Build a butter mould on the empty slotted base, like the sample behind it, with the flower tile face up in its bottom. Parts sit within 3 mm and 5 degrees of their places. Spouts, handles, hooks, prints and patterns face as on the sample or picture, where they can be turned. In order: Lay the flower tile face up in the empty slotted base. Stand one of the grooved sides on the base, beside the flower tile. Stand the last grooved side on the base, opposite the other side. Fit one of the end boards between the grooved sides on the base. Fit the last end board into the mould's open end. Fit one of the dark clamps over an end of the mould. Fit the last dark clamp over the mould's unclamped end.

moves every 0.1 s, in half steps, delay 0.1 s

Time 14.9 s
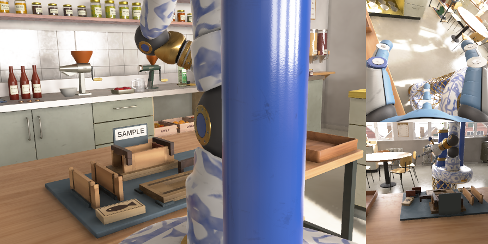C510 R539515433589544492488505401142t500418647i571541647m429541647e507438378

hold
B500498500
B498491500
B497482500
B495472500
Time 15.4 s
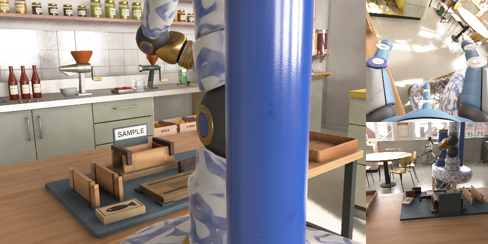C510 R541515434589544492488505401142t500418647i571541647m429541647e509438379

B494465500
B493459500
B492454500
B491451501
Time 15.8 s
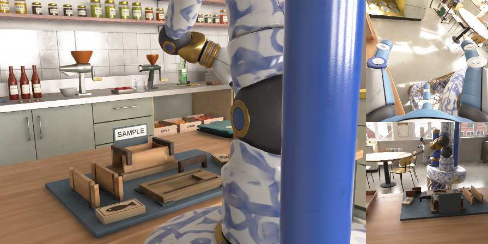C510 R553515444589544492488505401142t500418647i571541647m429541647e520438387

B491450501
B492451500
B492454500
B493458500
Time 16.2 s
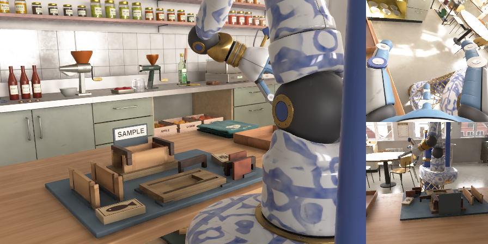C510 R570515456589544492488505401142t500418647i571541647m429541647e536438399

B493464500
B495471500
B496479500
B498489500
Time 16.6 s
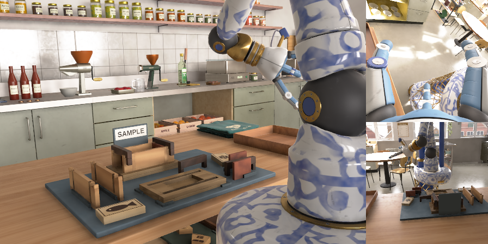C510 R582515465589545492488505401142t500418647i571541647m429541647e549438409

hold
hold
hold
hold
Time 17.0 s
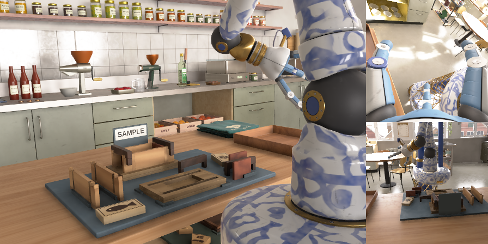C510 R583515465589544492488505401142t500418647i571541647m429541647e551438410

hold
hold
hold
R497506501503502504500
R491518500508504511500
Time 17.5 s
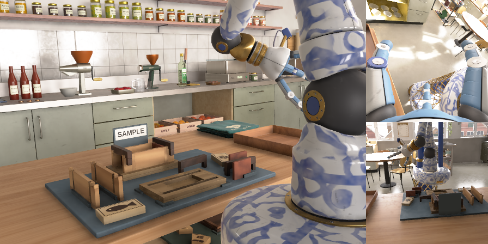C510 R583515466589545492488505401142t500418647i571541647m429541647e551438410

R487532500515508516500
R479542499520512523500
R469554500526518530500
R456562503531524537500
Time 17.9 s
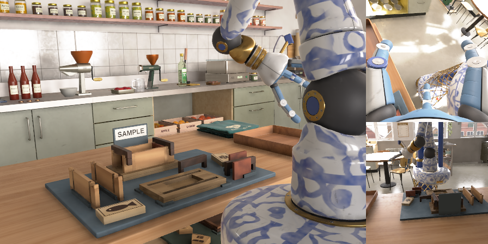C510 R579522466582557492480515403142t500418647i571541647m429541647e552438410

R444568506536530544500
R430570513542538551500
R415568519546550557500
R401560530550560562500
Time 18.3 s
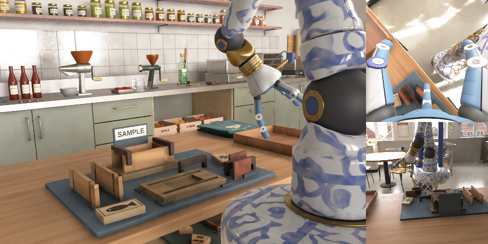C510 R566538467558581493450528418142t500418647i571541647m429541647e552437410

R391550543553570565500
R386534556555580571500e516496494
R387514570553590574500e519496493
R398494584552596576500
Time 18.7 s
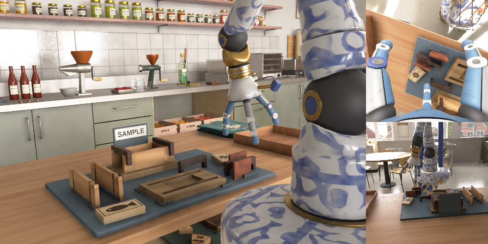C510 R542548477515598509407517468142t500418647i571541647m429541647e554437410

R414478592549598577500
R437466594547598578500
R461458590546596575500
R484454579543590572500
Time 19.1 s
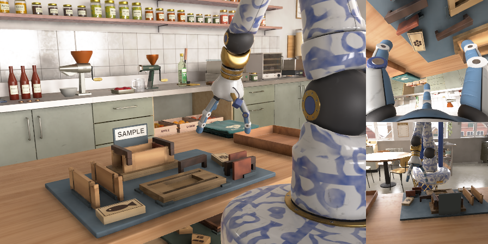C510 R524543497482588544413465534142t500418647i571541647m429541647e555437409

R503454563544582570500e509498495
R524454552545572564500e504500500
R539454543548562557500
R572460544551558542500
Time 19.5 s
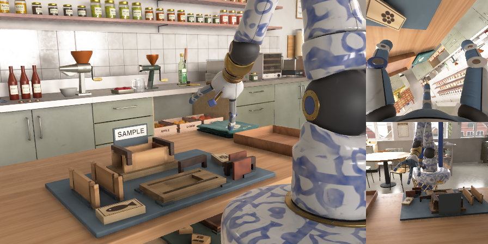C510 R526533511482560578467421552142t500418647i571541647m429541647e556436408

R615470551553560523500
R668482561552574507500
R696498554545592513500e494548599
R677514534538602541500e506550594
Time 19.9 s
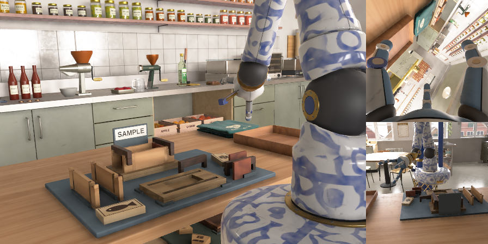C510 R555526523518527595501404527142t500418647i571541647m429541647e555440417

R629526509540602579500e516544572
R578534491553596607500e520534550
R536538482563592619500e523524535
R503542475565590618500e524518525
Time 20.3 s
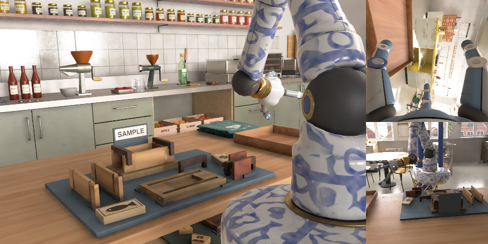C510 R580532524564527572560423476142t500418647i571541647m429541647e558448432

R480542473562590612500e524514518
R464542469559590604500e524512514
R450538469553592597500e525510512
R440534469546592589500e524508509
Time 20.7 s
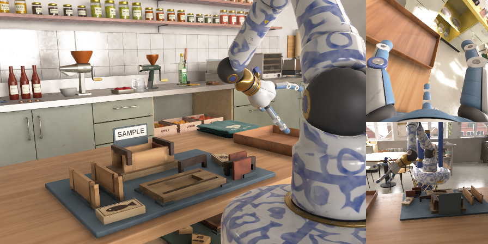C510 R575541517570556544554500416142t500418647i571541647m429541647e563451436

R430526471540592583500e525508508
R422516473532590576500e525508508
R419508474524586569500e523508507
R419498479516580563500e522506504
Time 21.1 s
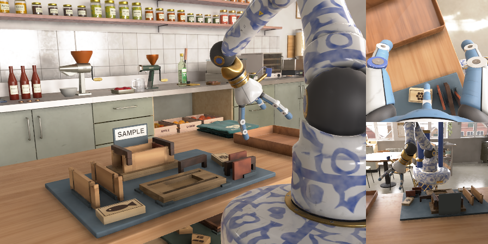C510 R559546510551583522480537409142t500418647i571541647m429541647e568453438

R422490482511574556500e522506504
R426484484505568549500e520506505
R432480485502562543500e519506502
R439478488497552539500e517506502
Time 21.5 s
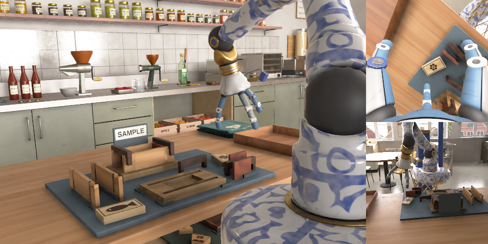C510 R542544506524597508426524438142t500418647i571541647m429541647e572454439

R449478491496544531500e514504502
R459478493497536525500e513504502
R469482496497526521500
R479486497498518514500
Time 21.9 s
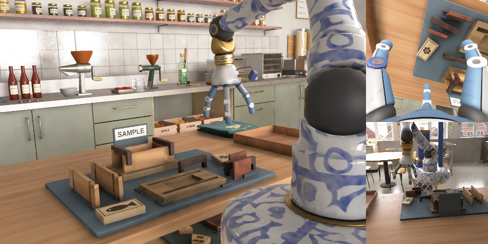C510 R531540503505600502407505463142t500418647i571541647m429541647e574455439

R489492499497510507500
R496498500
hold
R500500500
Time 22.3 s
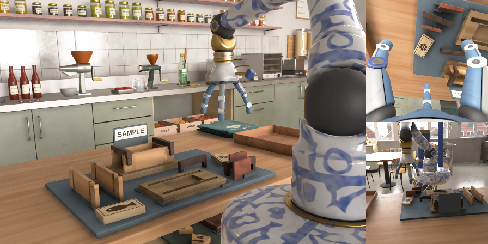C510 R529538503500600500405500470142t500418647i571541647m429541647e575455439

hold
R499504502t500503500i497498500m503498500
R497520505t500509500i492496500m508496500
R495540511t500512500i490494500m510494500
R493564514t500511500i491495500m510495500
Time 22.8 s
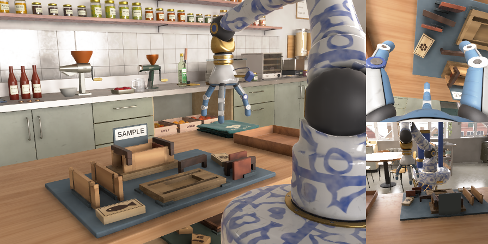C510 R529541504500600500405500469135t500424647i565538647m435538647e575456440

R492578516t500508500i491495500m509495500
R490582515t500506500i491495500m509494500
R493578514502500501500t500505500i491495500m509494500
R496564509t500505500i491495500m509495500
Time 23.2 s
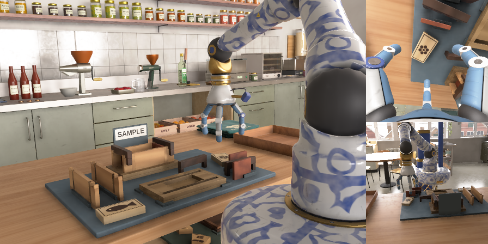C510 R527557507500600499405500469110t500435647i554531647m446531647e573463447

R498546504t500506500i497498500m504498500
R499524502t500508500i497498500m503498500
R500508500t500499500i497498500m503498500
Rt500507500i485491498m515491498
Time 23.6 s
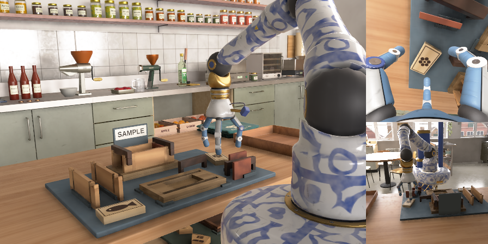C510 R526566508500600500405500469095t500443647i548528647m452527647e573468451

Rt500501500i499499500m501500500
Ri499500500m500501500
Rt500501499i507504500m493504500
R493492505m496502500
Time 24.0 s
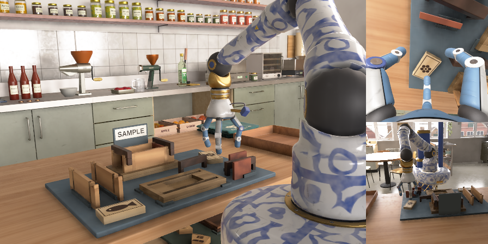C510 R526565508500600500405500469088t500444647i544525647m456526647e573468450

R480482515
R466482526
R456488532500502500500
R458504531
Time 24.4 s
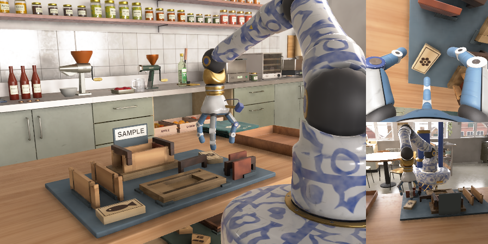C510 R520562513500600500405500470092t500446646i547527646m453527647e568470453

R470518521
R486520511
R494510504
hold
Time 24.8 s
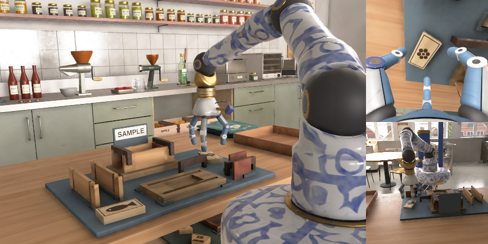C510 R516565516500600500405500470092t500446646i547527646m453527647e564474456

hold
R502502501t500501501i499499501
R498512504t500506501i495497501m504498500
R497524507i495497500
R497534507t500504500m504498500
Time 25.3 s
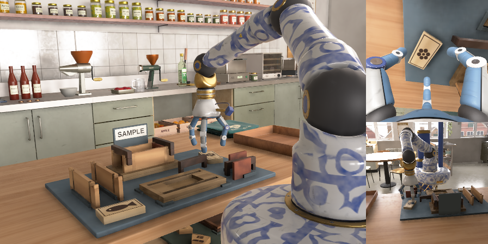C510 R516567516500600500405500470090t500448647i546526647m454527647e564475456

R498536504t500505499i493496499m507496499
R498528499t500500499i499500500m501499500
R498518499
R500510500t500498500
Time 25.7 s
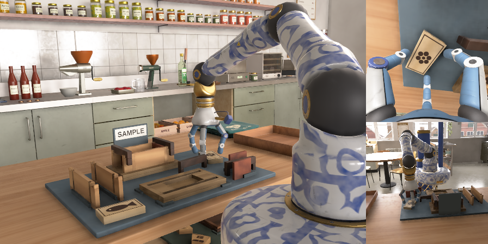C510 R515573517500600500405500470076t500453646i540523646m460523646e563479458

hold
hold
hold
Rt500507500i491495500m509495500
hold
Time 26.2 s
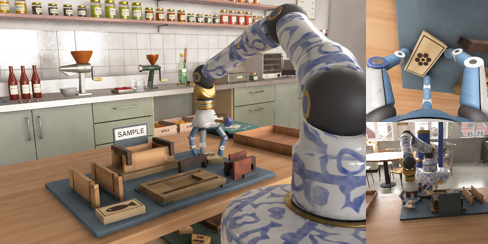C510 R515575517500600500405500470080t500452646i541524647m458524647e563480459

hold
Rt500504500i496497500m505497500
Rt500506500i496496499m506496499
Rt500509500i495494499m507494499
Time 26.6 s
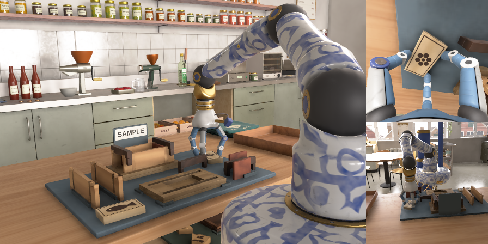C510 R515575517500600500405500470065t500456647i534521647m466520647e563480459

Rt500510500i494493499m507493498
Rt500512499i494492499m506492498
Rt500513498i495491499m504492498
Rt500514496i496491498m502491498
hold
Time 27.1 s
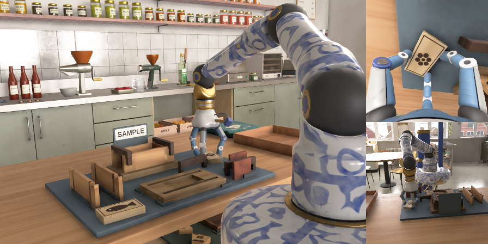C510 R515574517500600500405500470061t500457648i532519647m469519647e563480459

hold
R500488500e507498499
R500476500
R501460498
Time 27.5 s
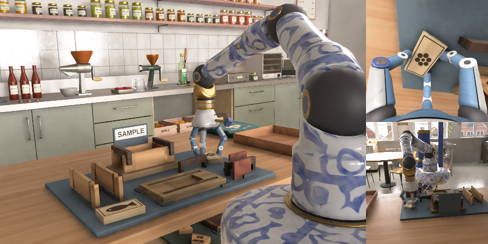C510 R515574517500600500405500470061t500457647i532519647m468519646e563480459

R501454498
R500468500
R499486502
hold
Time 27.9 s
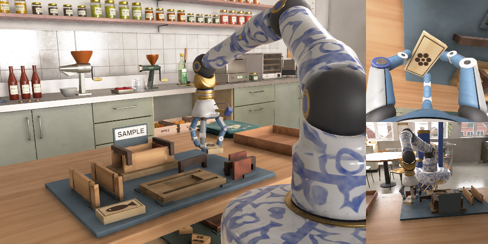C510 R516566517500600500405500470061t500457647i532519647m468519646e564476457

hold
R496486485500484500500
R492474470500468500500
R491474458501460498500
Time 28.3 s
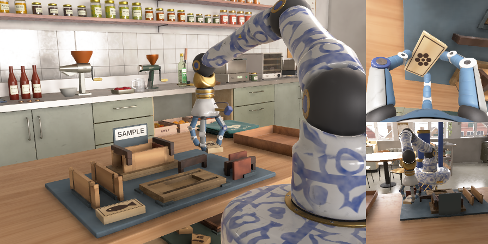C510 R515565516500600500406500466061t500457647i532519647m468519646e564475456

R489482455500458500500
R485488453500460500500
R486490451500460500500
R487492449500460500500
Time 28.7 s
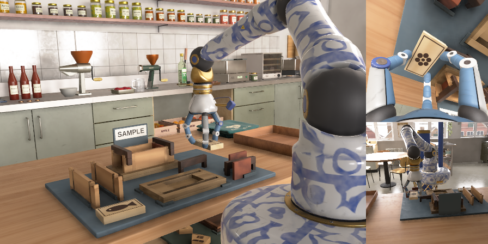C510 R513561507500600501420500441061t500457647i532519647m468519646e567469452

R489494450498460499500
R486494451498460499500
R486496451499460502500e513490491
R486496451499460502500e516490490
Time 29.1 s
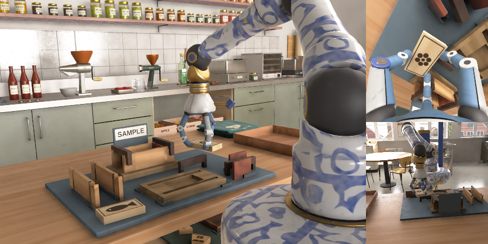C510 R510560496500600501440501420061t500457647i532519647m468519646e569465449

R487496449500460500500e511490490
R487496449498460499500
R487496449498460499500
R486498451500460500500
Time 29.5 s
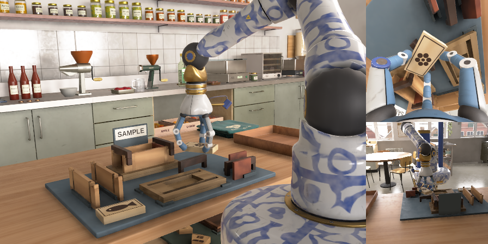C510 R507559486499600501466501406061t500457647i532519647m468519646e571462447

R486498451499460502500
R486498451497460501500
R486498451498462499500
R487500449500462500500
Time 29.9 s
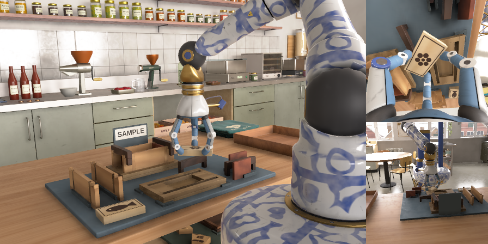C510 R504558476498600500494500400061t500457647i532519647m468519646e572461445

R487500449499460502500
R489502450499460502500
R486504451498460499500e502506505
R486508451498460499500
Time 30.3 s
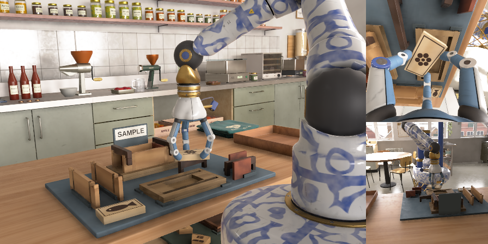C510 R501559464498600500526501404061t500457647i532519647m468519646e573460444

R487512454499460502500
R488520456499460502500
R489526463500462500500
R493530477498472499500
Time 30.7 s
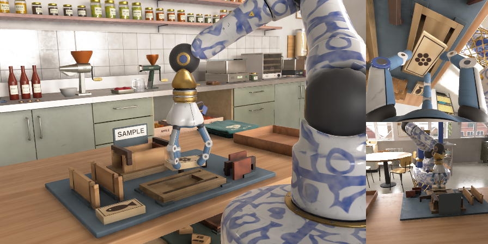C510 R499561455498600499550501413061t500457647i532519647m468519646e572461445

R498526490498484499500
R501516498
hold
hold
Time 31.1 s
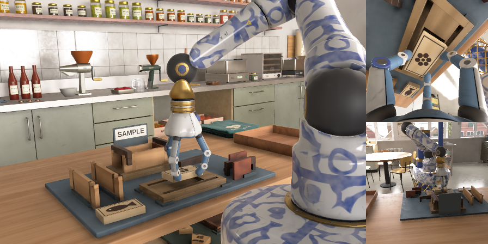C510 R498567452498600498562500421061t500457647i532519647m468519646e570464448

hold
hold
R502508501501500503500
R503516504503500504500
R503514504
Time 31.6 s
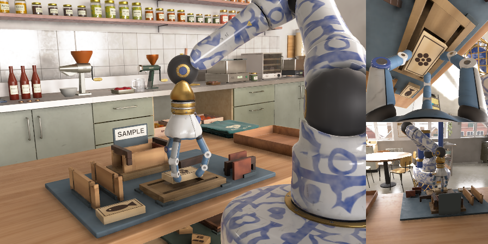C510 R498568452497600499562501421061t500457647i532519647m468519646e570464448

R502510501
R502506501
R502506501
R500506500501500498500
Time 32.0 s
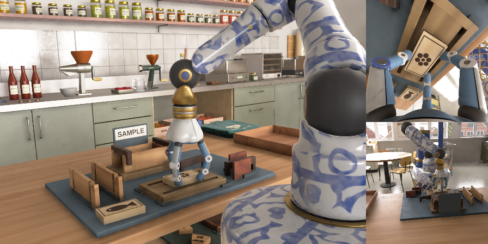C510 R499570453497600499562502421061t500457647i532519647m468519646e570465449

R498506499504500497500
R498502499504500497500
Rt500502499i501499500m499500500
Rt500503499i502499500m498500500
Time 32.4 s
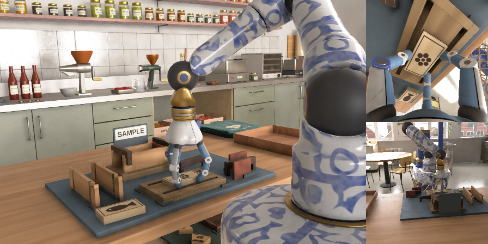C510 R498571453498600501562502421061t500457647i532519647m468519646e568464449

Rt500505499i503498500m497500501
Rt500497500i510504500m490504500
Rt500492500i514506501m486506501
Rt500487499i514507500m486507500
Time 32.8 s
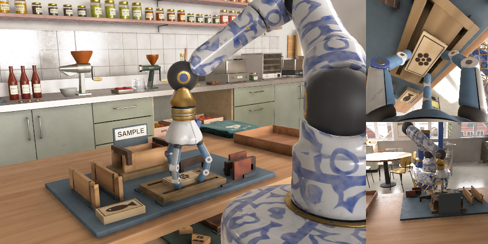C510 R498571453498600501562502421070t500455647i537521647m464522647e568464449

Rt500492499i513508499m490506499
Rt500499500i504504499m495505498
Rt500505501i500503499m498505498
Ri495502499m502501499
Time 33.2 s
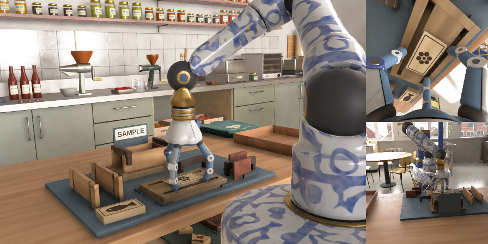C510 R498571453498600501562502421093t500447646i548528646m452528646e568464449

Ri494499500m504498501
R500500500i497497500m503497501
Rt500501500i499497501m502497501
hold
Ri500498501
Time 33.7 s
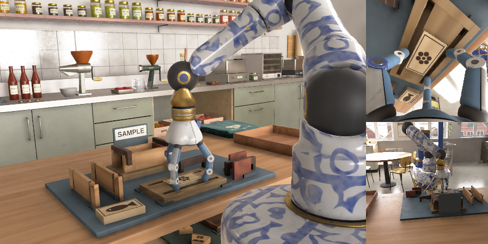C510 R498571453498600501562502421085t500451647i543526646m456526646e568464449

Ri501498501
R500500500500498500500t500502500i498498500m502499500
R494488499502492496500t500508500i493496500m507496500
R487472500504484495500t500512500i490494500m510494500
R476470499508474493500t500511500i490494500m510494500
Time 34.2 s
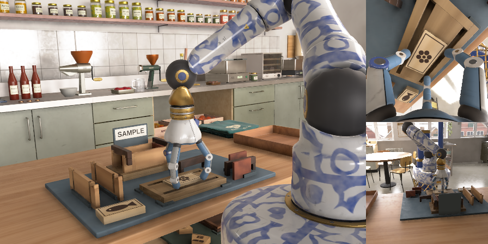C510 R498569453500600502565501424076t500455647i540523647m459524646e568464448

R468476498510468489500t500505500i496497500m504497500e462500501
R463482498512466488500t500502500i496498500m504497500e454504504
R463484498514464489500t500503499i496498499
R463486498514464489500t500507498i492496498m507496498
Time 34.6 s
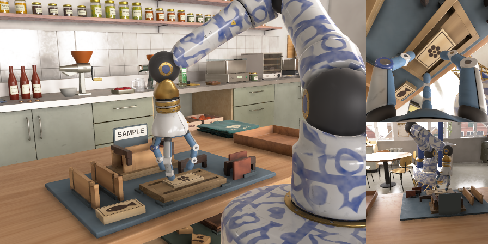C510 R491564453506599510580501441059t500463647i533519647m466519646e561463448

R463486498513464491500t500501500i499500500m501500500
R463486498515464492500t500498500i501500500m500500501
R463486498516464494500t500496501m499501501
R463488498516464494500
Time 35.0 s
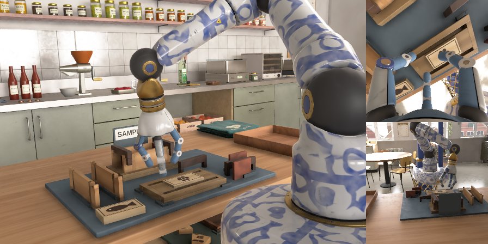C510 R484561453508597522593501464054t500465646i530518646m469518647e552463447

R463488498517464497500
R463486498517464497500
R466486497517464497500e479498492
R465488499516464499500
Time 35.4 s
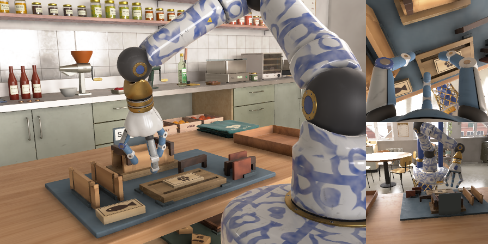C510 R476559453503594535599501489056t500464647i531518646m469518647e545461444

R465490499518464500500
R463488498517464502500
R463488498516464503500
R465490499516464503500
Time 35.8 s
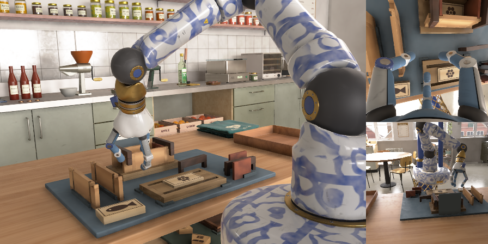C510 R468556452492589546599500516056t500464647i531518646m469518647e542461442

R465492499516464503500
R465494499517464506500e500500500
R465496499516464508500
R470502499516464508500
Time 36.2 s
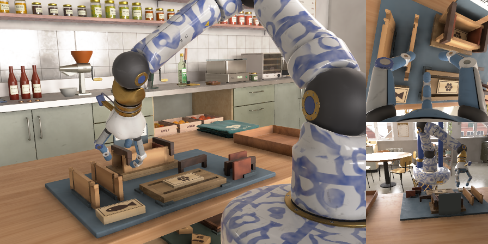C510 R459555453475581552590500544056t500464647i531518646m469518647e541460441

R471510500514464507500
R483510498508476506500
hold
R500500500
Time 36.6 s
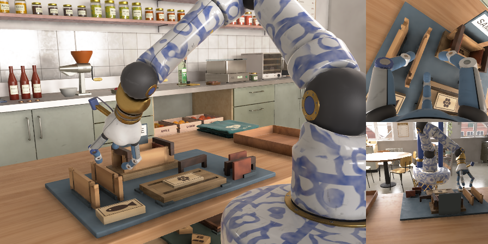C510 R455556452463577552581500558056t500464647i531518646m469518647e541461442

hold
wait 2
Rt500499500i494497502m506496502
hold
Ri494497502m506496502
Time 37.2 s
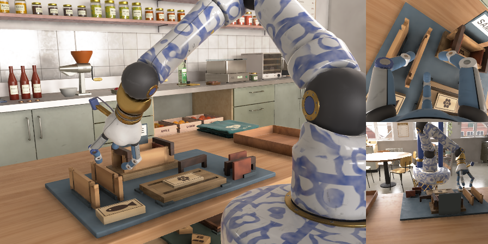C510 R455556452463577552581500558055t500464647i530517647m470518647e541461442

Rt500499500i494497502m507496501
Ri493496501m508496500
Ri492495500m509495499
Ri490494498m510495498
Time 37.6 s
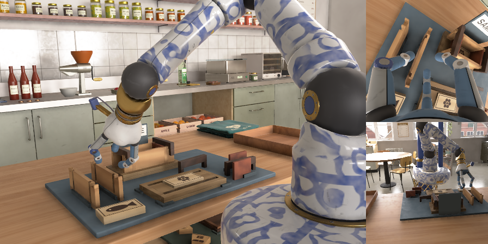C510 R455556452463577552581500558044t500463647i523513649m478513649e541461442

Ri490494497m509495498
hold
hold
hold
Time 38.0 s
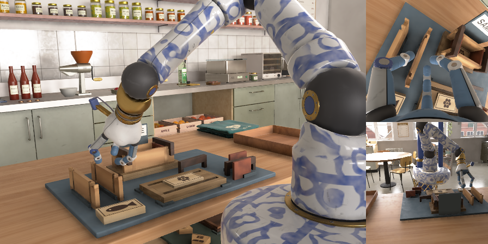C510 R455556452463577552581500558028t500462647i512507647m488507647e541461442

R492520503500494500500m501499500
R486540506500492500500
R486548511500494500500e481540526
R489544510i499500500e483538525
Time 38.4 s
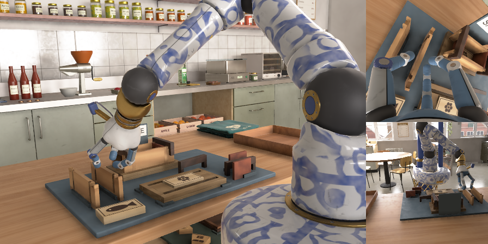C510 R454560453461577551580500561025t500462647i511506646m490506647e539464444

R491532505e483530516
R489520499
R492508498
hold
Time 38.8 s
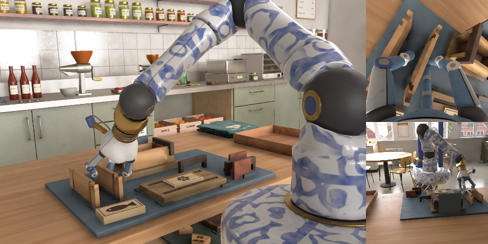C510 R451567454461577551579500561025t500462647i510506646m490506647e536470448

hold
hold
Rt500510502i495497499m505497499
Rt500507503
Rt500509503
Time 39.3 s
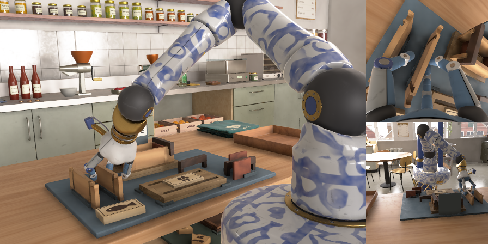C510 R451567454461577551579500561023t500464647i509506646m490506647e535470448

Rt500512500m502499499
Rt500515498
Rt500515497
Rt500511497
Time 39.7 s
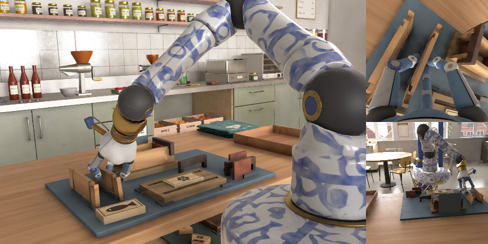C510 R451567454461577551579500561008t500479649i507504646m493504646e535470448

Rt500516495m503498498
Rt500518494i497496498m505496497
Rt500519492i496493497m507493495
Rt500520489i496488495m508489493
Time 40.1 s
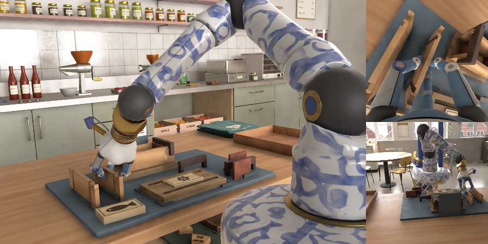C510 R451567454461577551579500561006t500486648i506507647m493507647e535470448

Rt500519488i495484493m509485492
R502498501t500518488i493483492m508483491
R502488501
R501476498
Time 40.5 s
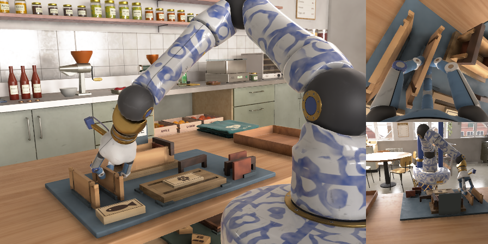C510 R451567454461577551579500561005t500486648i506506646m493506646e535470448

R501462498
R500454500
R500466500
hold
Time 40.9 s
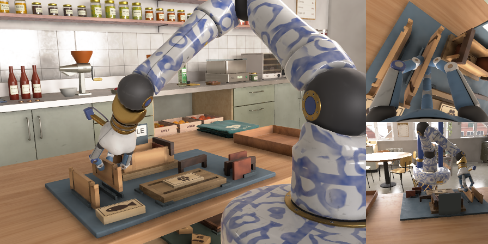C510 R451559454460577551579500561005t500484648i506505646m493504646e538464444

hold
hold
R502476501500514500500
R504452500500530500500e488480479
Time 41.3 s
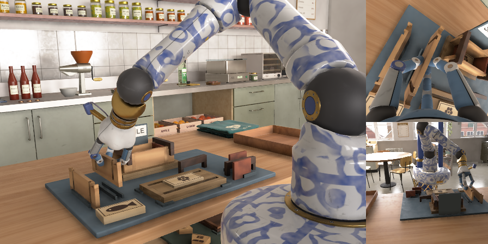C510 R451559454461577551579500561005t500484648i506505646m493504646e538464444

R512444494500538500500e486476473
R520448494500540500500e490476471
R529456494500540500500e494476471
R539464492500538500500e497478474
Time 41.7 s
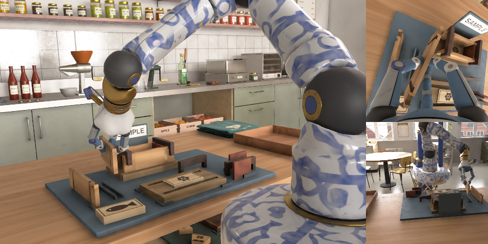C510 R454549454474577558591500541005t500484648i506505646m493504646e537459439

R548476492500538500500
R553486492500540500500
R553496492500540500500
R553504492500540500500
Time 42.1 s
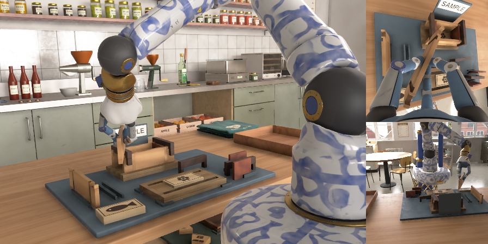C510 R463543452490577563599501514005t500484648i506505646m493504646e537455434

R554508493500538500500
R554510495500538500500e496502500
R554514495500540500500
R552516494498540499500
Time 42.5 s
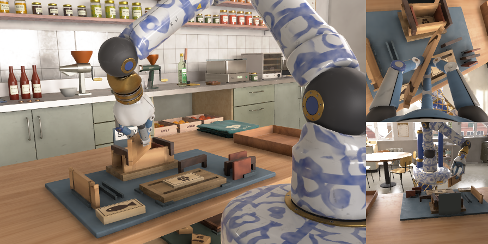C510 R475545451508577564599501487005t500484648i506505646m493504646e536453432

R552516494498538499500
R552518494500538500500
R552518494500540500500
R550520493500538500500
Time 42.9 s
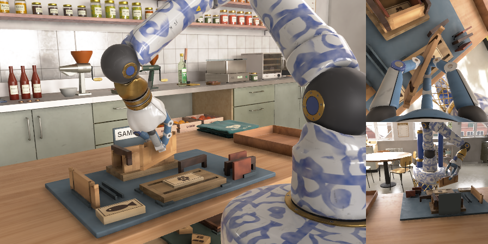C510 R488549449527577558590501457005t500484648i506505646m493504646e535454433

R552520494500538500500e500512513
R549522495500538500500
R544526497498538499500
R539528497498534499500
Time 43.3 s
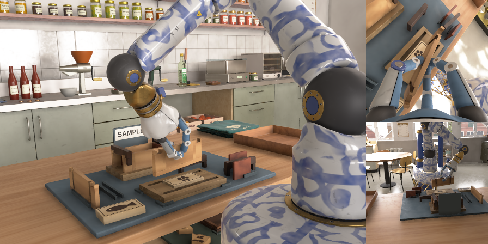C510 R499553448541577548575502434005t500484648i506505646m493504646e535456436

R526528497500524500500
R512524499500514500500
R503514499500506500500
hold
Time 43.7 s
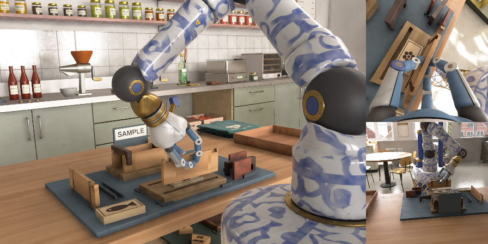C510 R504559447548577541564501423005t500484648i506505646m493504646e534459438

R500500500
hold
hold
hold
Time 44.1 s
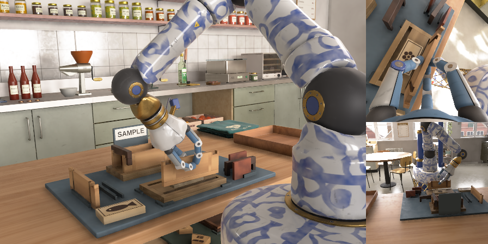C510 R504559447549577541563501423005t500484648i506505646m493504646e534459438

R500508500498498499500
R500516500
R500516500
R500510500
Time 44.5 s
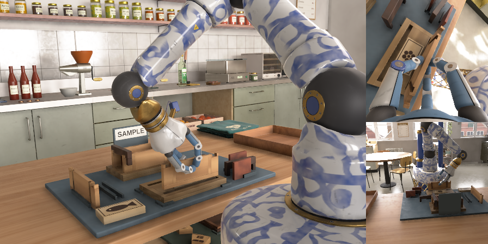C510 R504561447549577541564500423005t500484648i506505646m493504646e533460439

R500506500
R502504501499500502500
R502504501
R504504502500500500500
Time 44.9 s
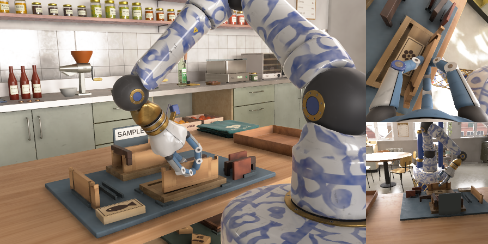C510 R504563447548578541564500423005t500484648i506505646m493504646e533461439

R502506501501500498500
R498506499502500496500
R498504499
hold
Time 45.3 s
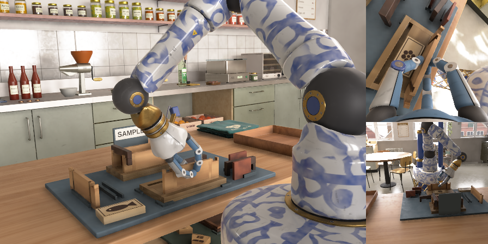C510 R504564447550577541564500423005t500484648i506505646m493504646e531462440

hold
hold
R500506500503500499500
R500510500
R500508500e497512507
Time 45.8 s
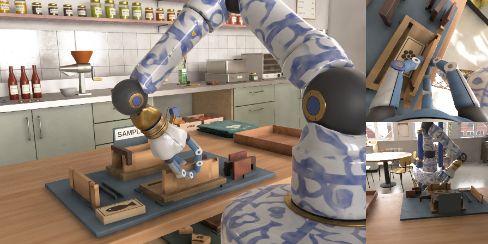C510 R504565447550576542564500423005t500484648i506505646m493504646e531463440

hold
hold
hold
Rt500492498i506504500m494504500
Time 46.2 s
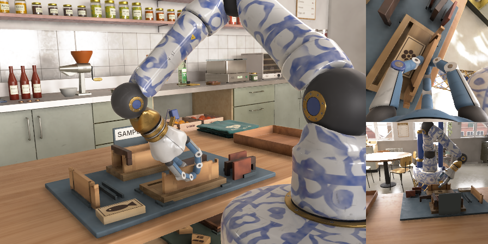C510 R504566447550576542564501423005t500484648i506505646m493504646e530464441

hold
Rt500492498i506504500m494504500
Rt500491498i507504500m493504500
Rt500486501i503501501m497501501
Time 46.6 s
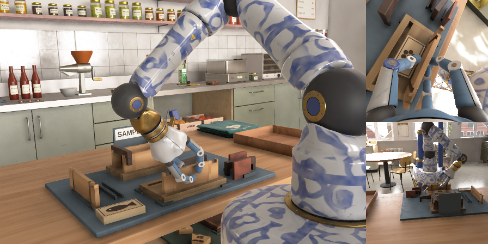C510 R504566447550576542564500423018t500476646i511508646m488508645e530464441

Rt500490501m499500501
Ri500499501m501499501
Rt500500501
hold
Rt500501500
hold
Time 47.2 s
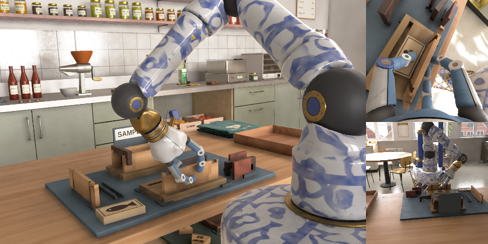C510 R504566447550576542564500423027t500466647i514508646m486508646e530464441

hold
R503474495500498500500
R504450491500494500500
R494442490500482500500
R479450492500470500500
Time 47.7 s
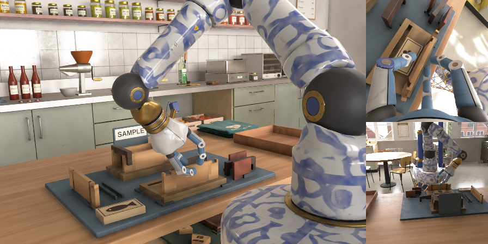C510 R504559446548576544567501425027t500466646i514508646m486508646e533460438

R463462493501462498500e507478481
R452472493500462500500
R446482492498462499500
R445488494500462500500
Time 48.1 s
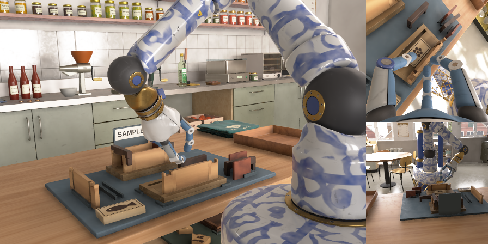C510 R496552445535576555584500445027t500466646i514508646m487508646e535455434

R445492494500462500500
R445496494500462500500
R445498494500460500500e490506502
R444500491500460500500e491508505
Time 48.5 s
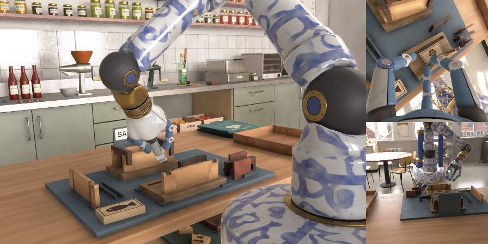C510 R482551444517576563597500474027t500466646i514508646m487508646e531455432

R446502492500462500500e494508504
R445502494499462502500e495506502
R445500494499462502500e498504504
R445500494500460500500e497504505
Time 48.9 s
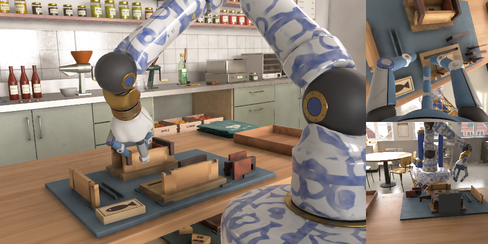C510 R470551442500576565600500501027t500466646i514508646m487508646e530457433

R445502494500460500500e497508507
R444504495499462502500
R446504496499462502500
R447506495500462500500
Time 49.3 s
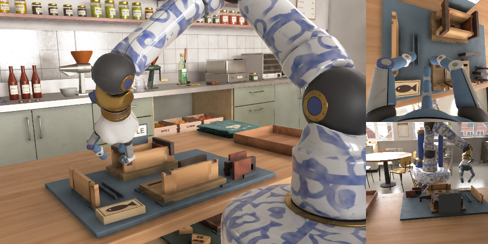C510 R459552441484577562597500525027t500466646i514508646m487508646e529458434

R447508495500460500500
R447512495499460502500
R453518497499462502500e500522522
R461522497500468500500e499524524
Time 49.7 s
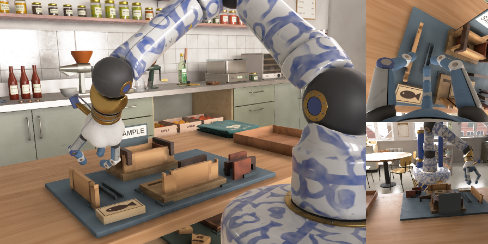C510 R448554440467577556586500551027t500466646i514508646m487508646e529460436

R479516499500480500500
R494506499
hold
hold
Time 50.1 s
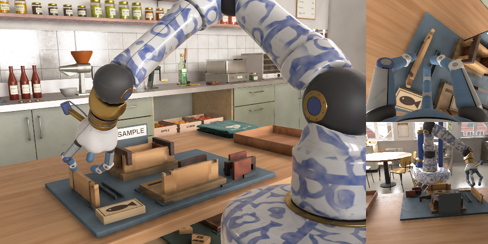C510 R444556439461577551579499561027t500466646i514508646m487508646e528464439

R495520506
R490538511499498502500
R489546513
R492542512
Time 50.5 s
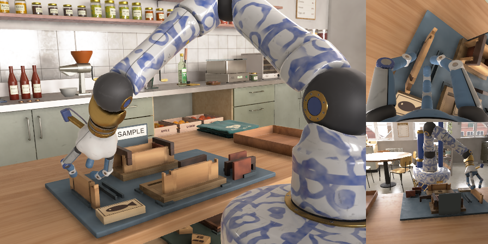C510 R442562441460577551579500562027t500466646i514508646m487508646e527466441

R490532506
R490520502
R494508499
hold
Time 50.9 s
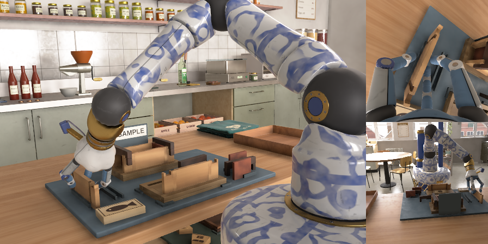C510 R440568442460577550579500562027t500466646i514508646m487508646e523471443

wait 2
Rt500508503i493496499m507496499
Rt500507503
Rt500509502i493496499m507496499
Rt500514498
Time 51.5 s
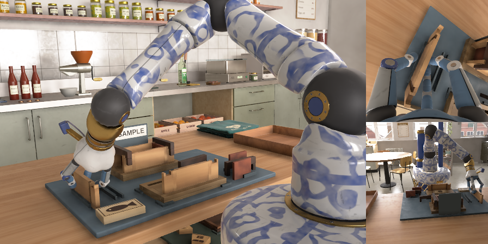C510 R440568442460576551579501562018t500471649i510506646m491506646e523472443

Rt500515498
Rt500511498
Rt500513497i497498499m503498499
Rt500516494i496495498m504496498
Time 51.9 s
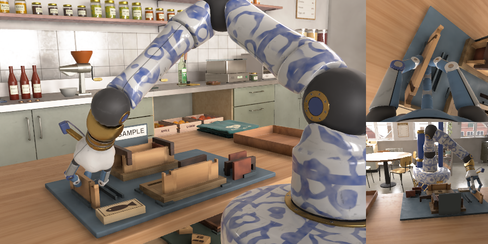C510 R440567442460576551579501562007t500483649i507505646m493505646e523472443

Rt500520492i494493497m505493497
Rt500521489i493489495m507490495
Rt500521488i492485493m508486493
Rt500519488i492483491m508484491
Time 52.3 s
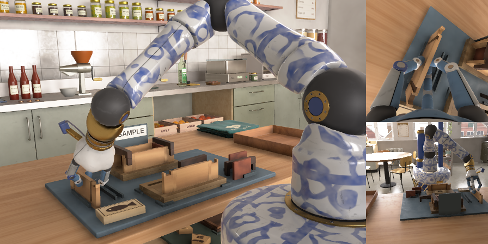C510 R440567442460576550579501562006t500487649i506507647m493507647e523471443

hold
R502490501
R500476500
R500460500e516480494
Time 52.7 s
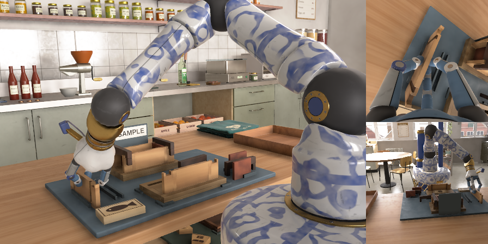C510 R440566442460577550579501562005t500485648i506505646m493505646e524470442

R500454500
R500466500
hold
hold
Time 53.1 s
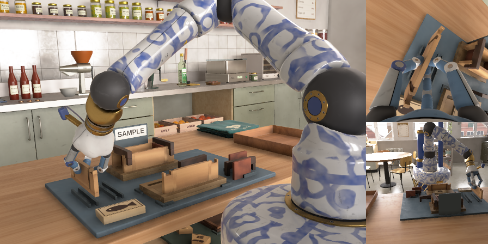C510 R440559442460576550579501562004t500484648i506505646m493504646e526467441

hold
R518494509500486500500
R537488516498470499500
R550486522500460500500
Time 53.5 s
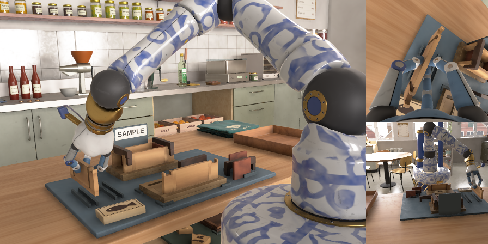C510 R441559442458577549577500564005t500484648i506505646m493504646e529466441

R550490522500460500500e592480516
R547496523500460500500e591486515
R549496523498460499500e586484506
R548496521498460499500e580482496
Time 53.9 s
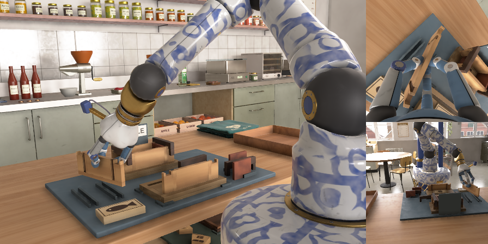C510 R451557446446576536556501583004t500484648i506505646m493504646e547461444

R547496523498460499500e570478485
R547496523501460498500e553470472
R547498523501460498500e523454451
R547498523498460499500e479438423
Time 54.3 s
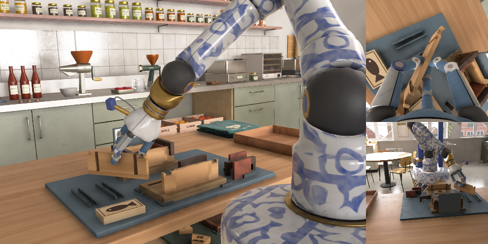C510 R460556450439577518529501596004t500484648i506505646m493504646e562456441

R544494523499462502500e455440418
R545492522500462500500e462462444
R544492523500460500500
R548498521499460497500
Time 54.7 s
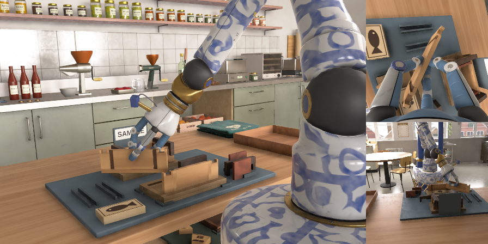C510 R471555455436576499498500600004t500484648i506505646m493504646e557445428

R546500520499460497500
R544502519499460497500
R545504522498460499500
R545504522498460499500
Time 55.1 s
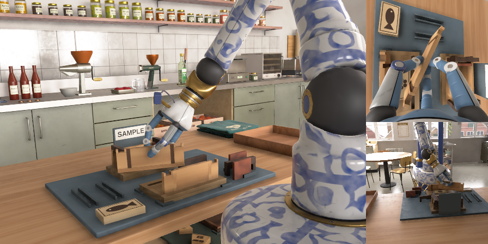C510 R479555459438577483473501596004t500484648i506505646m493504646e557447430

R545504522499460497500
R543508521501462498500
R538514518500464500500
R525520512500472500500
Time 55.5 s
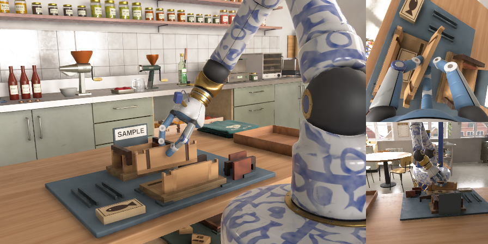C510 R489556463446577466447501585004t500484648i506505646m493504646e559452437

R513522506498484499500
R504514502500492500500
R500506500501498498500
R498500499
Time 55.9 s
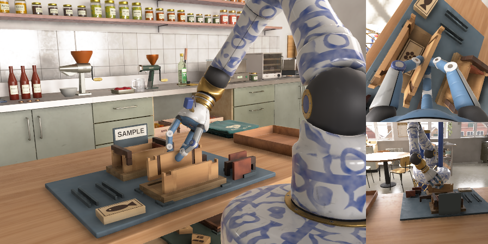C510 R493559464452577458436501577004t500484648i506505646m493504646e559456442

hold
hold
hold
R499506502497498501500
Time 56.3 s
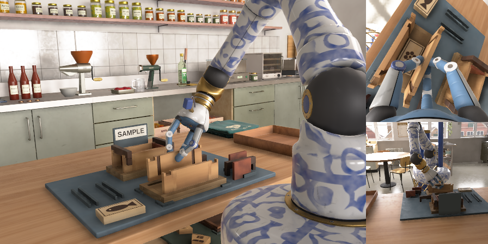C510 R493560464452577458436502577004t500484648i506505646m493504646e558456442

R497512501
R497514501
R499508502
R500506500
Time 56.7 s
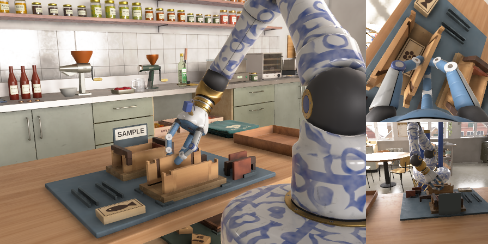C510 R492562464452577457435502576004t500484648i506505646m493504646e558458443

R500506500
R498504499
R498504499
R498506499499500502500
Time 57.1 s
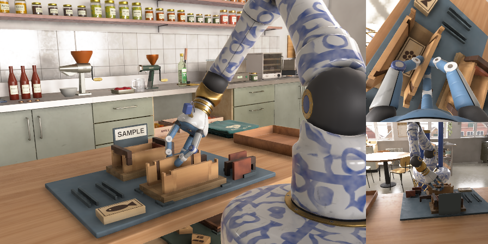C510 R492563465452577457435502576004t500484648i506505646m493504646e558459444

R502506501496500503500
R502504501
R500502500499500502500
hold
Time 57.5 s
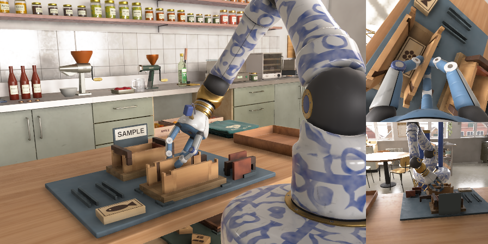C510 R492564465451575456435503576004t500484648i506505646m494504646e558460445

hold
R500504500
R502510501499502502500
hold
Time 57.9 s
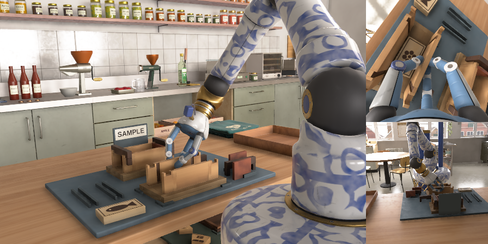C510 R492565465450575456435502576004t500484648i506505646m494504646e559461446

hold
hold
Rt500492498i506504500m494504500
hold
Rt500492498i506504500m494504500
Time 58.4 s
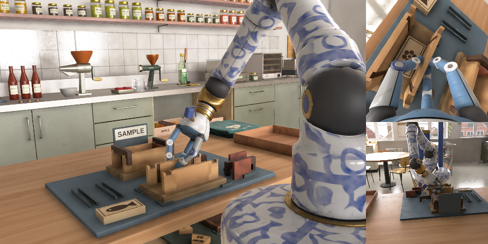C510 R492565465450575456436502577006t500483648i507505646m493504645e559461446

R500500500t500491498i506503500m494503500
Rt500486500i502500500m498500500
Rt500490501i500499501m500499501
Rm502499501
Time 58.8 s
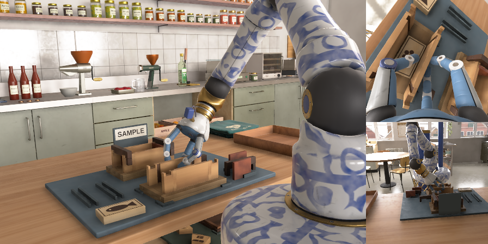C510 R492566465450575456436502577024t500471645i513508646m487508645e559461446

Rt500500501
Ri499499500
hold
hold
R496476505
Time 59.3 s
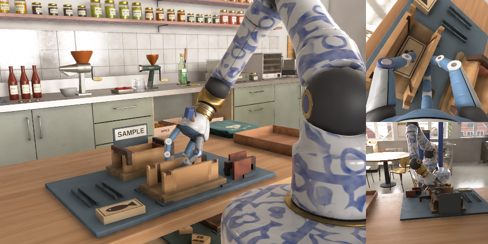C510 R492566465450575456436502577025t500466647i512507647m488507646e559461446

R496450509502500496500
R515436510511500487500
R540438508518500480500
R562456510523502475500
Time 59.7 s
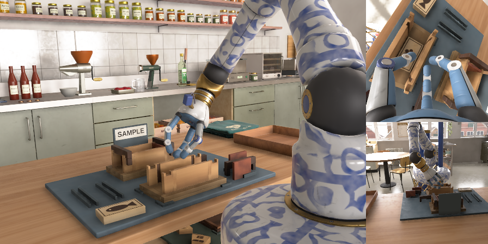C510 R494556467454579460436502577025t500466647i512507647m488507646e558456441

R575476514522502473500
R583494518523502471500
R585502517523500471500
R584508514523500471500
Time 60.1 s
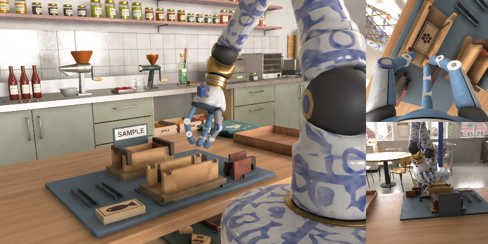C510 R513552470472593477437501578025t500466647i512507646m488507646e558444426

R583512516523500471500
R581516517523502471500
R577520515523502471500
R561526512520500476500
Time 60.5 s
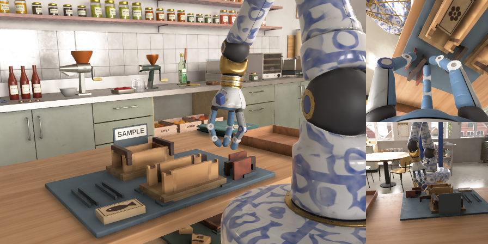C510 R528555474489599491438500579024t500466647i512507646m488507646e558442421

R541528507516500481500
R521520503
R506508501503500495500
hold
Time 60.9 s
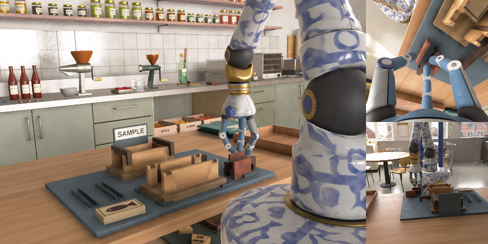C510 R536560475499600500438500579024t500466647i512507646m488507646e556441419

hold
R502512496
R503526495
R502530496
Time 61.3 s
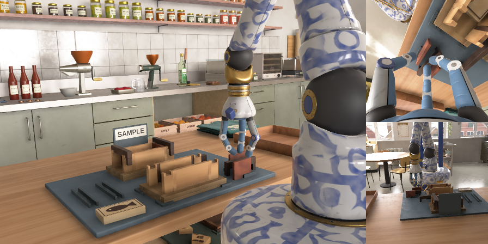C510 R536561475500600500438500579024t500466647i512507646m488507646e556441420

R501528498
R503520495
R505514494
R504506495
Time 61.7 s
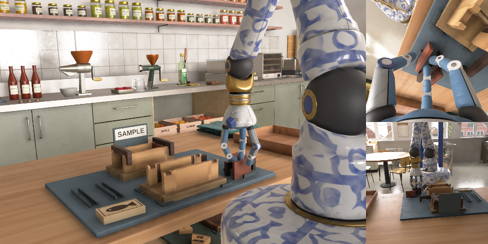C510 R536566474500600500438500579024t500466647i512507646m488507646e555443423

hold
hold
Rt500510500i493496499m506496499
R500500500t500507503
Rt500508503
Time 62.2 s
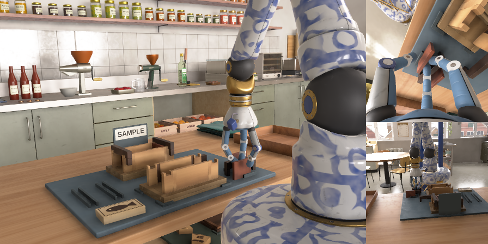C510 R537567474500600500438500579014t500473648i508504646m492505646e555443423

Rt500510501
Rt500514498
Rt500514497
Rt500512497
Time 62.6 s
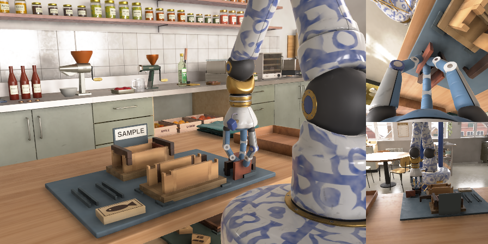C510 R537567474500600500438500579006t500482649i507504646m493504646e555443423

Rt500516494i498498498m503498499
Rt500518493i497496497m504496498
Rt500520491i496493496m506493497
Rt500521489i495489494m507489495
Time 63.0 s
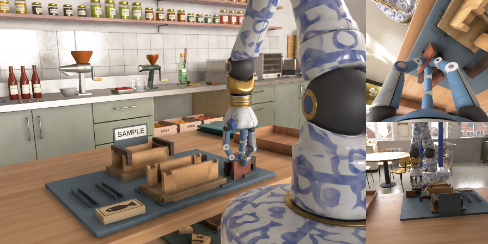C510 R537567474500600500438500579005t500488648i507508647m493508647e555443423

Rt500520487i493485492m507485494
R500498500t500519488i492483492m507483492
R500490500
R500478500
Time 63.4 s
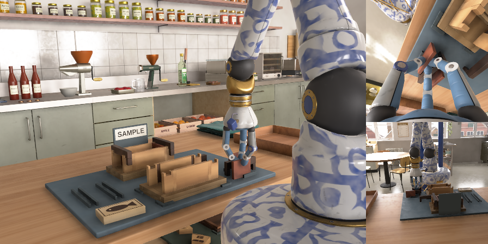C510 R537567474500600500438500579004t500488648i506506646m493506647e555443423

R500462500
R500454500
R501466498
hold
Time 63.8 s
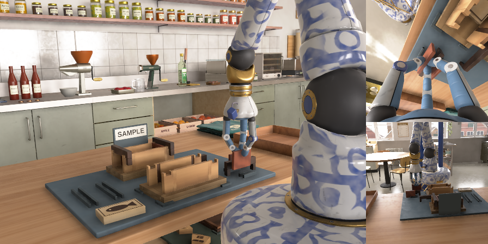C510 R537559474500600500438500579003t500487648i506505646m493505646e556440418

hold
hold
R492490498501514498500
R484482497501530498500
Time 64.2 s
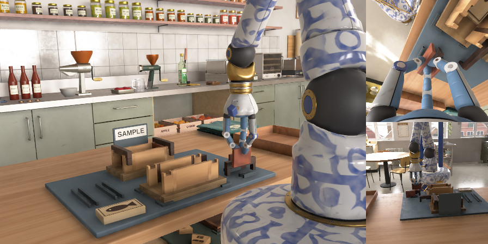C510 R537558473500600500439500579003t500487648i506505646m493505646e556440417

R478480494501538498500
R478482494501538498500
R478484494501538498500
R477484493501538498500
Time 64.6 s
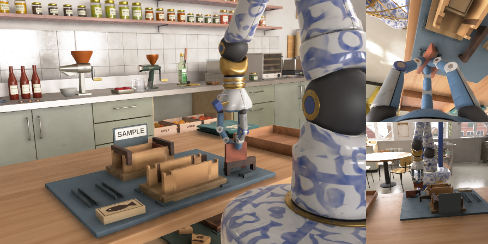C510 R532554472502600500462500592003t500487648i506505646m493505646e554439414

R477484493501538498500
R477484493499538497500
R477486493498538499500
R476486495498538499500
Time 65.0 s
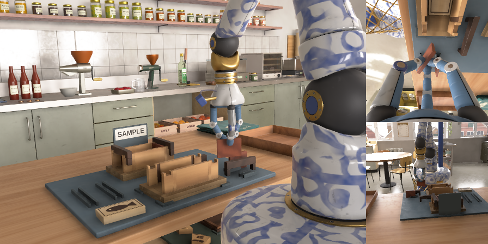C510 R527551471504600499492501600003t500487648i506505646m493505646e551438412

R476486495501538498500
R475486492501538498500
R475486492498536499500
R477486493498536499500
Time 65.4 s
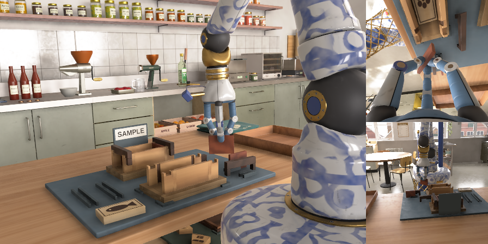C510 R523548469505600499516501599003t500487648i506505646m493505646e549438411

R477486493498538499500
R475486492498538499500
R474488494498538499500
R474490494499538497500
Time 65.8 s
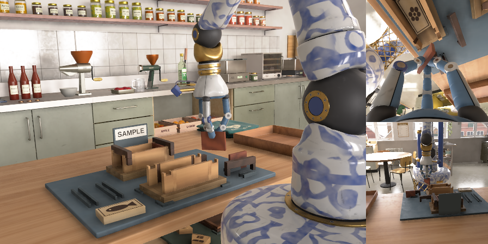C510 R517545468505600496542502591003t500487648i506505646m493505646e548438411

R475490492499538497500
R475490492498538499500
R475496492497538501500
R476502495500536500500
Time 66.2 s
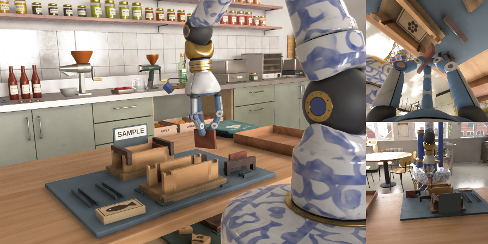C510 R512544466505600493568502573003t500487648i506505646m493505646e545439411

R483512494500528500500
R493518497498518499500
R498514499
R499504502500502500500
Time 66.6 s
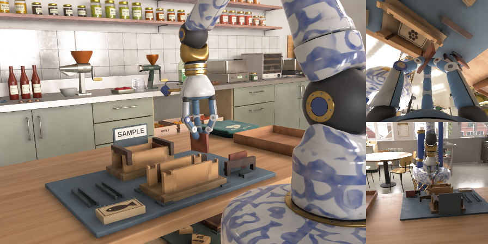C510 R509546465504600492578502562003t500487648i506505646m493505646e543440412

R500500500
hold
R500502500
R503508499
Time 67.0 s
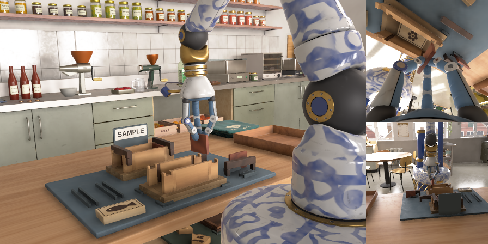C510 R509547466504600492578502562003t500487648i506505646m493505646e543440412

R503516499497502501500e504504511
R502516501
R500510500
R500506500
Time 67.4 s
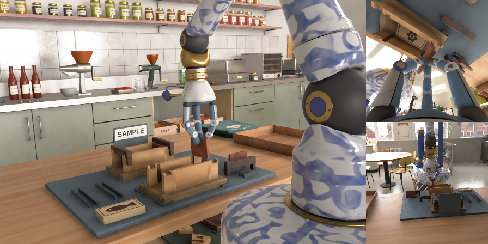C510 R509549466504599490579503561003t500487648i506505646m493505646e543441414

R500504500
R499506502
R496506503502500501500
R500508500504500502500
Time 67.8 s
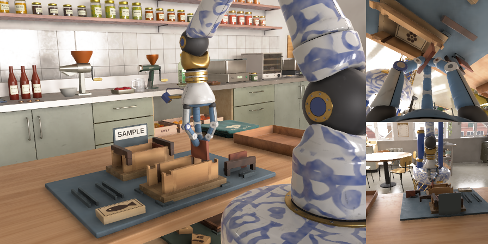C510 R509551466504599491579503562003t500487648i506505646m493505646e542441415

R504508497505500503500
R504506497505500504500
hold
hold
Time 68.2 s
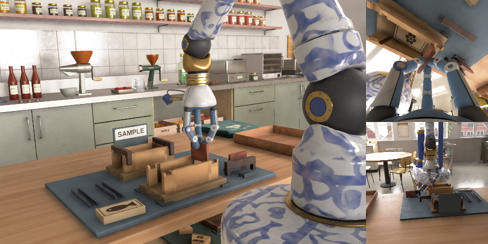C510 R509552465501600494579503562003t500487648i506505646m493505646e543441414

hold
R502506496504500502500
R501514494505502503500
R500524496
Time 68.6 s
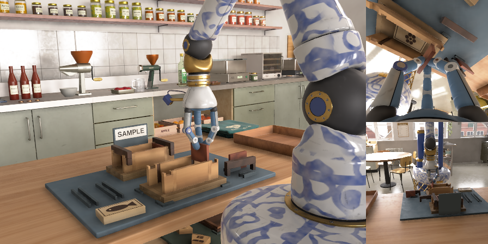C510 R510553465501600495579503562003t500487648i506505646m493505646e543440414

R500530500502500501500
R500532500
R500530500
R500526500
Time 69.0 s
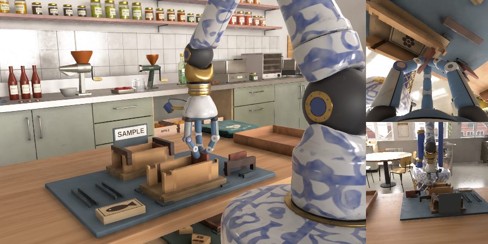C510 R510559465500600496579502561003t500487648i506505646m493505646e542441415

R500518500
R501508498
hold
R500500500
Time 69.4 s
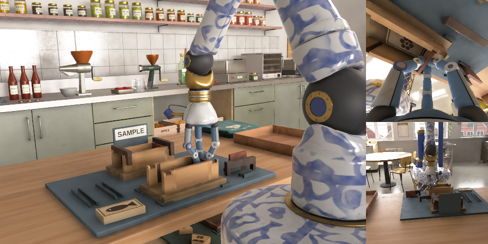C510 R510563465500600496579502561003t500487648i506505646m493505646e541443417

hold
Rt500491499i502501500m498501500
Rt500492498i504502500m496502500
Rt500492498i505503500m495503500
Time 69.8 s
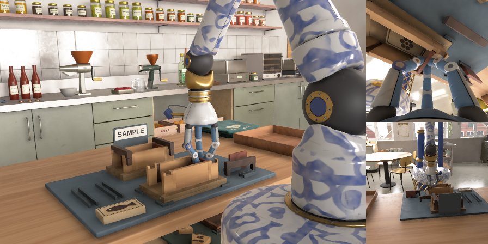C510 R510563465500600497579502561006t500484648i507505646m493505646e541443417

Rt500492498i505503500m495503500
Rt500487500i500501500m499501500
Rt500485501i498499501m502499501
Rt500487501i497498500m503498500
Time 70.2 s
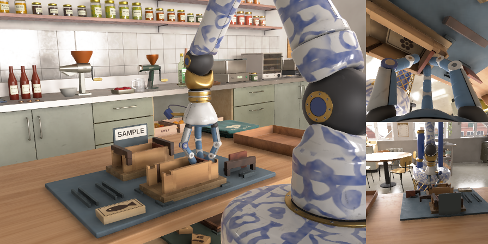C510 R510563465500600497579502561021t500471646i511508646m489508646e541443417

Rt500493500i498498500
Rt500498500i499498500m501498500
hold
hold
R508482506500506500500i500498500m501498499
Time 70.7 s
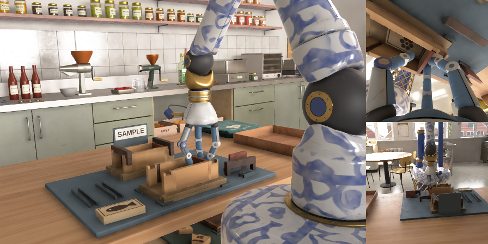C510 R510563465500600497579502561023t500462647i509506647m491506647e541443417

R516468512500516500500m502498499
R523472516500526500500
R524486518500534500500m501500500
R524494520500538500500i500501500m499501500
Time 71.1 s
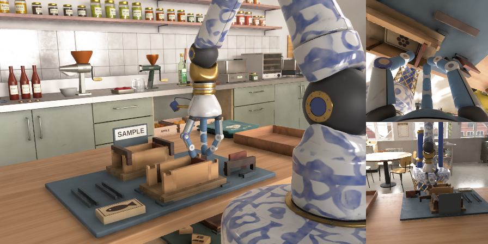C510 R513558467499600497586502550021t500462647i509504647m492504646e542441415

R526494519501540498500
R526496519503540499500
R526496519502538501500
R526496519500538500500
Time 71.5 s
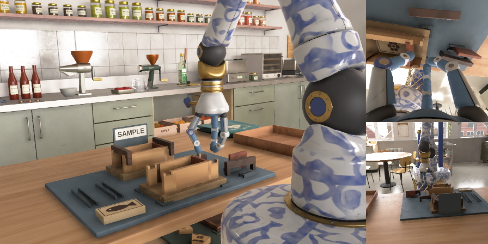C510 R518557471499600498597502524022t500462647i509505647m491505646e543441416

R525498521501540498500
R524498518501540498500
R526498519500538500500
R526498519500538500500
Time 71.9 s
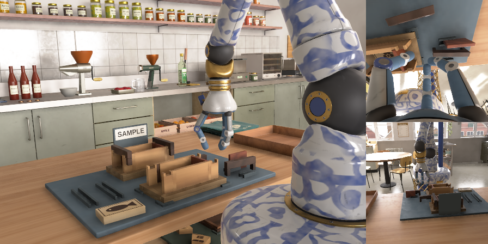C510 R523556476499600498600501495022t500462647i509505647m491505646e543442417

R525498521503538499500
R524498518503538499500
R526500519501538498500
R526500519500540500500
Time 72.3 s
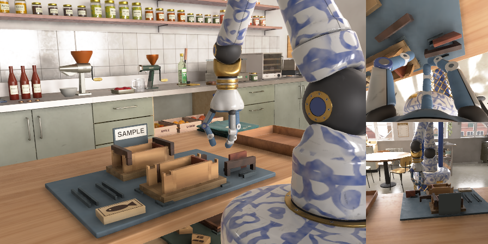C510 R529556480499600499595501468022t500462647i509505647m491505646e544442418

R526502519500540500500
R526502519501538498500
R524502520501538498500
R524504518501538498500e502506514
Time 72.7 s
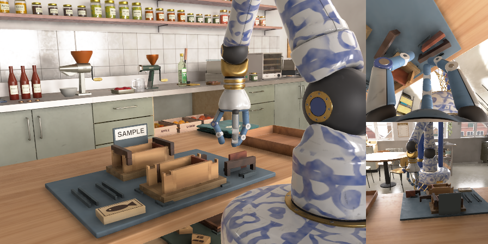C510 R534557484499600499582500443022t500462647i509505647m491505646e543443420

R524508518501538498500
R523514518501538498500
R516518512500536500500
R508514506500524500500
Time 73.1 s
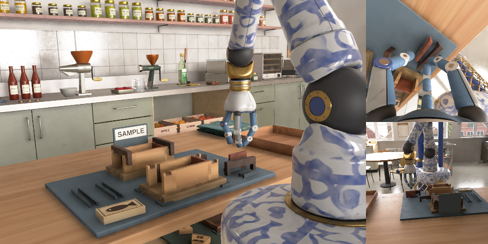C510 R539559488500600500563500422022t500462647i509505647m491505646e543445423

hold
R500500500
hold
R500502500
R497512501
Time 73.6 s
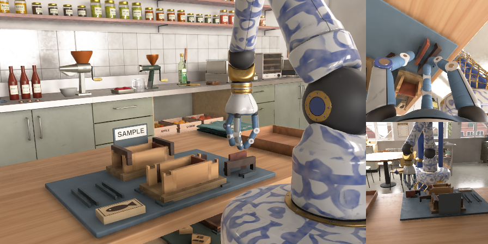C510 R540560488500600500557500418022t500462647i509505647m491505646e542446425

R496522503502498501500
R497526501
R499524502
R496520505
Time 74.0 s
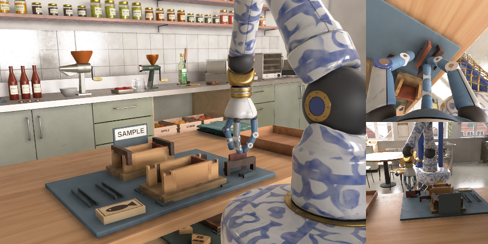C510 R539564489500600500558500418022t500462647i509505647m491505646e541448427

R493514510
R495506506
hold
hold
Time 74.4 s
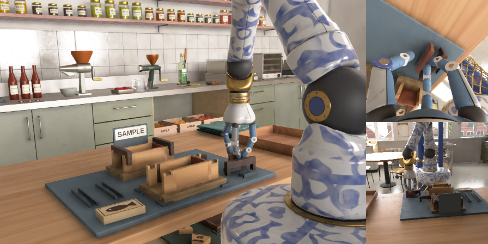C510 R538567490500600500558500418022t500462647i509505647m491505646e540449429

Rt500510502i497498499m503498499
Rt500507504
Rt500507503m503498499
Rt500512500
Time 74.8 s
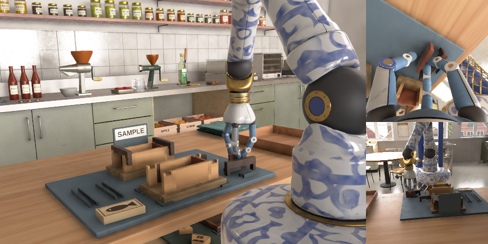C510 R538567490500600501558501418016t500468649i507504646m493504646e540449429

Rt500515498
Rt500515497
Rt500512497
Rt500514496
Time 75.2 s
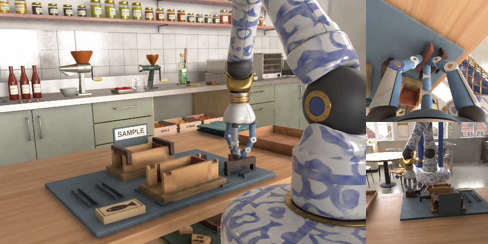C510 R538567490500600501558501418006t500482649i507504646m493504646e540449429

Rt500515496i497498498m503498499
Rt500516495i496496497m504496498
R500500500t500518493i494492496m506492497
Rt500519490i493488494m507488495
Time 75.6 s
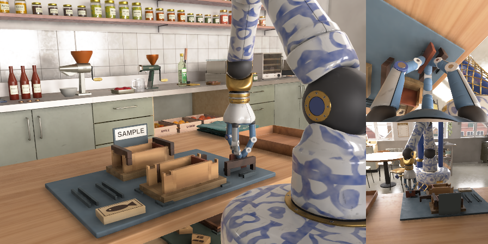C510 R538567490500600501558501418005t500488649i507507647m493507647e540449429

R500500500t500519488i492485492m507485493
R500490500t500516489i492483491m508483491
R500478500
R501462498
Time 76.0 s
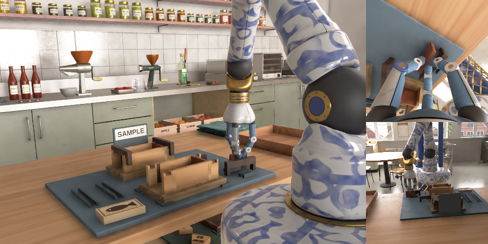C510 R538566490500600500558501418004t500488648i507506646m494506647e540449429

R502454501
R502466501
R500486500
hold
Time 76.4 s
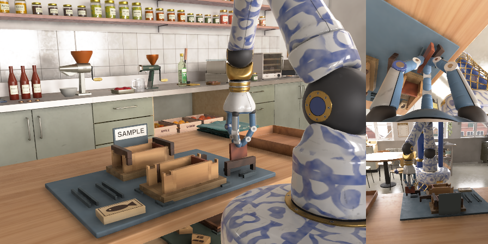C510 R538559490500600501558501418003t500485648i507504646m494504646e541446425

hold
R495476496498484499500
R489450490499468502500
R479442483499460502500
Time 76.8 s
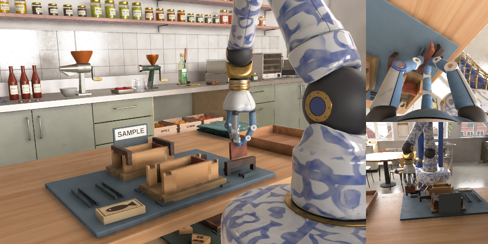C510 R538557490500600500561500421003t500485648i507504646m494504646e542446424

R470450475499460502500
R462460468497462501500
R457466464497462501500
R454474462497460501500
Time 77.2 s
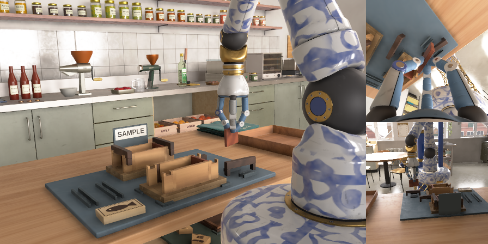C510 R532546485499600500581501441003t500485648i507503646m494504646e545441416

R450480461498460504500
R450486461498460504500
R450488461497462501500
R448492460497462501500
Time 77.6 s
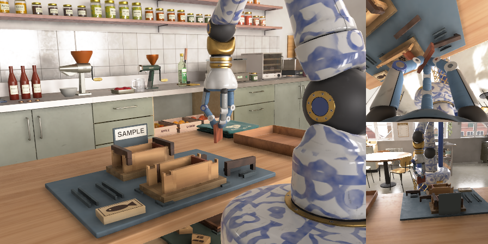C510 R522542477497600498594502467003t500485648i507503646m494504646e545438410

R449494458497460501500
R449494458497460501500
R449492458497462501500
R448494460497462501500
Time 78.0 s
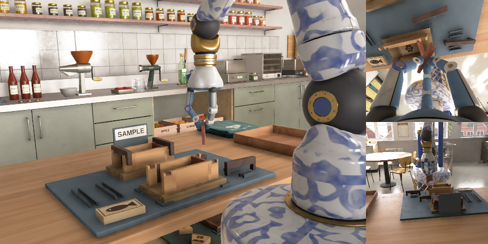C510 R512540468498600496600502495003t500485648i507503646m494504646e545437407

R448496460497460501500
R448498460497460501500
R449500458497462501500
R449504458497462501500
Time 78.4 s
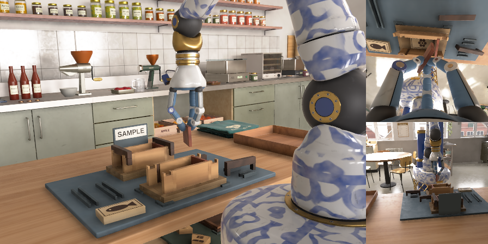C510 R501539459499600494597502523003t500485648i507503646m494504646e543437405

R450508461497462501500
R455518465497462501500
R465528472497466501500
R479530483497476501500
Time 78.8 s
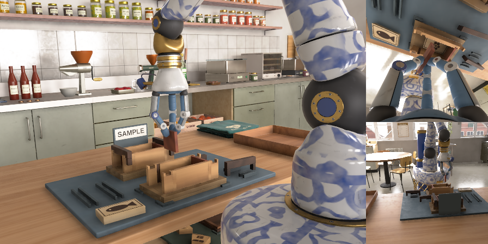C510 R491541451501600493587503549003t500485648i507503646m494504646e540438404

R492526494497488501500
R499516497500494500500
R500506500500498500500
hold
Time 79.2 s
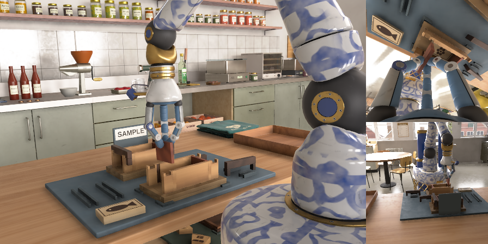C510 R488547448502600491581504559003t500485648i507503646m494504646e536440406

hold
hold
R500506500499502502500
R499510502
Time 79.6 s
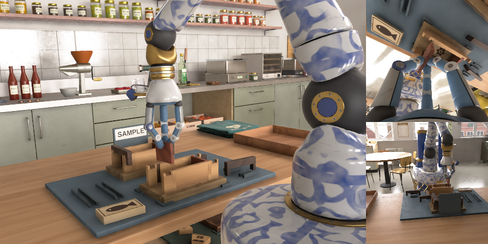C510 R488547448502600491581504559003t500485648i507503646m494504646e536440407

R499512502499500502500
R500508500
R503508499
R500506500
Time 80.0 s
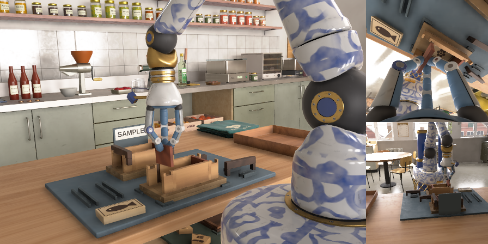C510 R488549449501600491581505559003t500485648i507503646m494504646e536440408

R499506502
R498506504
R500508500504500502500
R502508496505500504500
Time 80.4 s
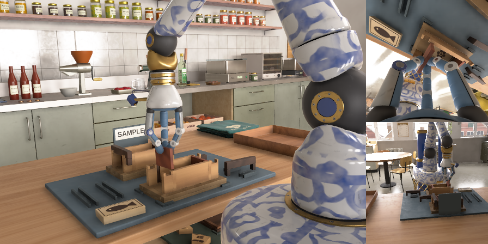C510 R488550449501600491581505559003t500485648i507503646m494504646e535441408

R502504496505500504500
hold
hold
hold
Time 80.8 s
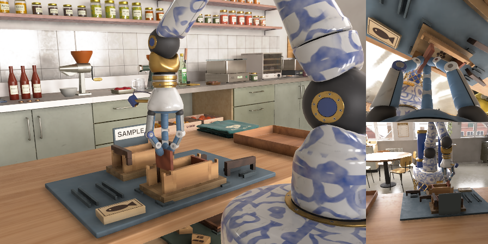C510 R488551449498600493581505559003t500485648i507503646m494504646e536440407

R504508497504500502500
R504518495505500503500
R503526495
R501530498502500501500
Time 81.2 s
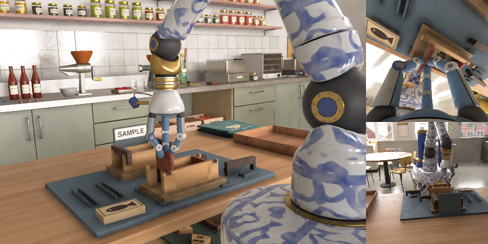C510 R488553448497600495581505559003t500485648i507503646m494504646e536440407

R500532500
R500530500
R500524500e495508515
R500518500
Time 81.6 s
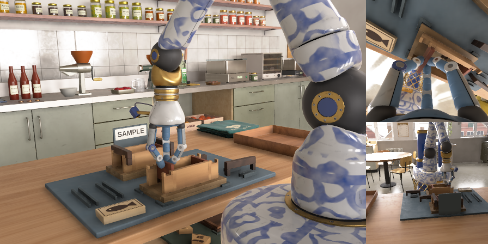C510 R488560448497600496581505559003t500485648i507503646m494504646e534441409

R500510500
hold
hold
hold
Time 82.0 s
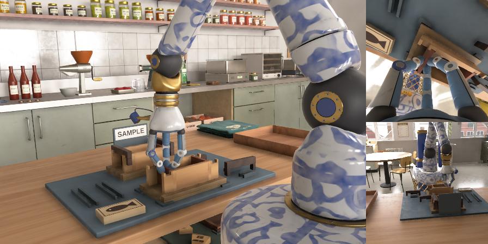C510 R488562448497600496581505559003t500485648i507503646m494504646e533442411

Rt500492498i503502500m497502500
Ri504503500m496503500
Rt500492498i506503500m494503500
Rt500491498
Rt500487501i500500501m500500501
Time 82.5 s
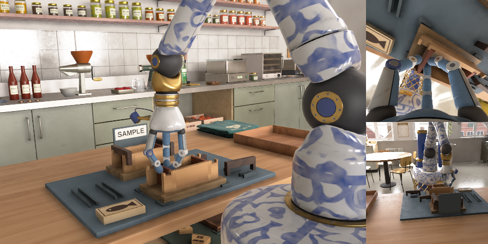C510 R488562448497600496581505559013t500478646i510505646m491506646e533442411

Rt500484501i497499501m502499501
Rt500489502
Rt500495500
Rm501499500
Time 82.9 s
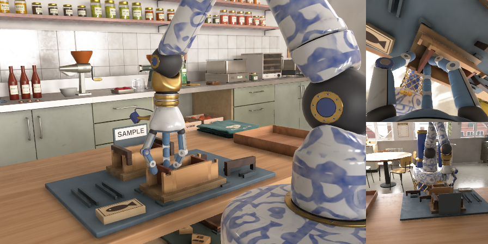C510 R488562448497600496581505559024t500463647i510506647m490506647e533442411

hold
hold
R506480505500506500500
R514462513500514500500
R516460521500526500500
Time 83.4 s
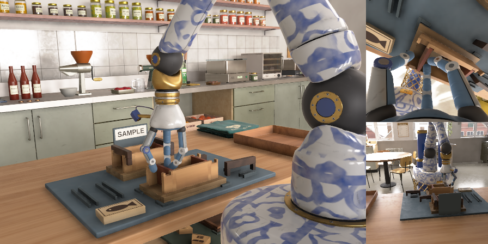C510 R489560449497600496582505557023t500462647i509505647m491505647e534442410

R517472528501534498500
R517484535501538498500
R518490537501540498500
R519494538501540498500t500501500
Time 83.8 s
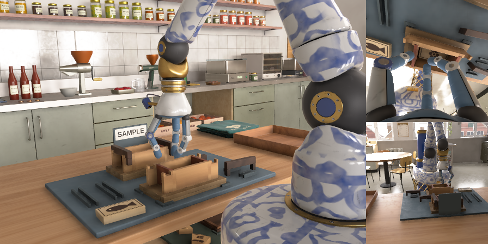C510 R493555455497600498594504535023t500462647i509505647m491505647e537440408

R519496538501540498500
R518496537502538501500
R518498537502538501500
R519500538501540498500
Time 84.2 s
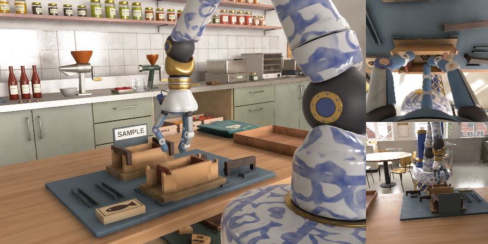C510 R497554464497600499600503504022t500463647i509505647m491505647e536441411

R519500538501540498500
R519500538501538498500
R518502537501538498500
R518504537501538498500
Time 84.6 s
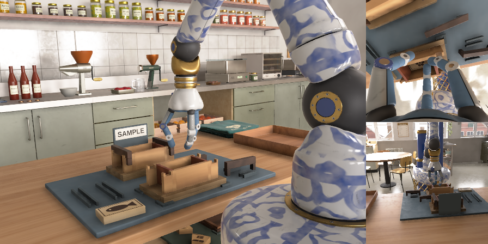C510 R500554471498600500598502479022t500463647i509505647m491505647e535443413

R519504538501540498500
R520508536500540500500
R518510537500538500500
R517516535501538498500
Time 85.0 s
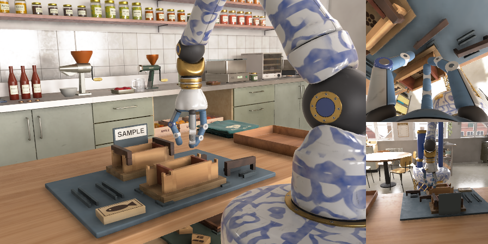C510 R504555479499600500588501452022t500463647i509505647m491505647e532445417

R516520532501540498500
R512528526501540498500
R509530518500536500500
R505520509500522500500
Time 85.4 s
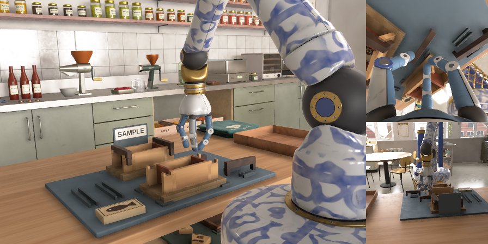C510 R507560485500600500571500429022t500463647i509505647m491505647e529449422

R501508503
hold
hold
R496512503500496500500
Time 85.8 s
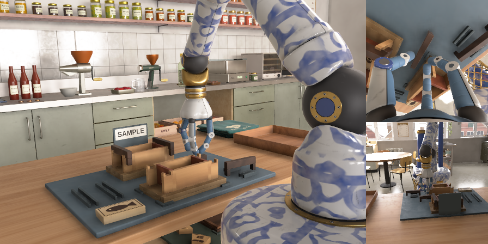C510 R507562486500600500566500425022t500463647i509505647m491505647e528451423

R496522505500494500500
R496528505
R498524504500498500500
R496520505
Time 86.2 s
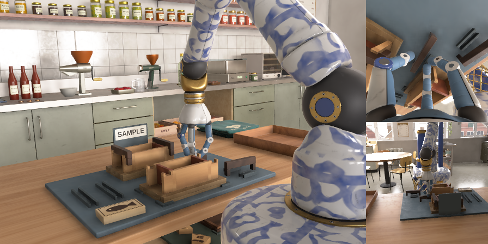C510 R507567486500600500568500426022t500463647i509505647m491505647e526453425

R492514507
R495506506
hold
hold
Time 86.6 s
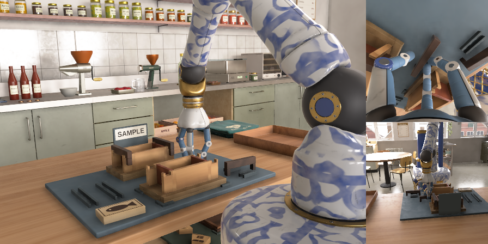C510 R506569487500600500568500427022t500463647i509505647m491505647e525455427

hold
Rt500511502i497498499m503498499
hold
Rt500512501i497498499
Rt500513498
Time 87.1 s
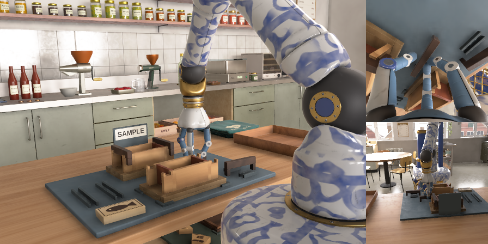C510 R506569487500600500568500427015t500470648i507504646m493504646e525455427

hold
Rt500512497
Rt500514496i497497498m503498498
Rt500517494i496495497m505496497
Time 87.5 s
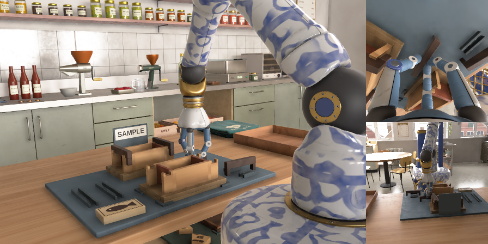C510 R506569487500600500568500427009t500479648i507505647m493505647e525455427

Rt500518492i494492495m506493495
Rt500518491i493489494m507489494
Rt500518490i492485492m508485492
Rt500517490i492483491m508483491
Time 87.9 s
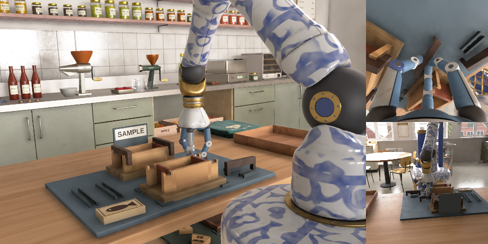C510 R506569487500600500568500427008t500482648i507507647m494507646e525455427

R500498500
R500490500
R500476500e512490494
R500462500
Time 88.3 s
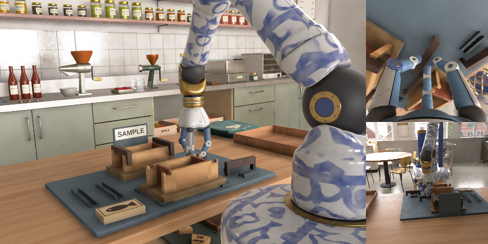C510 R506568487500600500568500427007t500480647i507504646m494504646e525455427

R500454500
R498468499
R500486500
hold
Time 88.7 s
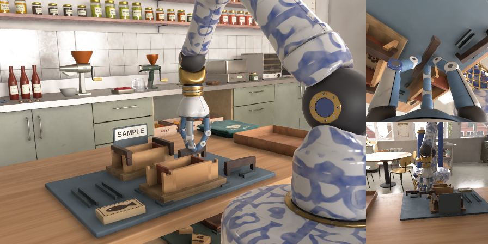C510 R505560487500600500568500427007t500480647i507504646m494504646e528451424

hold
R501488498499484502500
R501474498497468505500
R501468498496462509500
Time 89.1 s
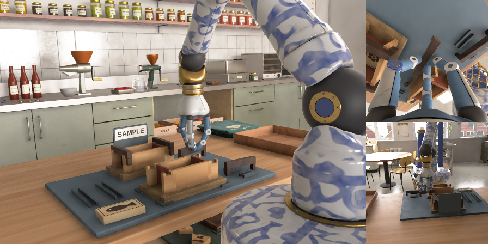C510 R506559487499600500573500432007t500480647i507504646m494504646e530450424

R503468499496462509500
R504470497497462507500
R503468495495460506500
R503468493494460508500
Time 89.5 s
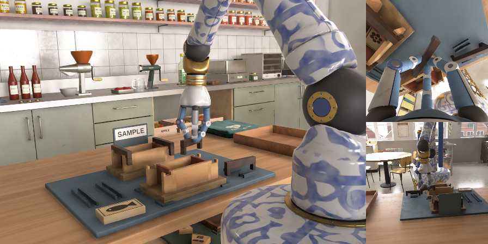C510 R506553487494600496587503451007t500480647i507504646m494504646e534448424

R504470491494462508500
R506472487493462505500
R505474485493462505500
R507476486491462505500
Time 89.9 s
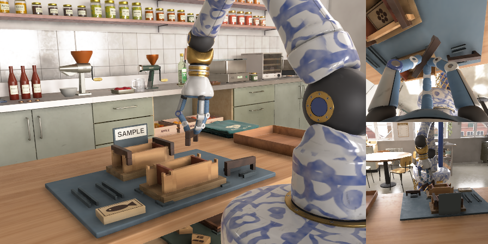C510 R507547485491599490597507478007t500480647i507504646m494504646e538447423

R507478481491462505500
R509482478491462505500
R508484475491462505500
R510486474492462503500
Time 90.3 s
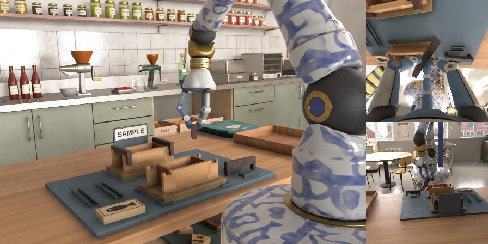C510 R508542481491598482599510505007t500480647i507504646m494504646e540446423

R509492473490462502500
R509500473490462502500
R509508478491462500500
R507516481491462500500
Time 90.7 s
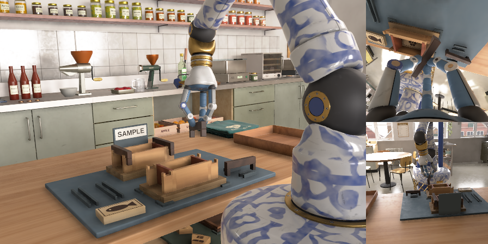C510 R510540475495596474594513531007t500480647i507504646m494504646e542445423

R504524487489464499500
R501528494491472500500
R499526497496480500500
R500516500498490499500
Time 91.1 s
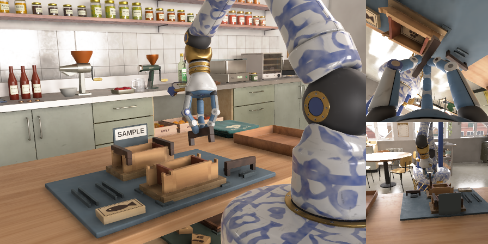C510 R511545472502594467583516553007t500480647i507504646m494504646e540448426

hold
hold
hold
R498506499
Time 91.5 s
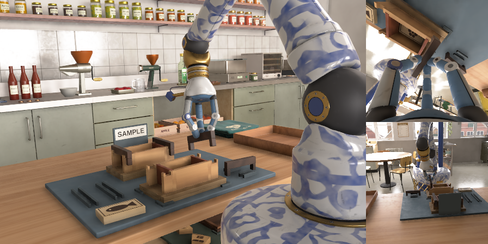C510 R511547472504594467581516556007t500480647i507504646m494504646e539449428

R498512499502498501500
R498518499
R501518498
R504520497
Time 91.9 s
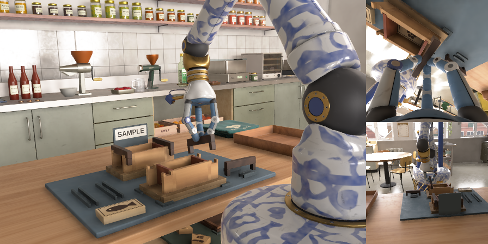C510 R511550471504594467580516557007t500480647i507504646m494504646e539449428

R504518497
R504516497
R502512496
R502510496
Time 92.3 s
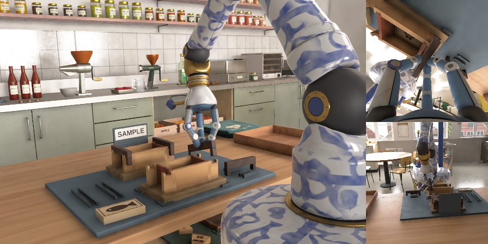C510 R512554471504594467580516557007t500480647i507504646m494504646e538450429

R501510498
R502506501
R505502504498502499500e505504509
R505500504499502497500e505502507
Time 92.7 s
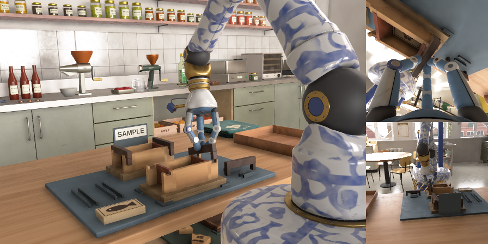C510 R512555471504594467580516557007t500480647i507504646m494504646e538451430

R503500504503500495500
R496498498509498491500
R494498495510496489500
R495498496508496493500
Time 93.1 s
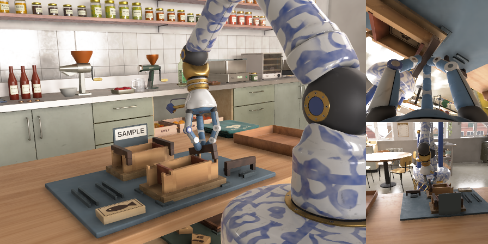C510 R512555471509595470581510558007t500480647i507504646m494504646e538451430

hold
R500498500501500498500
hold
R500500500
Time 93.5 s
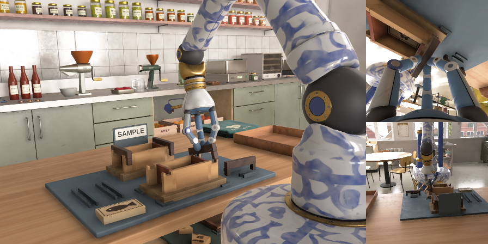C510 R512555471512595473581507559007t500480647i507504646m494504646e536450428

R502500501499500502500
R504500502496506505500
R505502503492510507500
R502500501497504501500
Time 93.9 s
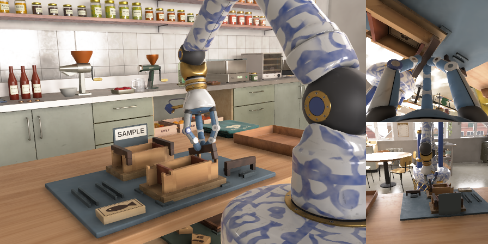C510 R512555471509595471582510557007t500480647i507504646m494504646e537450428

R497498496505496494500
R496498494512494494500
R499498493513496500500
R503500495512496503500
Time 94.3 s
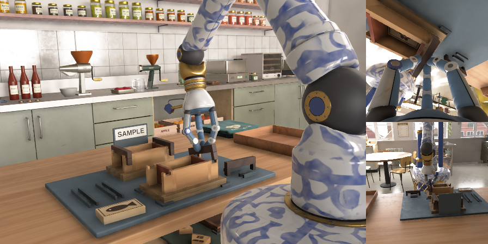C510 R512555470511596475581506558007t500479648i507503646m494504646e537450427

R502500496509496504500
R504500497508496506500
R504500497510496507500
R504504495514496511500
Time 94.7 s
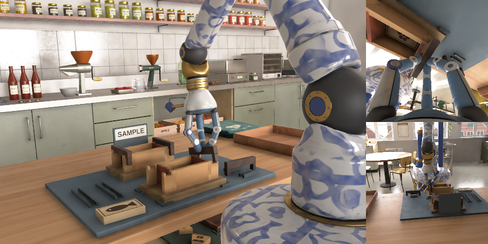C510 R512556470508598483579504561007t500479648i507503646m494504646e539446423

R507506495517498515500
R508506493517500515500
R506508492516504512500
R503508493513504511500
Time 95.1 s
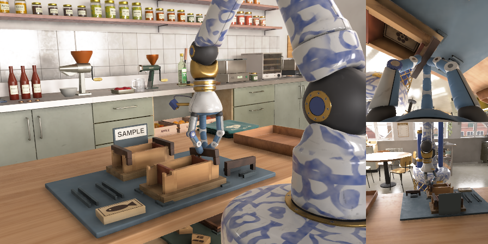C510 R513557469499600493579505562007t500479648i507503646m494504645e542442418

R503508495509502509500
R501508498506500505500
hold
R500504500502500501500t500506498i497499499m501499500
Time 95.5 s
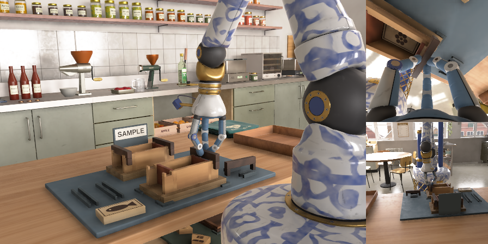C510 R514558468494600500579505561007t500479647i507503646m494504645e545440415

R500504500t500509497i496499499
Rt500512496i495499499m502498500
Rt500515495i493496498m503495499
Rt500501498i506503500m493502500
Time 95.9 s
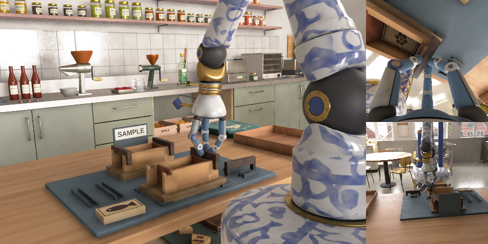C510 R514558468493600500579505561009t500481647i506507647m493507647e545440414

Rt500493497i507502500m492501500
Ri508500500
Rt500492497i508501499m492501499
Rt500487501i506503499m494504499
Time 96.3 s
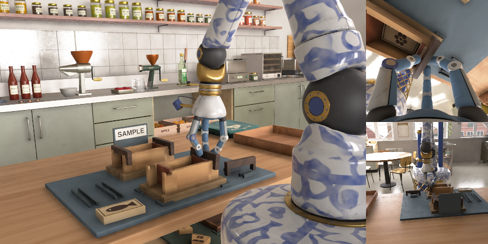C510 R514558468493600500579505561020t500476644i513508647m486508647e545440415

Rt500491503i503503500m497503500
Rt500496503
Ri501501500
Rt500502500i501500500
hold
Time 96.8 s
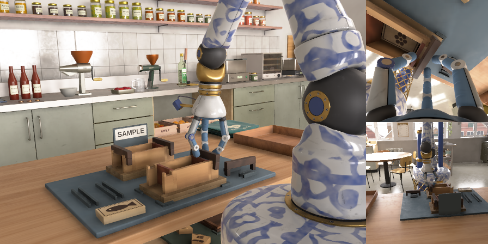C510 R514558468493600500579505561033t500467647i517511646m482511647e545440415

Rm499500500
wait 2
R500482500499500493500t500505500i496497500m505497500
R500466500498500486500m505497500
R498466499499500488500t500505500m505497500
R496478498t500505500i496497500m505497500
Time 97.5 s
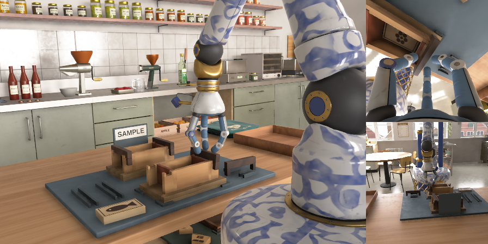C510 R514555468498600500579502561027t500471647i515509647m485509647e544440413

R495490497t500505500i496498500m505497500
R493498497t500505500i496498500m505497500
Rt500505500i495498500m505497499
Rt500505500i496498500m505497499
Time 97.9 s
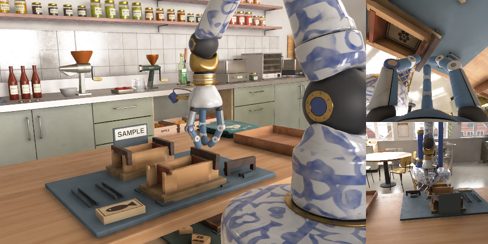C510 R513552468500600499579500561015t500477647i511506647m490506647e544439412

Rt500505500i496497500m505497500
Rt500505500i495497500
Rt500505500m503498500
Rt500505500
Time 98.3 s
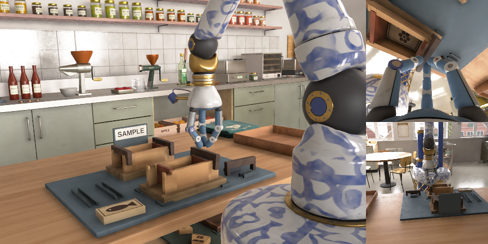C510 R513552468500600499579500561005t500483647i508504647m494503647e544439412

Rt500505500
Rt500505500
Rt500505500
Rt500505500
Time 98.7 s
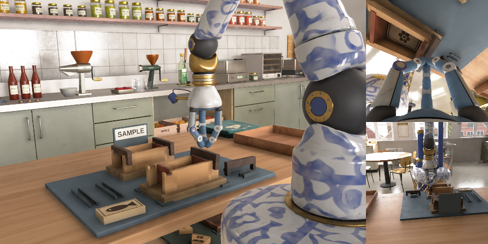C510 R513552468500600499579500561001t500489647i507503648m494502648e544439412

R502508501500498500500t500506500
R504520502501496503500t500504498i493496496m507497496
R502522501t500504497i492496496m507496496
R501516498i493496496m506496496
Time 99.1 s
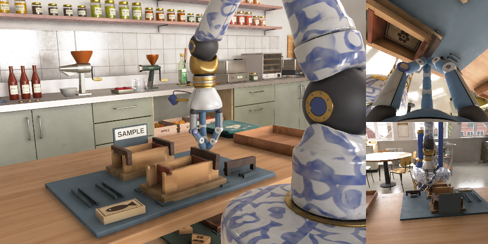C510 R513555468499600500578501562000t500492647i507504648m494503648e544440413

R497518496t500511494i485492490m515492490
R497520496t500519489i475486481m524486481
R497522496t500524485i469483474m530483474
R499524497
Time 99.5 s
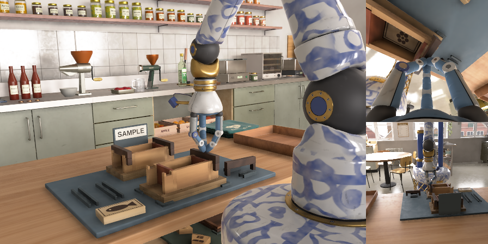C510 R513556468499600500578501562000t500493646i506502647m495502647e543440413

Ri470484475m529484475
hold
R501524498
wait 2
R502524496
R503524493
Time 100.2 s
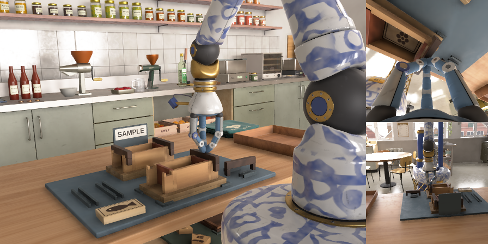C510 R513556468499600501578501562000t500493646i505502646m495502646e543440414

hold
R503524493
hold
hold
R502510496t500520487i473485478m527485478
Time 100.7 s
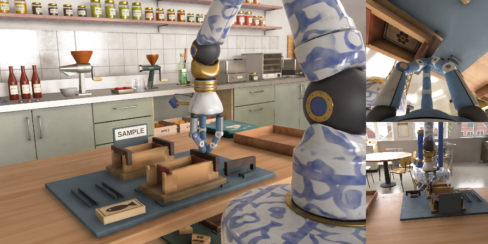C510 R513556467498600501578501562000t500493646i505502646m495502646e544440413

R503498499496498498500t500505494i489495490m511495490
R508490506498486499500t500482500i513509499m486509499
R514482511501474498500t500476501i520513500m480513500
R521484517501466498500t500479502i521513502m478513502
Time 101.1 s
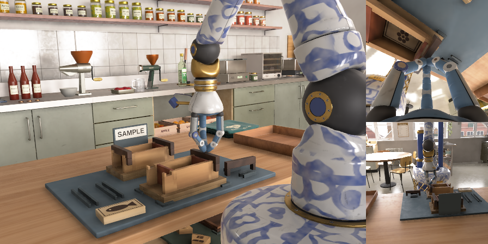C510 R513555468499600500576501565000t500490645i507503645m494503645e544440413

R524492520498462499500t500484501i518511502m482511502
R527498522498460499500
R527500522500460500500i506503500
R527500522501460498500
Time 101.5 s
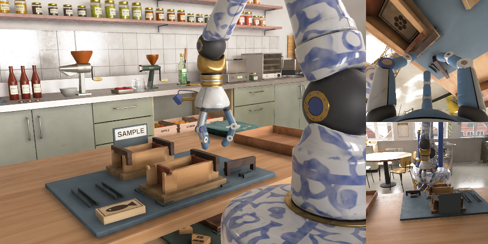C510 R518553472499600499556501583051t500466647i529517647m471517647e547440414

R527502522501460498500
R527502522500460500500
R527502522500462500500
R527502522500462500500
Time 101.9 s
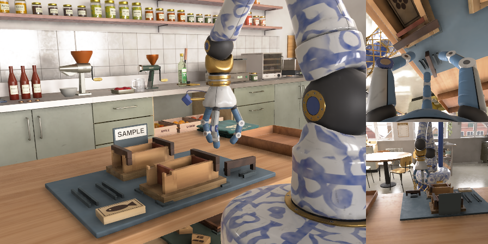C510 R524553476500600499530501595055t500464647i531518647m469518647e549441417

R525504521501460498500
R526506519501460498500
R525508521500460500500
R525510521500460500500
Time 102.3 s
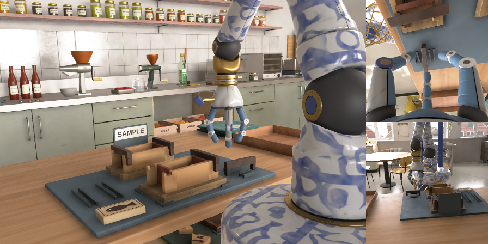C510 R530554481500600500498500600055t500464647i531518647m469518647e552442421

R524514518500460500500
R523518518501460498500
R519522516501460498500
R512528512500460500500e517512524
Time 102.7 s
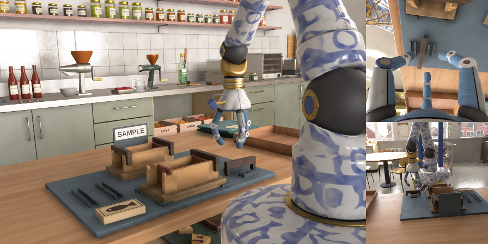C510 R534557485500600499473501596055t500464647i531518647m469518647e554443424

R510530507500464500500
R505518503502476501500
R500506500
hold
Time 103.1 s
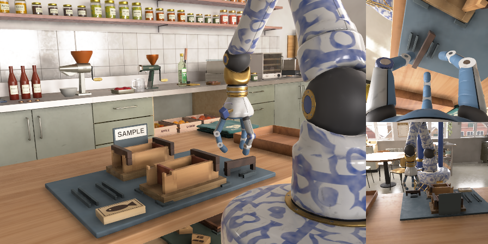C510 R536562486500600500450500587055t500464647i531518647m469518647e556446428

R500500500
Rt500498500i492495500m509495500
Ri494497502m506496502
Ri494497502m506496502
Ri494497502m506496502
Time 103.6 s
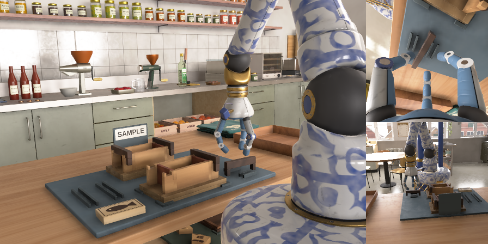C510 R536562486500600500449500586049t500463647i527515647m474515647e556446428

Ri493496501m507496501
Ri492495499m509495499
Ri490494498m510494498
Ri490494498m509495498
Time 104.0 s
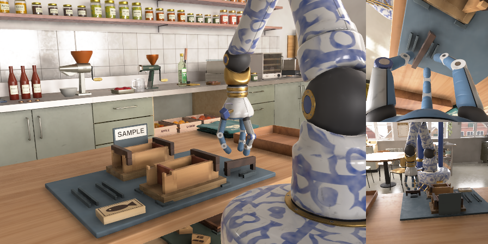C510 R536562486500600500450500586037t500462647i519511649m482510649e556446428

Ri493496498
Rm503498499
hold
hold
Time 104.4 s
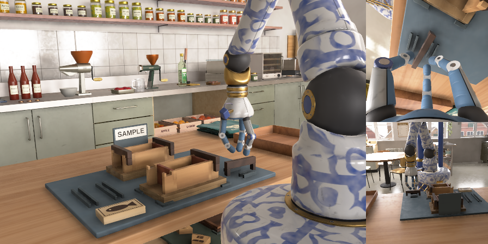C510 R536562486500600500450500586025t500462647i511506647m489506647e556446428

R501512498498500499500
R500524496498498499500
R499528497
R501524498
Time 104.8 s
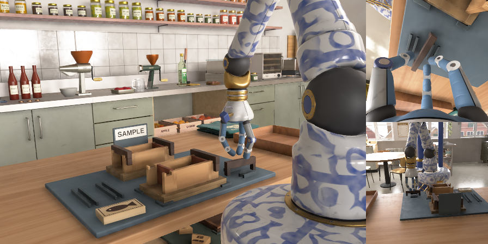C510 R536565486500600500449501586025t500462647i511506647m490506647e556447429

R503518495
R504512491
R503506493
hold
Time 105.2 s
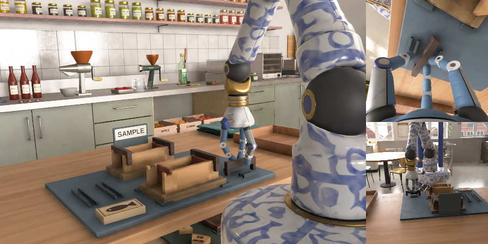C510 R537569485500600499449501586025t500462647i511506647m490506647e556448431

hold
R500500500t500511502i495497499m505497499
hold
Rt500512501
Rt500513498m502499499
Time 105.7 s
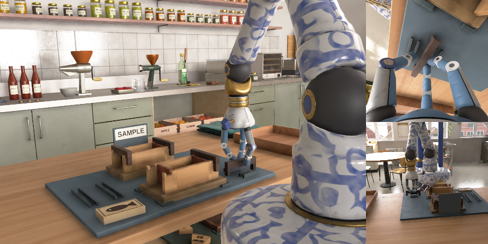C510 R537569485500600500449501586016t500470648i508504646m492504646e556448431

hold
Rt500511497
Rt500513496i497498498m503498498
Rt500516494i495495497m504495497
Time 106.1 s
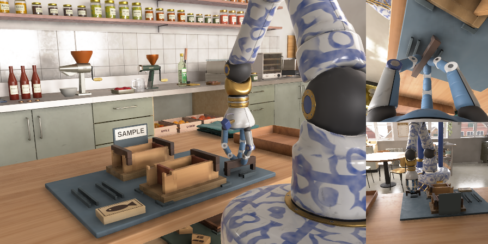C510 R537569485500600500449501586010t500479648i507505646m493505647e556448431

Rt500518493i494492496m506493496
Rt500518492i493489495m507489494
Rt500518490i493486493m508486492
Ri493484492m508484491
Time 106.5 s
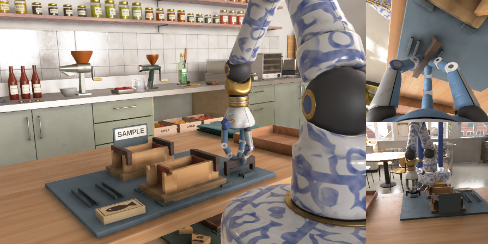C510 R537569485500600500449501586008t500482648i507507647m493507647e556448431

R500498500
R500488500
R500476500
R500462500
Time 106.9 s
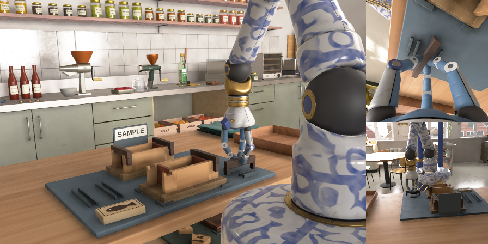C510 R537568485500600499449501586007t500480648i506505646m493505646e556447431

R501456498
R500468500
R500486500
hold
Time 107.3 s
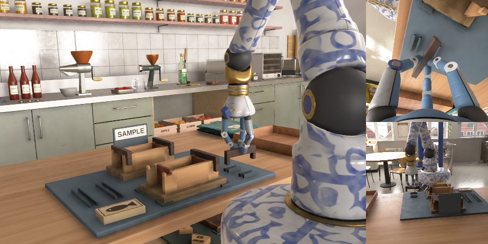C510 R537561484500600500449500586007t500480648i506505646m493504646e557444426

hold
R495476497499516497500
R488452492501530494500
R477442484500536491500
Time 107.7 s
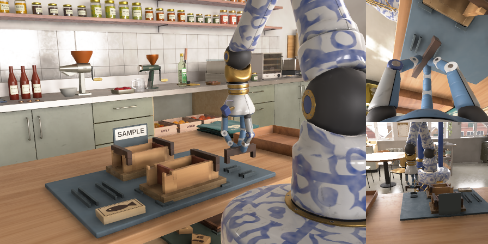C510 R537559485501600499452501588007t500480648i506505646m493504646e556444425

R466448479500536491500
R457458475499536493500
R450466469497536492500
R449474467497538492500
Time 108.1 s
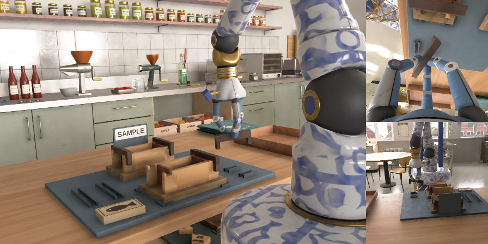C510 R530548480507600499477503597007t500480648i506505646m493504646e552441418

R447480468497538492500
R446484465496536494500
R444488464495536493500
R444492464494538495500
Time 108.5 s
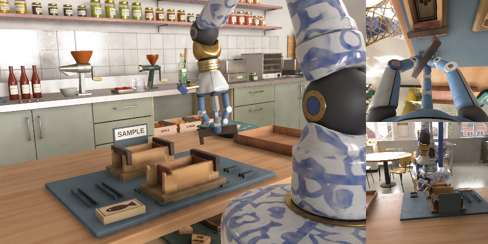C510 R520543473512599494503505600007t500480648i506505646m493504646e547440415

R443494466494538495500
R445492467494536495500
R446492465494536495500
R446494465494536495500
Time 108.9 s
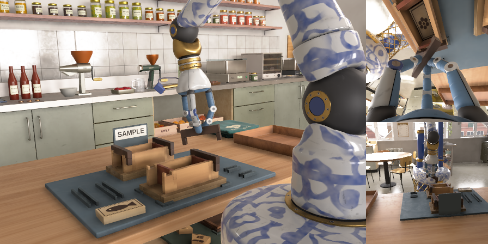C510 R508542466514598487530509595007t500480648i506505646m493504646e542442416

R446496465494538495500
R446498465493538497500
R444500464492536498500
R446504465492536498500
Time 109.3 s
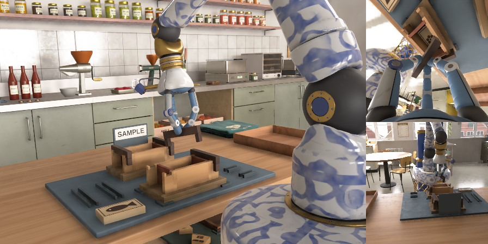C510 R497541458513597479555511583007t500480648i506505646m493504646e537443417

R447510468492536498500
R454518471492534498500
R465526476492530498500
R480530486496520500500
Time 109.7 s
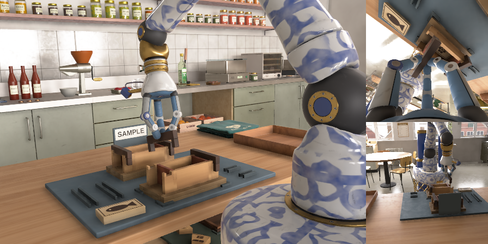C510 R486543451509595470574514566007t500480648i506505646m493504646e532446418

R493526497497512501500
R500514500
hold
hold
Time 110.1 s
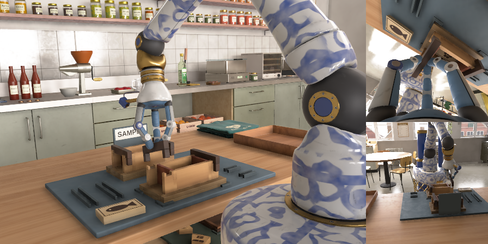C510 R483548449506594467581515557007t500480648i506505646m493504646e529448420

hold
R499506502497500501500e504504511
R499512502
R501516503497498501500
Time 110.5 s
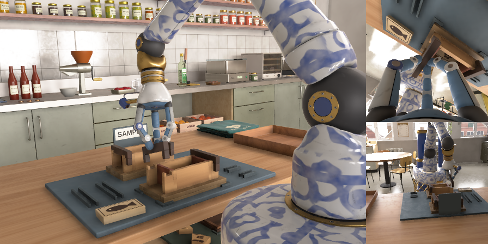C510 R483549449506594466581516557007t500480648i506505646m493504646e530448420

R501518498
R502520496
R503520495
R504516495
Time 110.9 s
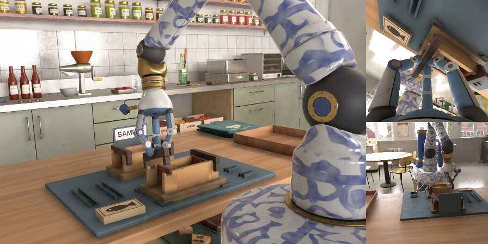C510 R483553449506594466580516558007t500480648i506505646m493504646e529450422

R504512495
R503510499
R500508500
R502506501500502500500
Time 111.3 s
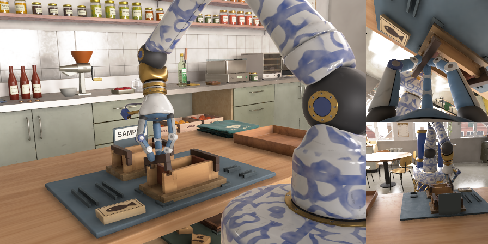C510 R484555448506594466580516558007t500480648i506505646m493504646e529450423

R504502502
R505500503501502498500
R503500504502502496500
R498498499506498492500
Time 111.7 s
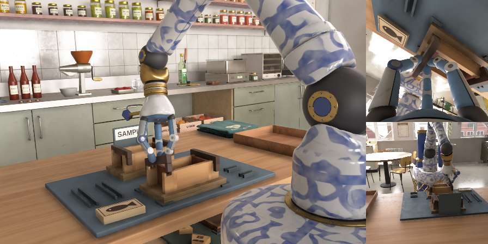C510 R484556449506594466581516557007t500480648i506504646m494504646e529450423

R495498496511496487500
R495498496509496491500
hold
hold
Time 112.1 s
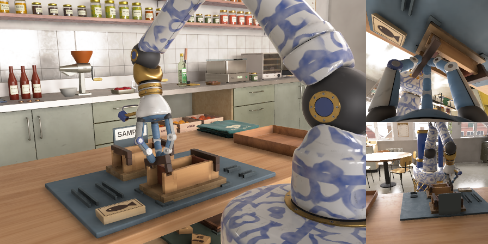C510 R484556448512595471580508559007t500480648i506504646m493504646e526450421

R499500497504498500500
R500500496509498500500
R502500496509498500500
R504502497507496503500
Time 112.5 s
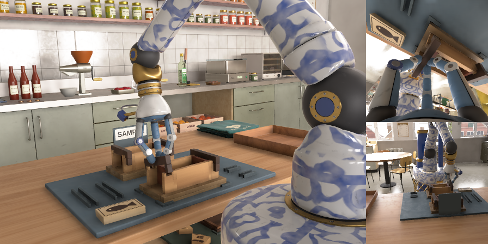C510 R484556448512596475580505560007t500480648i506504646m494504646e526449419

R503502499508496506500
R504502497510496507500
R504504495513496511500
R506506492515496514500
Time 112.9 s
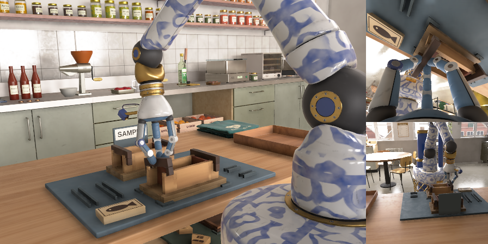C510 R484556448509598482578505562007t500480648i506504646m493504646e528447417

R506506492518500513500
R506506492516504512500
R503508493513504511500
R503508495509504509500t500505498i498498499m502498500
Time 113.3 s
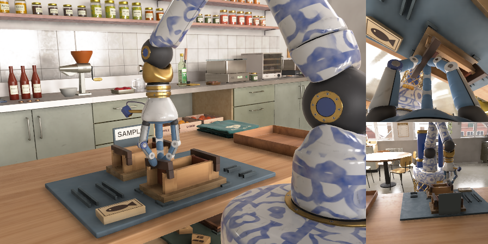C510 R485557446498600494578505562007t500480647i506504646m494504645e534442410

R502508496506502505500t500507497i497497499
R501508498504500502500t500510497i496496499m504496500
Rt500513495i495493497m505494498
Rt500515494i494491496m506491496
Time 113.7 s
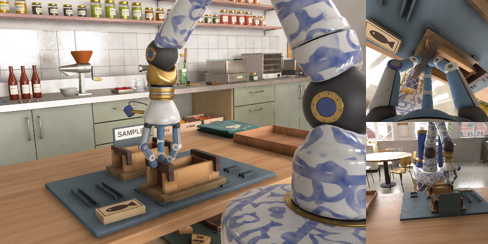C510 R485558446496600497578505562008t500480647i506506647m493506647e535441409

R502504501t500517493i493489494m507489494
hold
R502504501500500500500
R500506500502500501500t500503498i498496497m501496497
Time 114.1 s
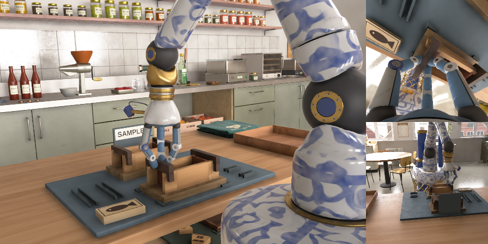C510 R485558446496600497578505562007t500481648i506505647m494505647e535441409

R500508500t500505497i498494496m500496497
R501510498502500501500t500507496i498492496m499494497
R501510498502500501500t500511495i497491495m501492496
R501508498502500501500t500514494i496490495m503491496
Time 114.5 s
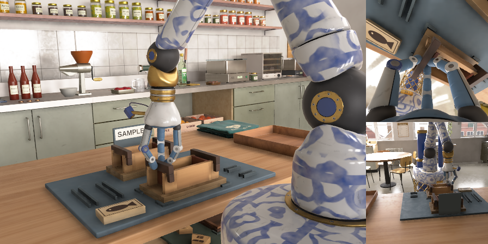C510 R485559446494600499578505562008t500479647i506504645m493505645e535441408

Rt500517494i495489496m504490497
hold
hold
Rt500496499i505502500m496502500
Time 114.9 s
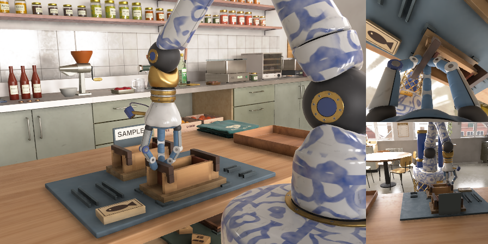C510 R485559446494600500578505562007t500480648i506504646m494504645e535441408

Rt500492498i506503500m494503500
Rt500493497
Rt500492497i506504499m493503499
R500502500t500491501i506504500m493503500
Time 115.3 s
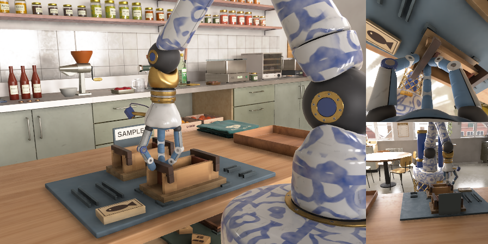C510 R485560446494600500578505562016t500473646i509506644m491506644e535441408

Rt500494502i507504500m492503500
Ri509504502m490505503
hold
hold
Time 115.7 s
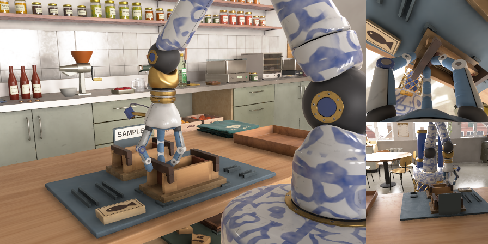C510 R485560446494600500578505562031t500466647i516510644m485509643e535441408

Rt500501501i493497501m507497501
Ri493498501m507498501
Ri493498501m507498501
R500500500t500505499i502501501m497501502
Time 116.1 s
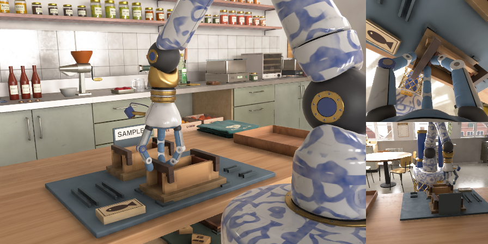C510 R486559446494600500578505562025t500467648i513508645m489507644e535441408

R502480501501500494500t500509499i499499502m499499502
R501460503500500487500i499498502m500499502
R498460499t500507500
R495476497t500506500i495497500m504498500
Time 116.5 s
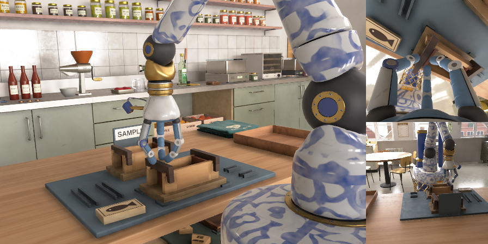C510 R486554446500600500578500562019t500475647i512507647m488507647e535440407

R493490497t500506500i495497500m504497500
R492498494t500506500i494497500m504497500
Rt500506500i494497500m504497500
R498500499t500506500i496497499m505498500
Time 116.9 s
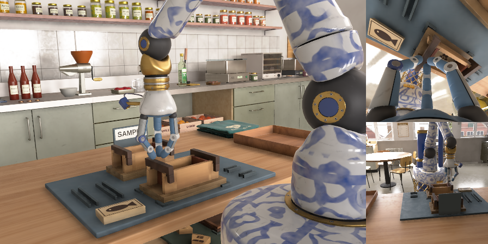C510 R484552445500600500578500562007t500482647i507504648m492504647e535440405

Rt500506500i497498499
R500500500t500506500
R500502500t500506500m503499499
R500510500t500506500
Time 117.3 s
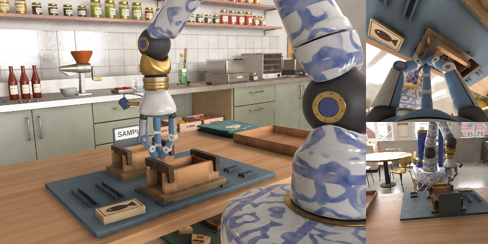C510 R484552445500600500578500562001t500489647i507503648m494503648e535440405

R500518500t500505499m503499498
R500518500t500505497i492496496m508496496
R502514501i493496496m507496496
R502518501i493496496m507496496
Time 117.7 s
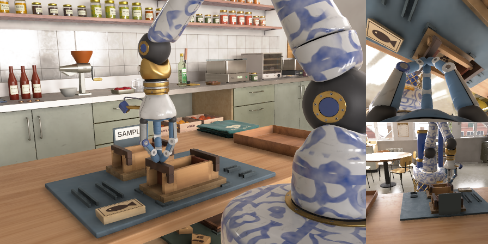C510 R484555445500600500578500562000t500492647i506503648m494503648e534440406

R500522500t500505498
R500524500t500507497i488495495m511495495
R500524500t500509496i487494494m512494494
R500524500i487494494m513494494
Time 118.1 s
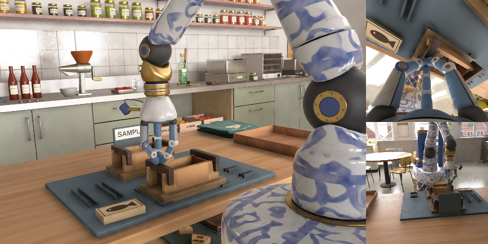C510 R484556445500600500578500562000t500490648i505501647m494501647e533441407

Rt500511495i486494493m514494493
Rt500512494i485493492m516493492
Ri484493491m517493491
R501520498m516493491
R501502498502500501500t500501497i496500496m504500496
R501480498505500504500t500484499i519513501m481514501
R504460497514500513500t500465500i530520500m470520500
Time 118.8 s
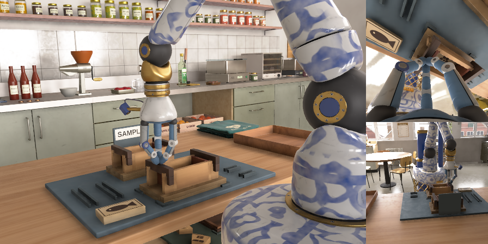C510 R484556445500600501578500562000t500490647i506501647m494501647e534441406

R509448495522500519500t500469501i534521501m466521501
R513448495527500522500t500476499i525515499m475514499
R518452495528500520500t500489499
R529458496528502520500
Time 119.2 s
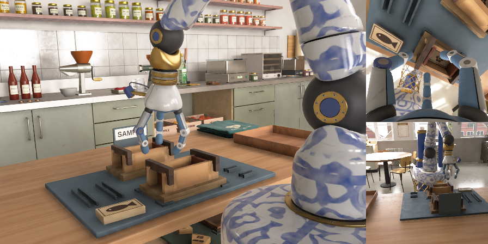C510 R486547445488598514578501562069t500457647i537521648m463521648e544435397

R538466496528500520500
R545474495525500521500
R543480494524500518500
R529488496514500511500
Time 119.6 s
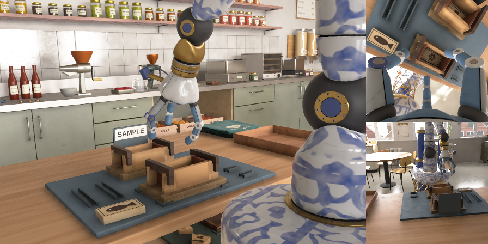C510 R492539445473591533578500562081t500451647i542525647m458524646e560432384

hold
hold
hold
hold
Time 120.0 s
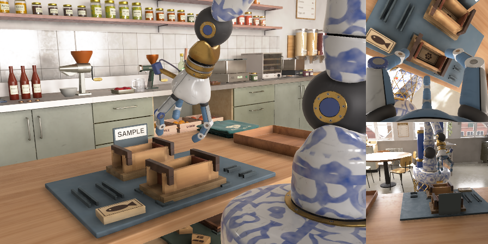C510 R496537445469587539578500562081t500451647i543525646m458524646e565432380

hold
hold
hold
hold
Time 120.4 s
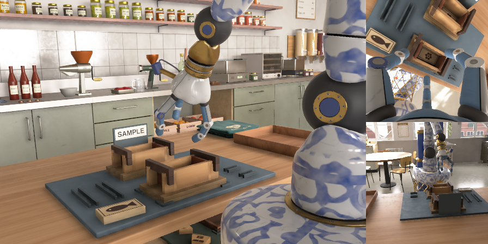C510 R496537445469587539578500562081t500451647i543525646m458524646e565432380

hold
hold
hold
hold
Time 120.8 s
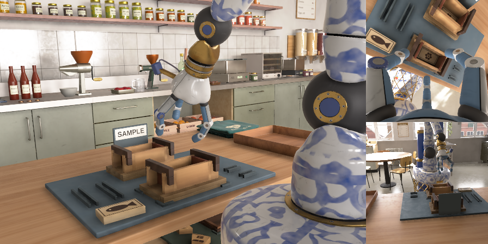C510 R496537445469587539578500562081t500451647i543525646m458524646e565432380

done
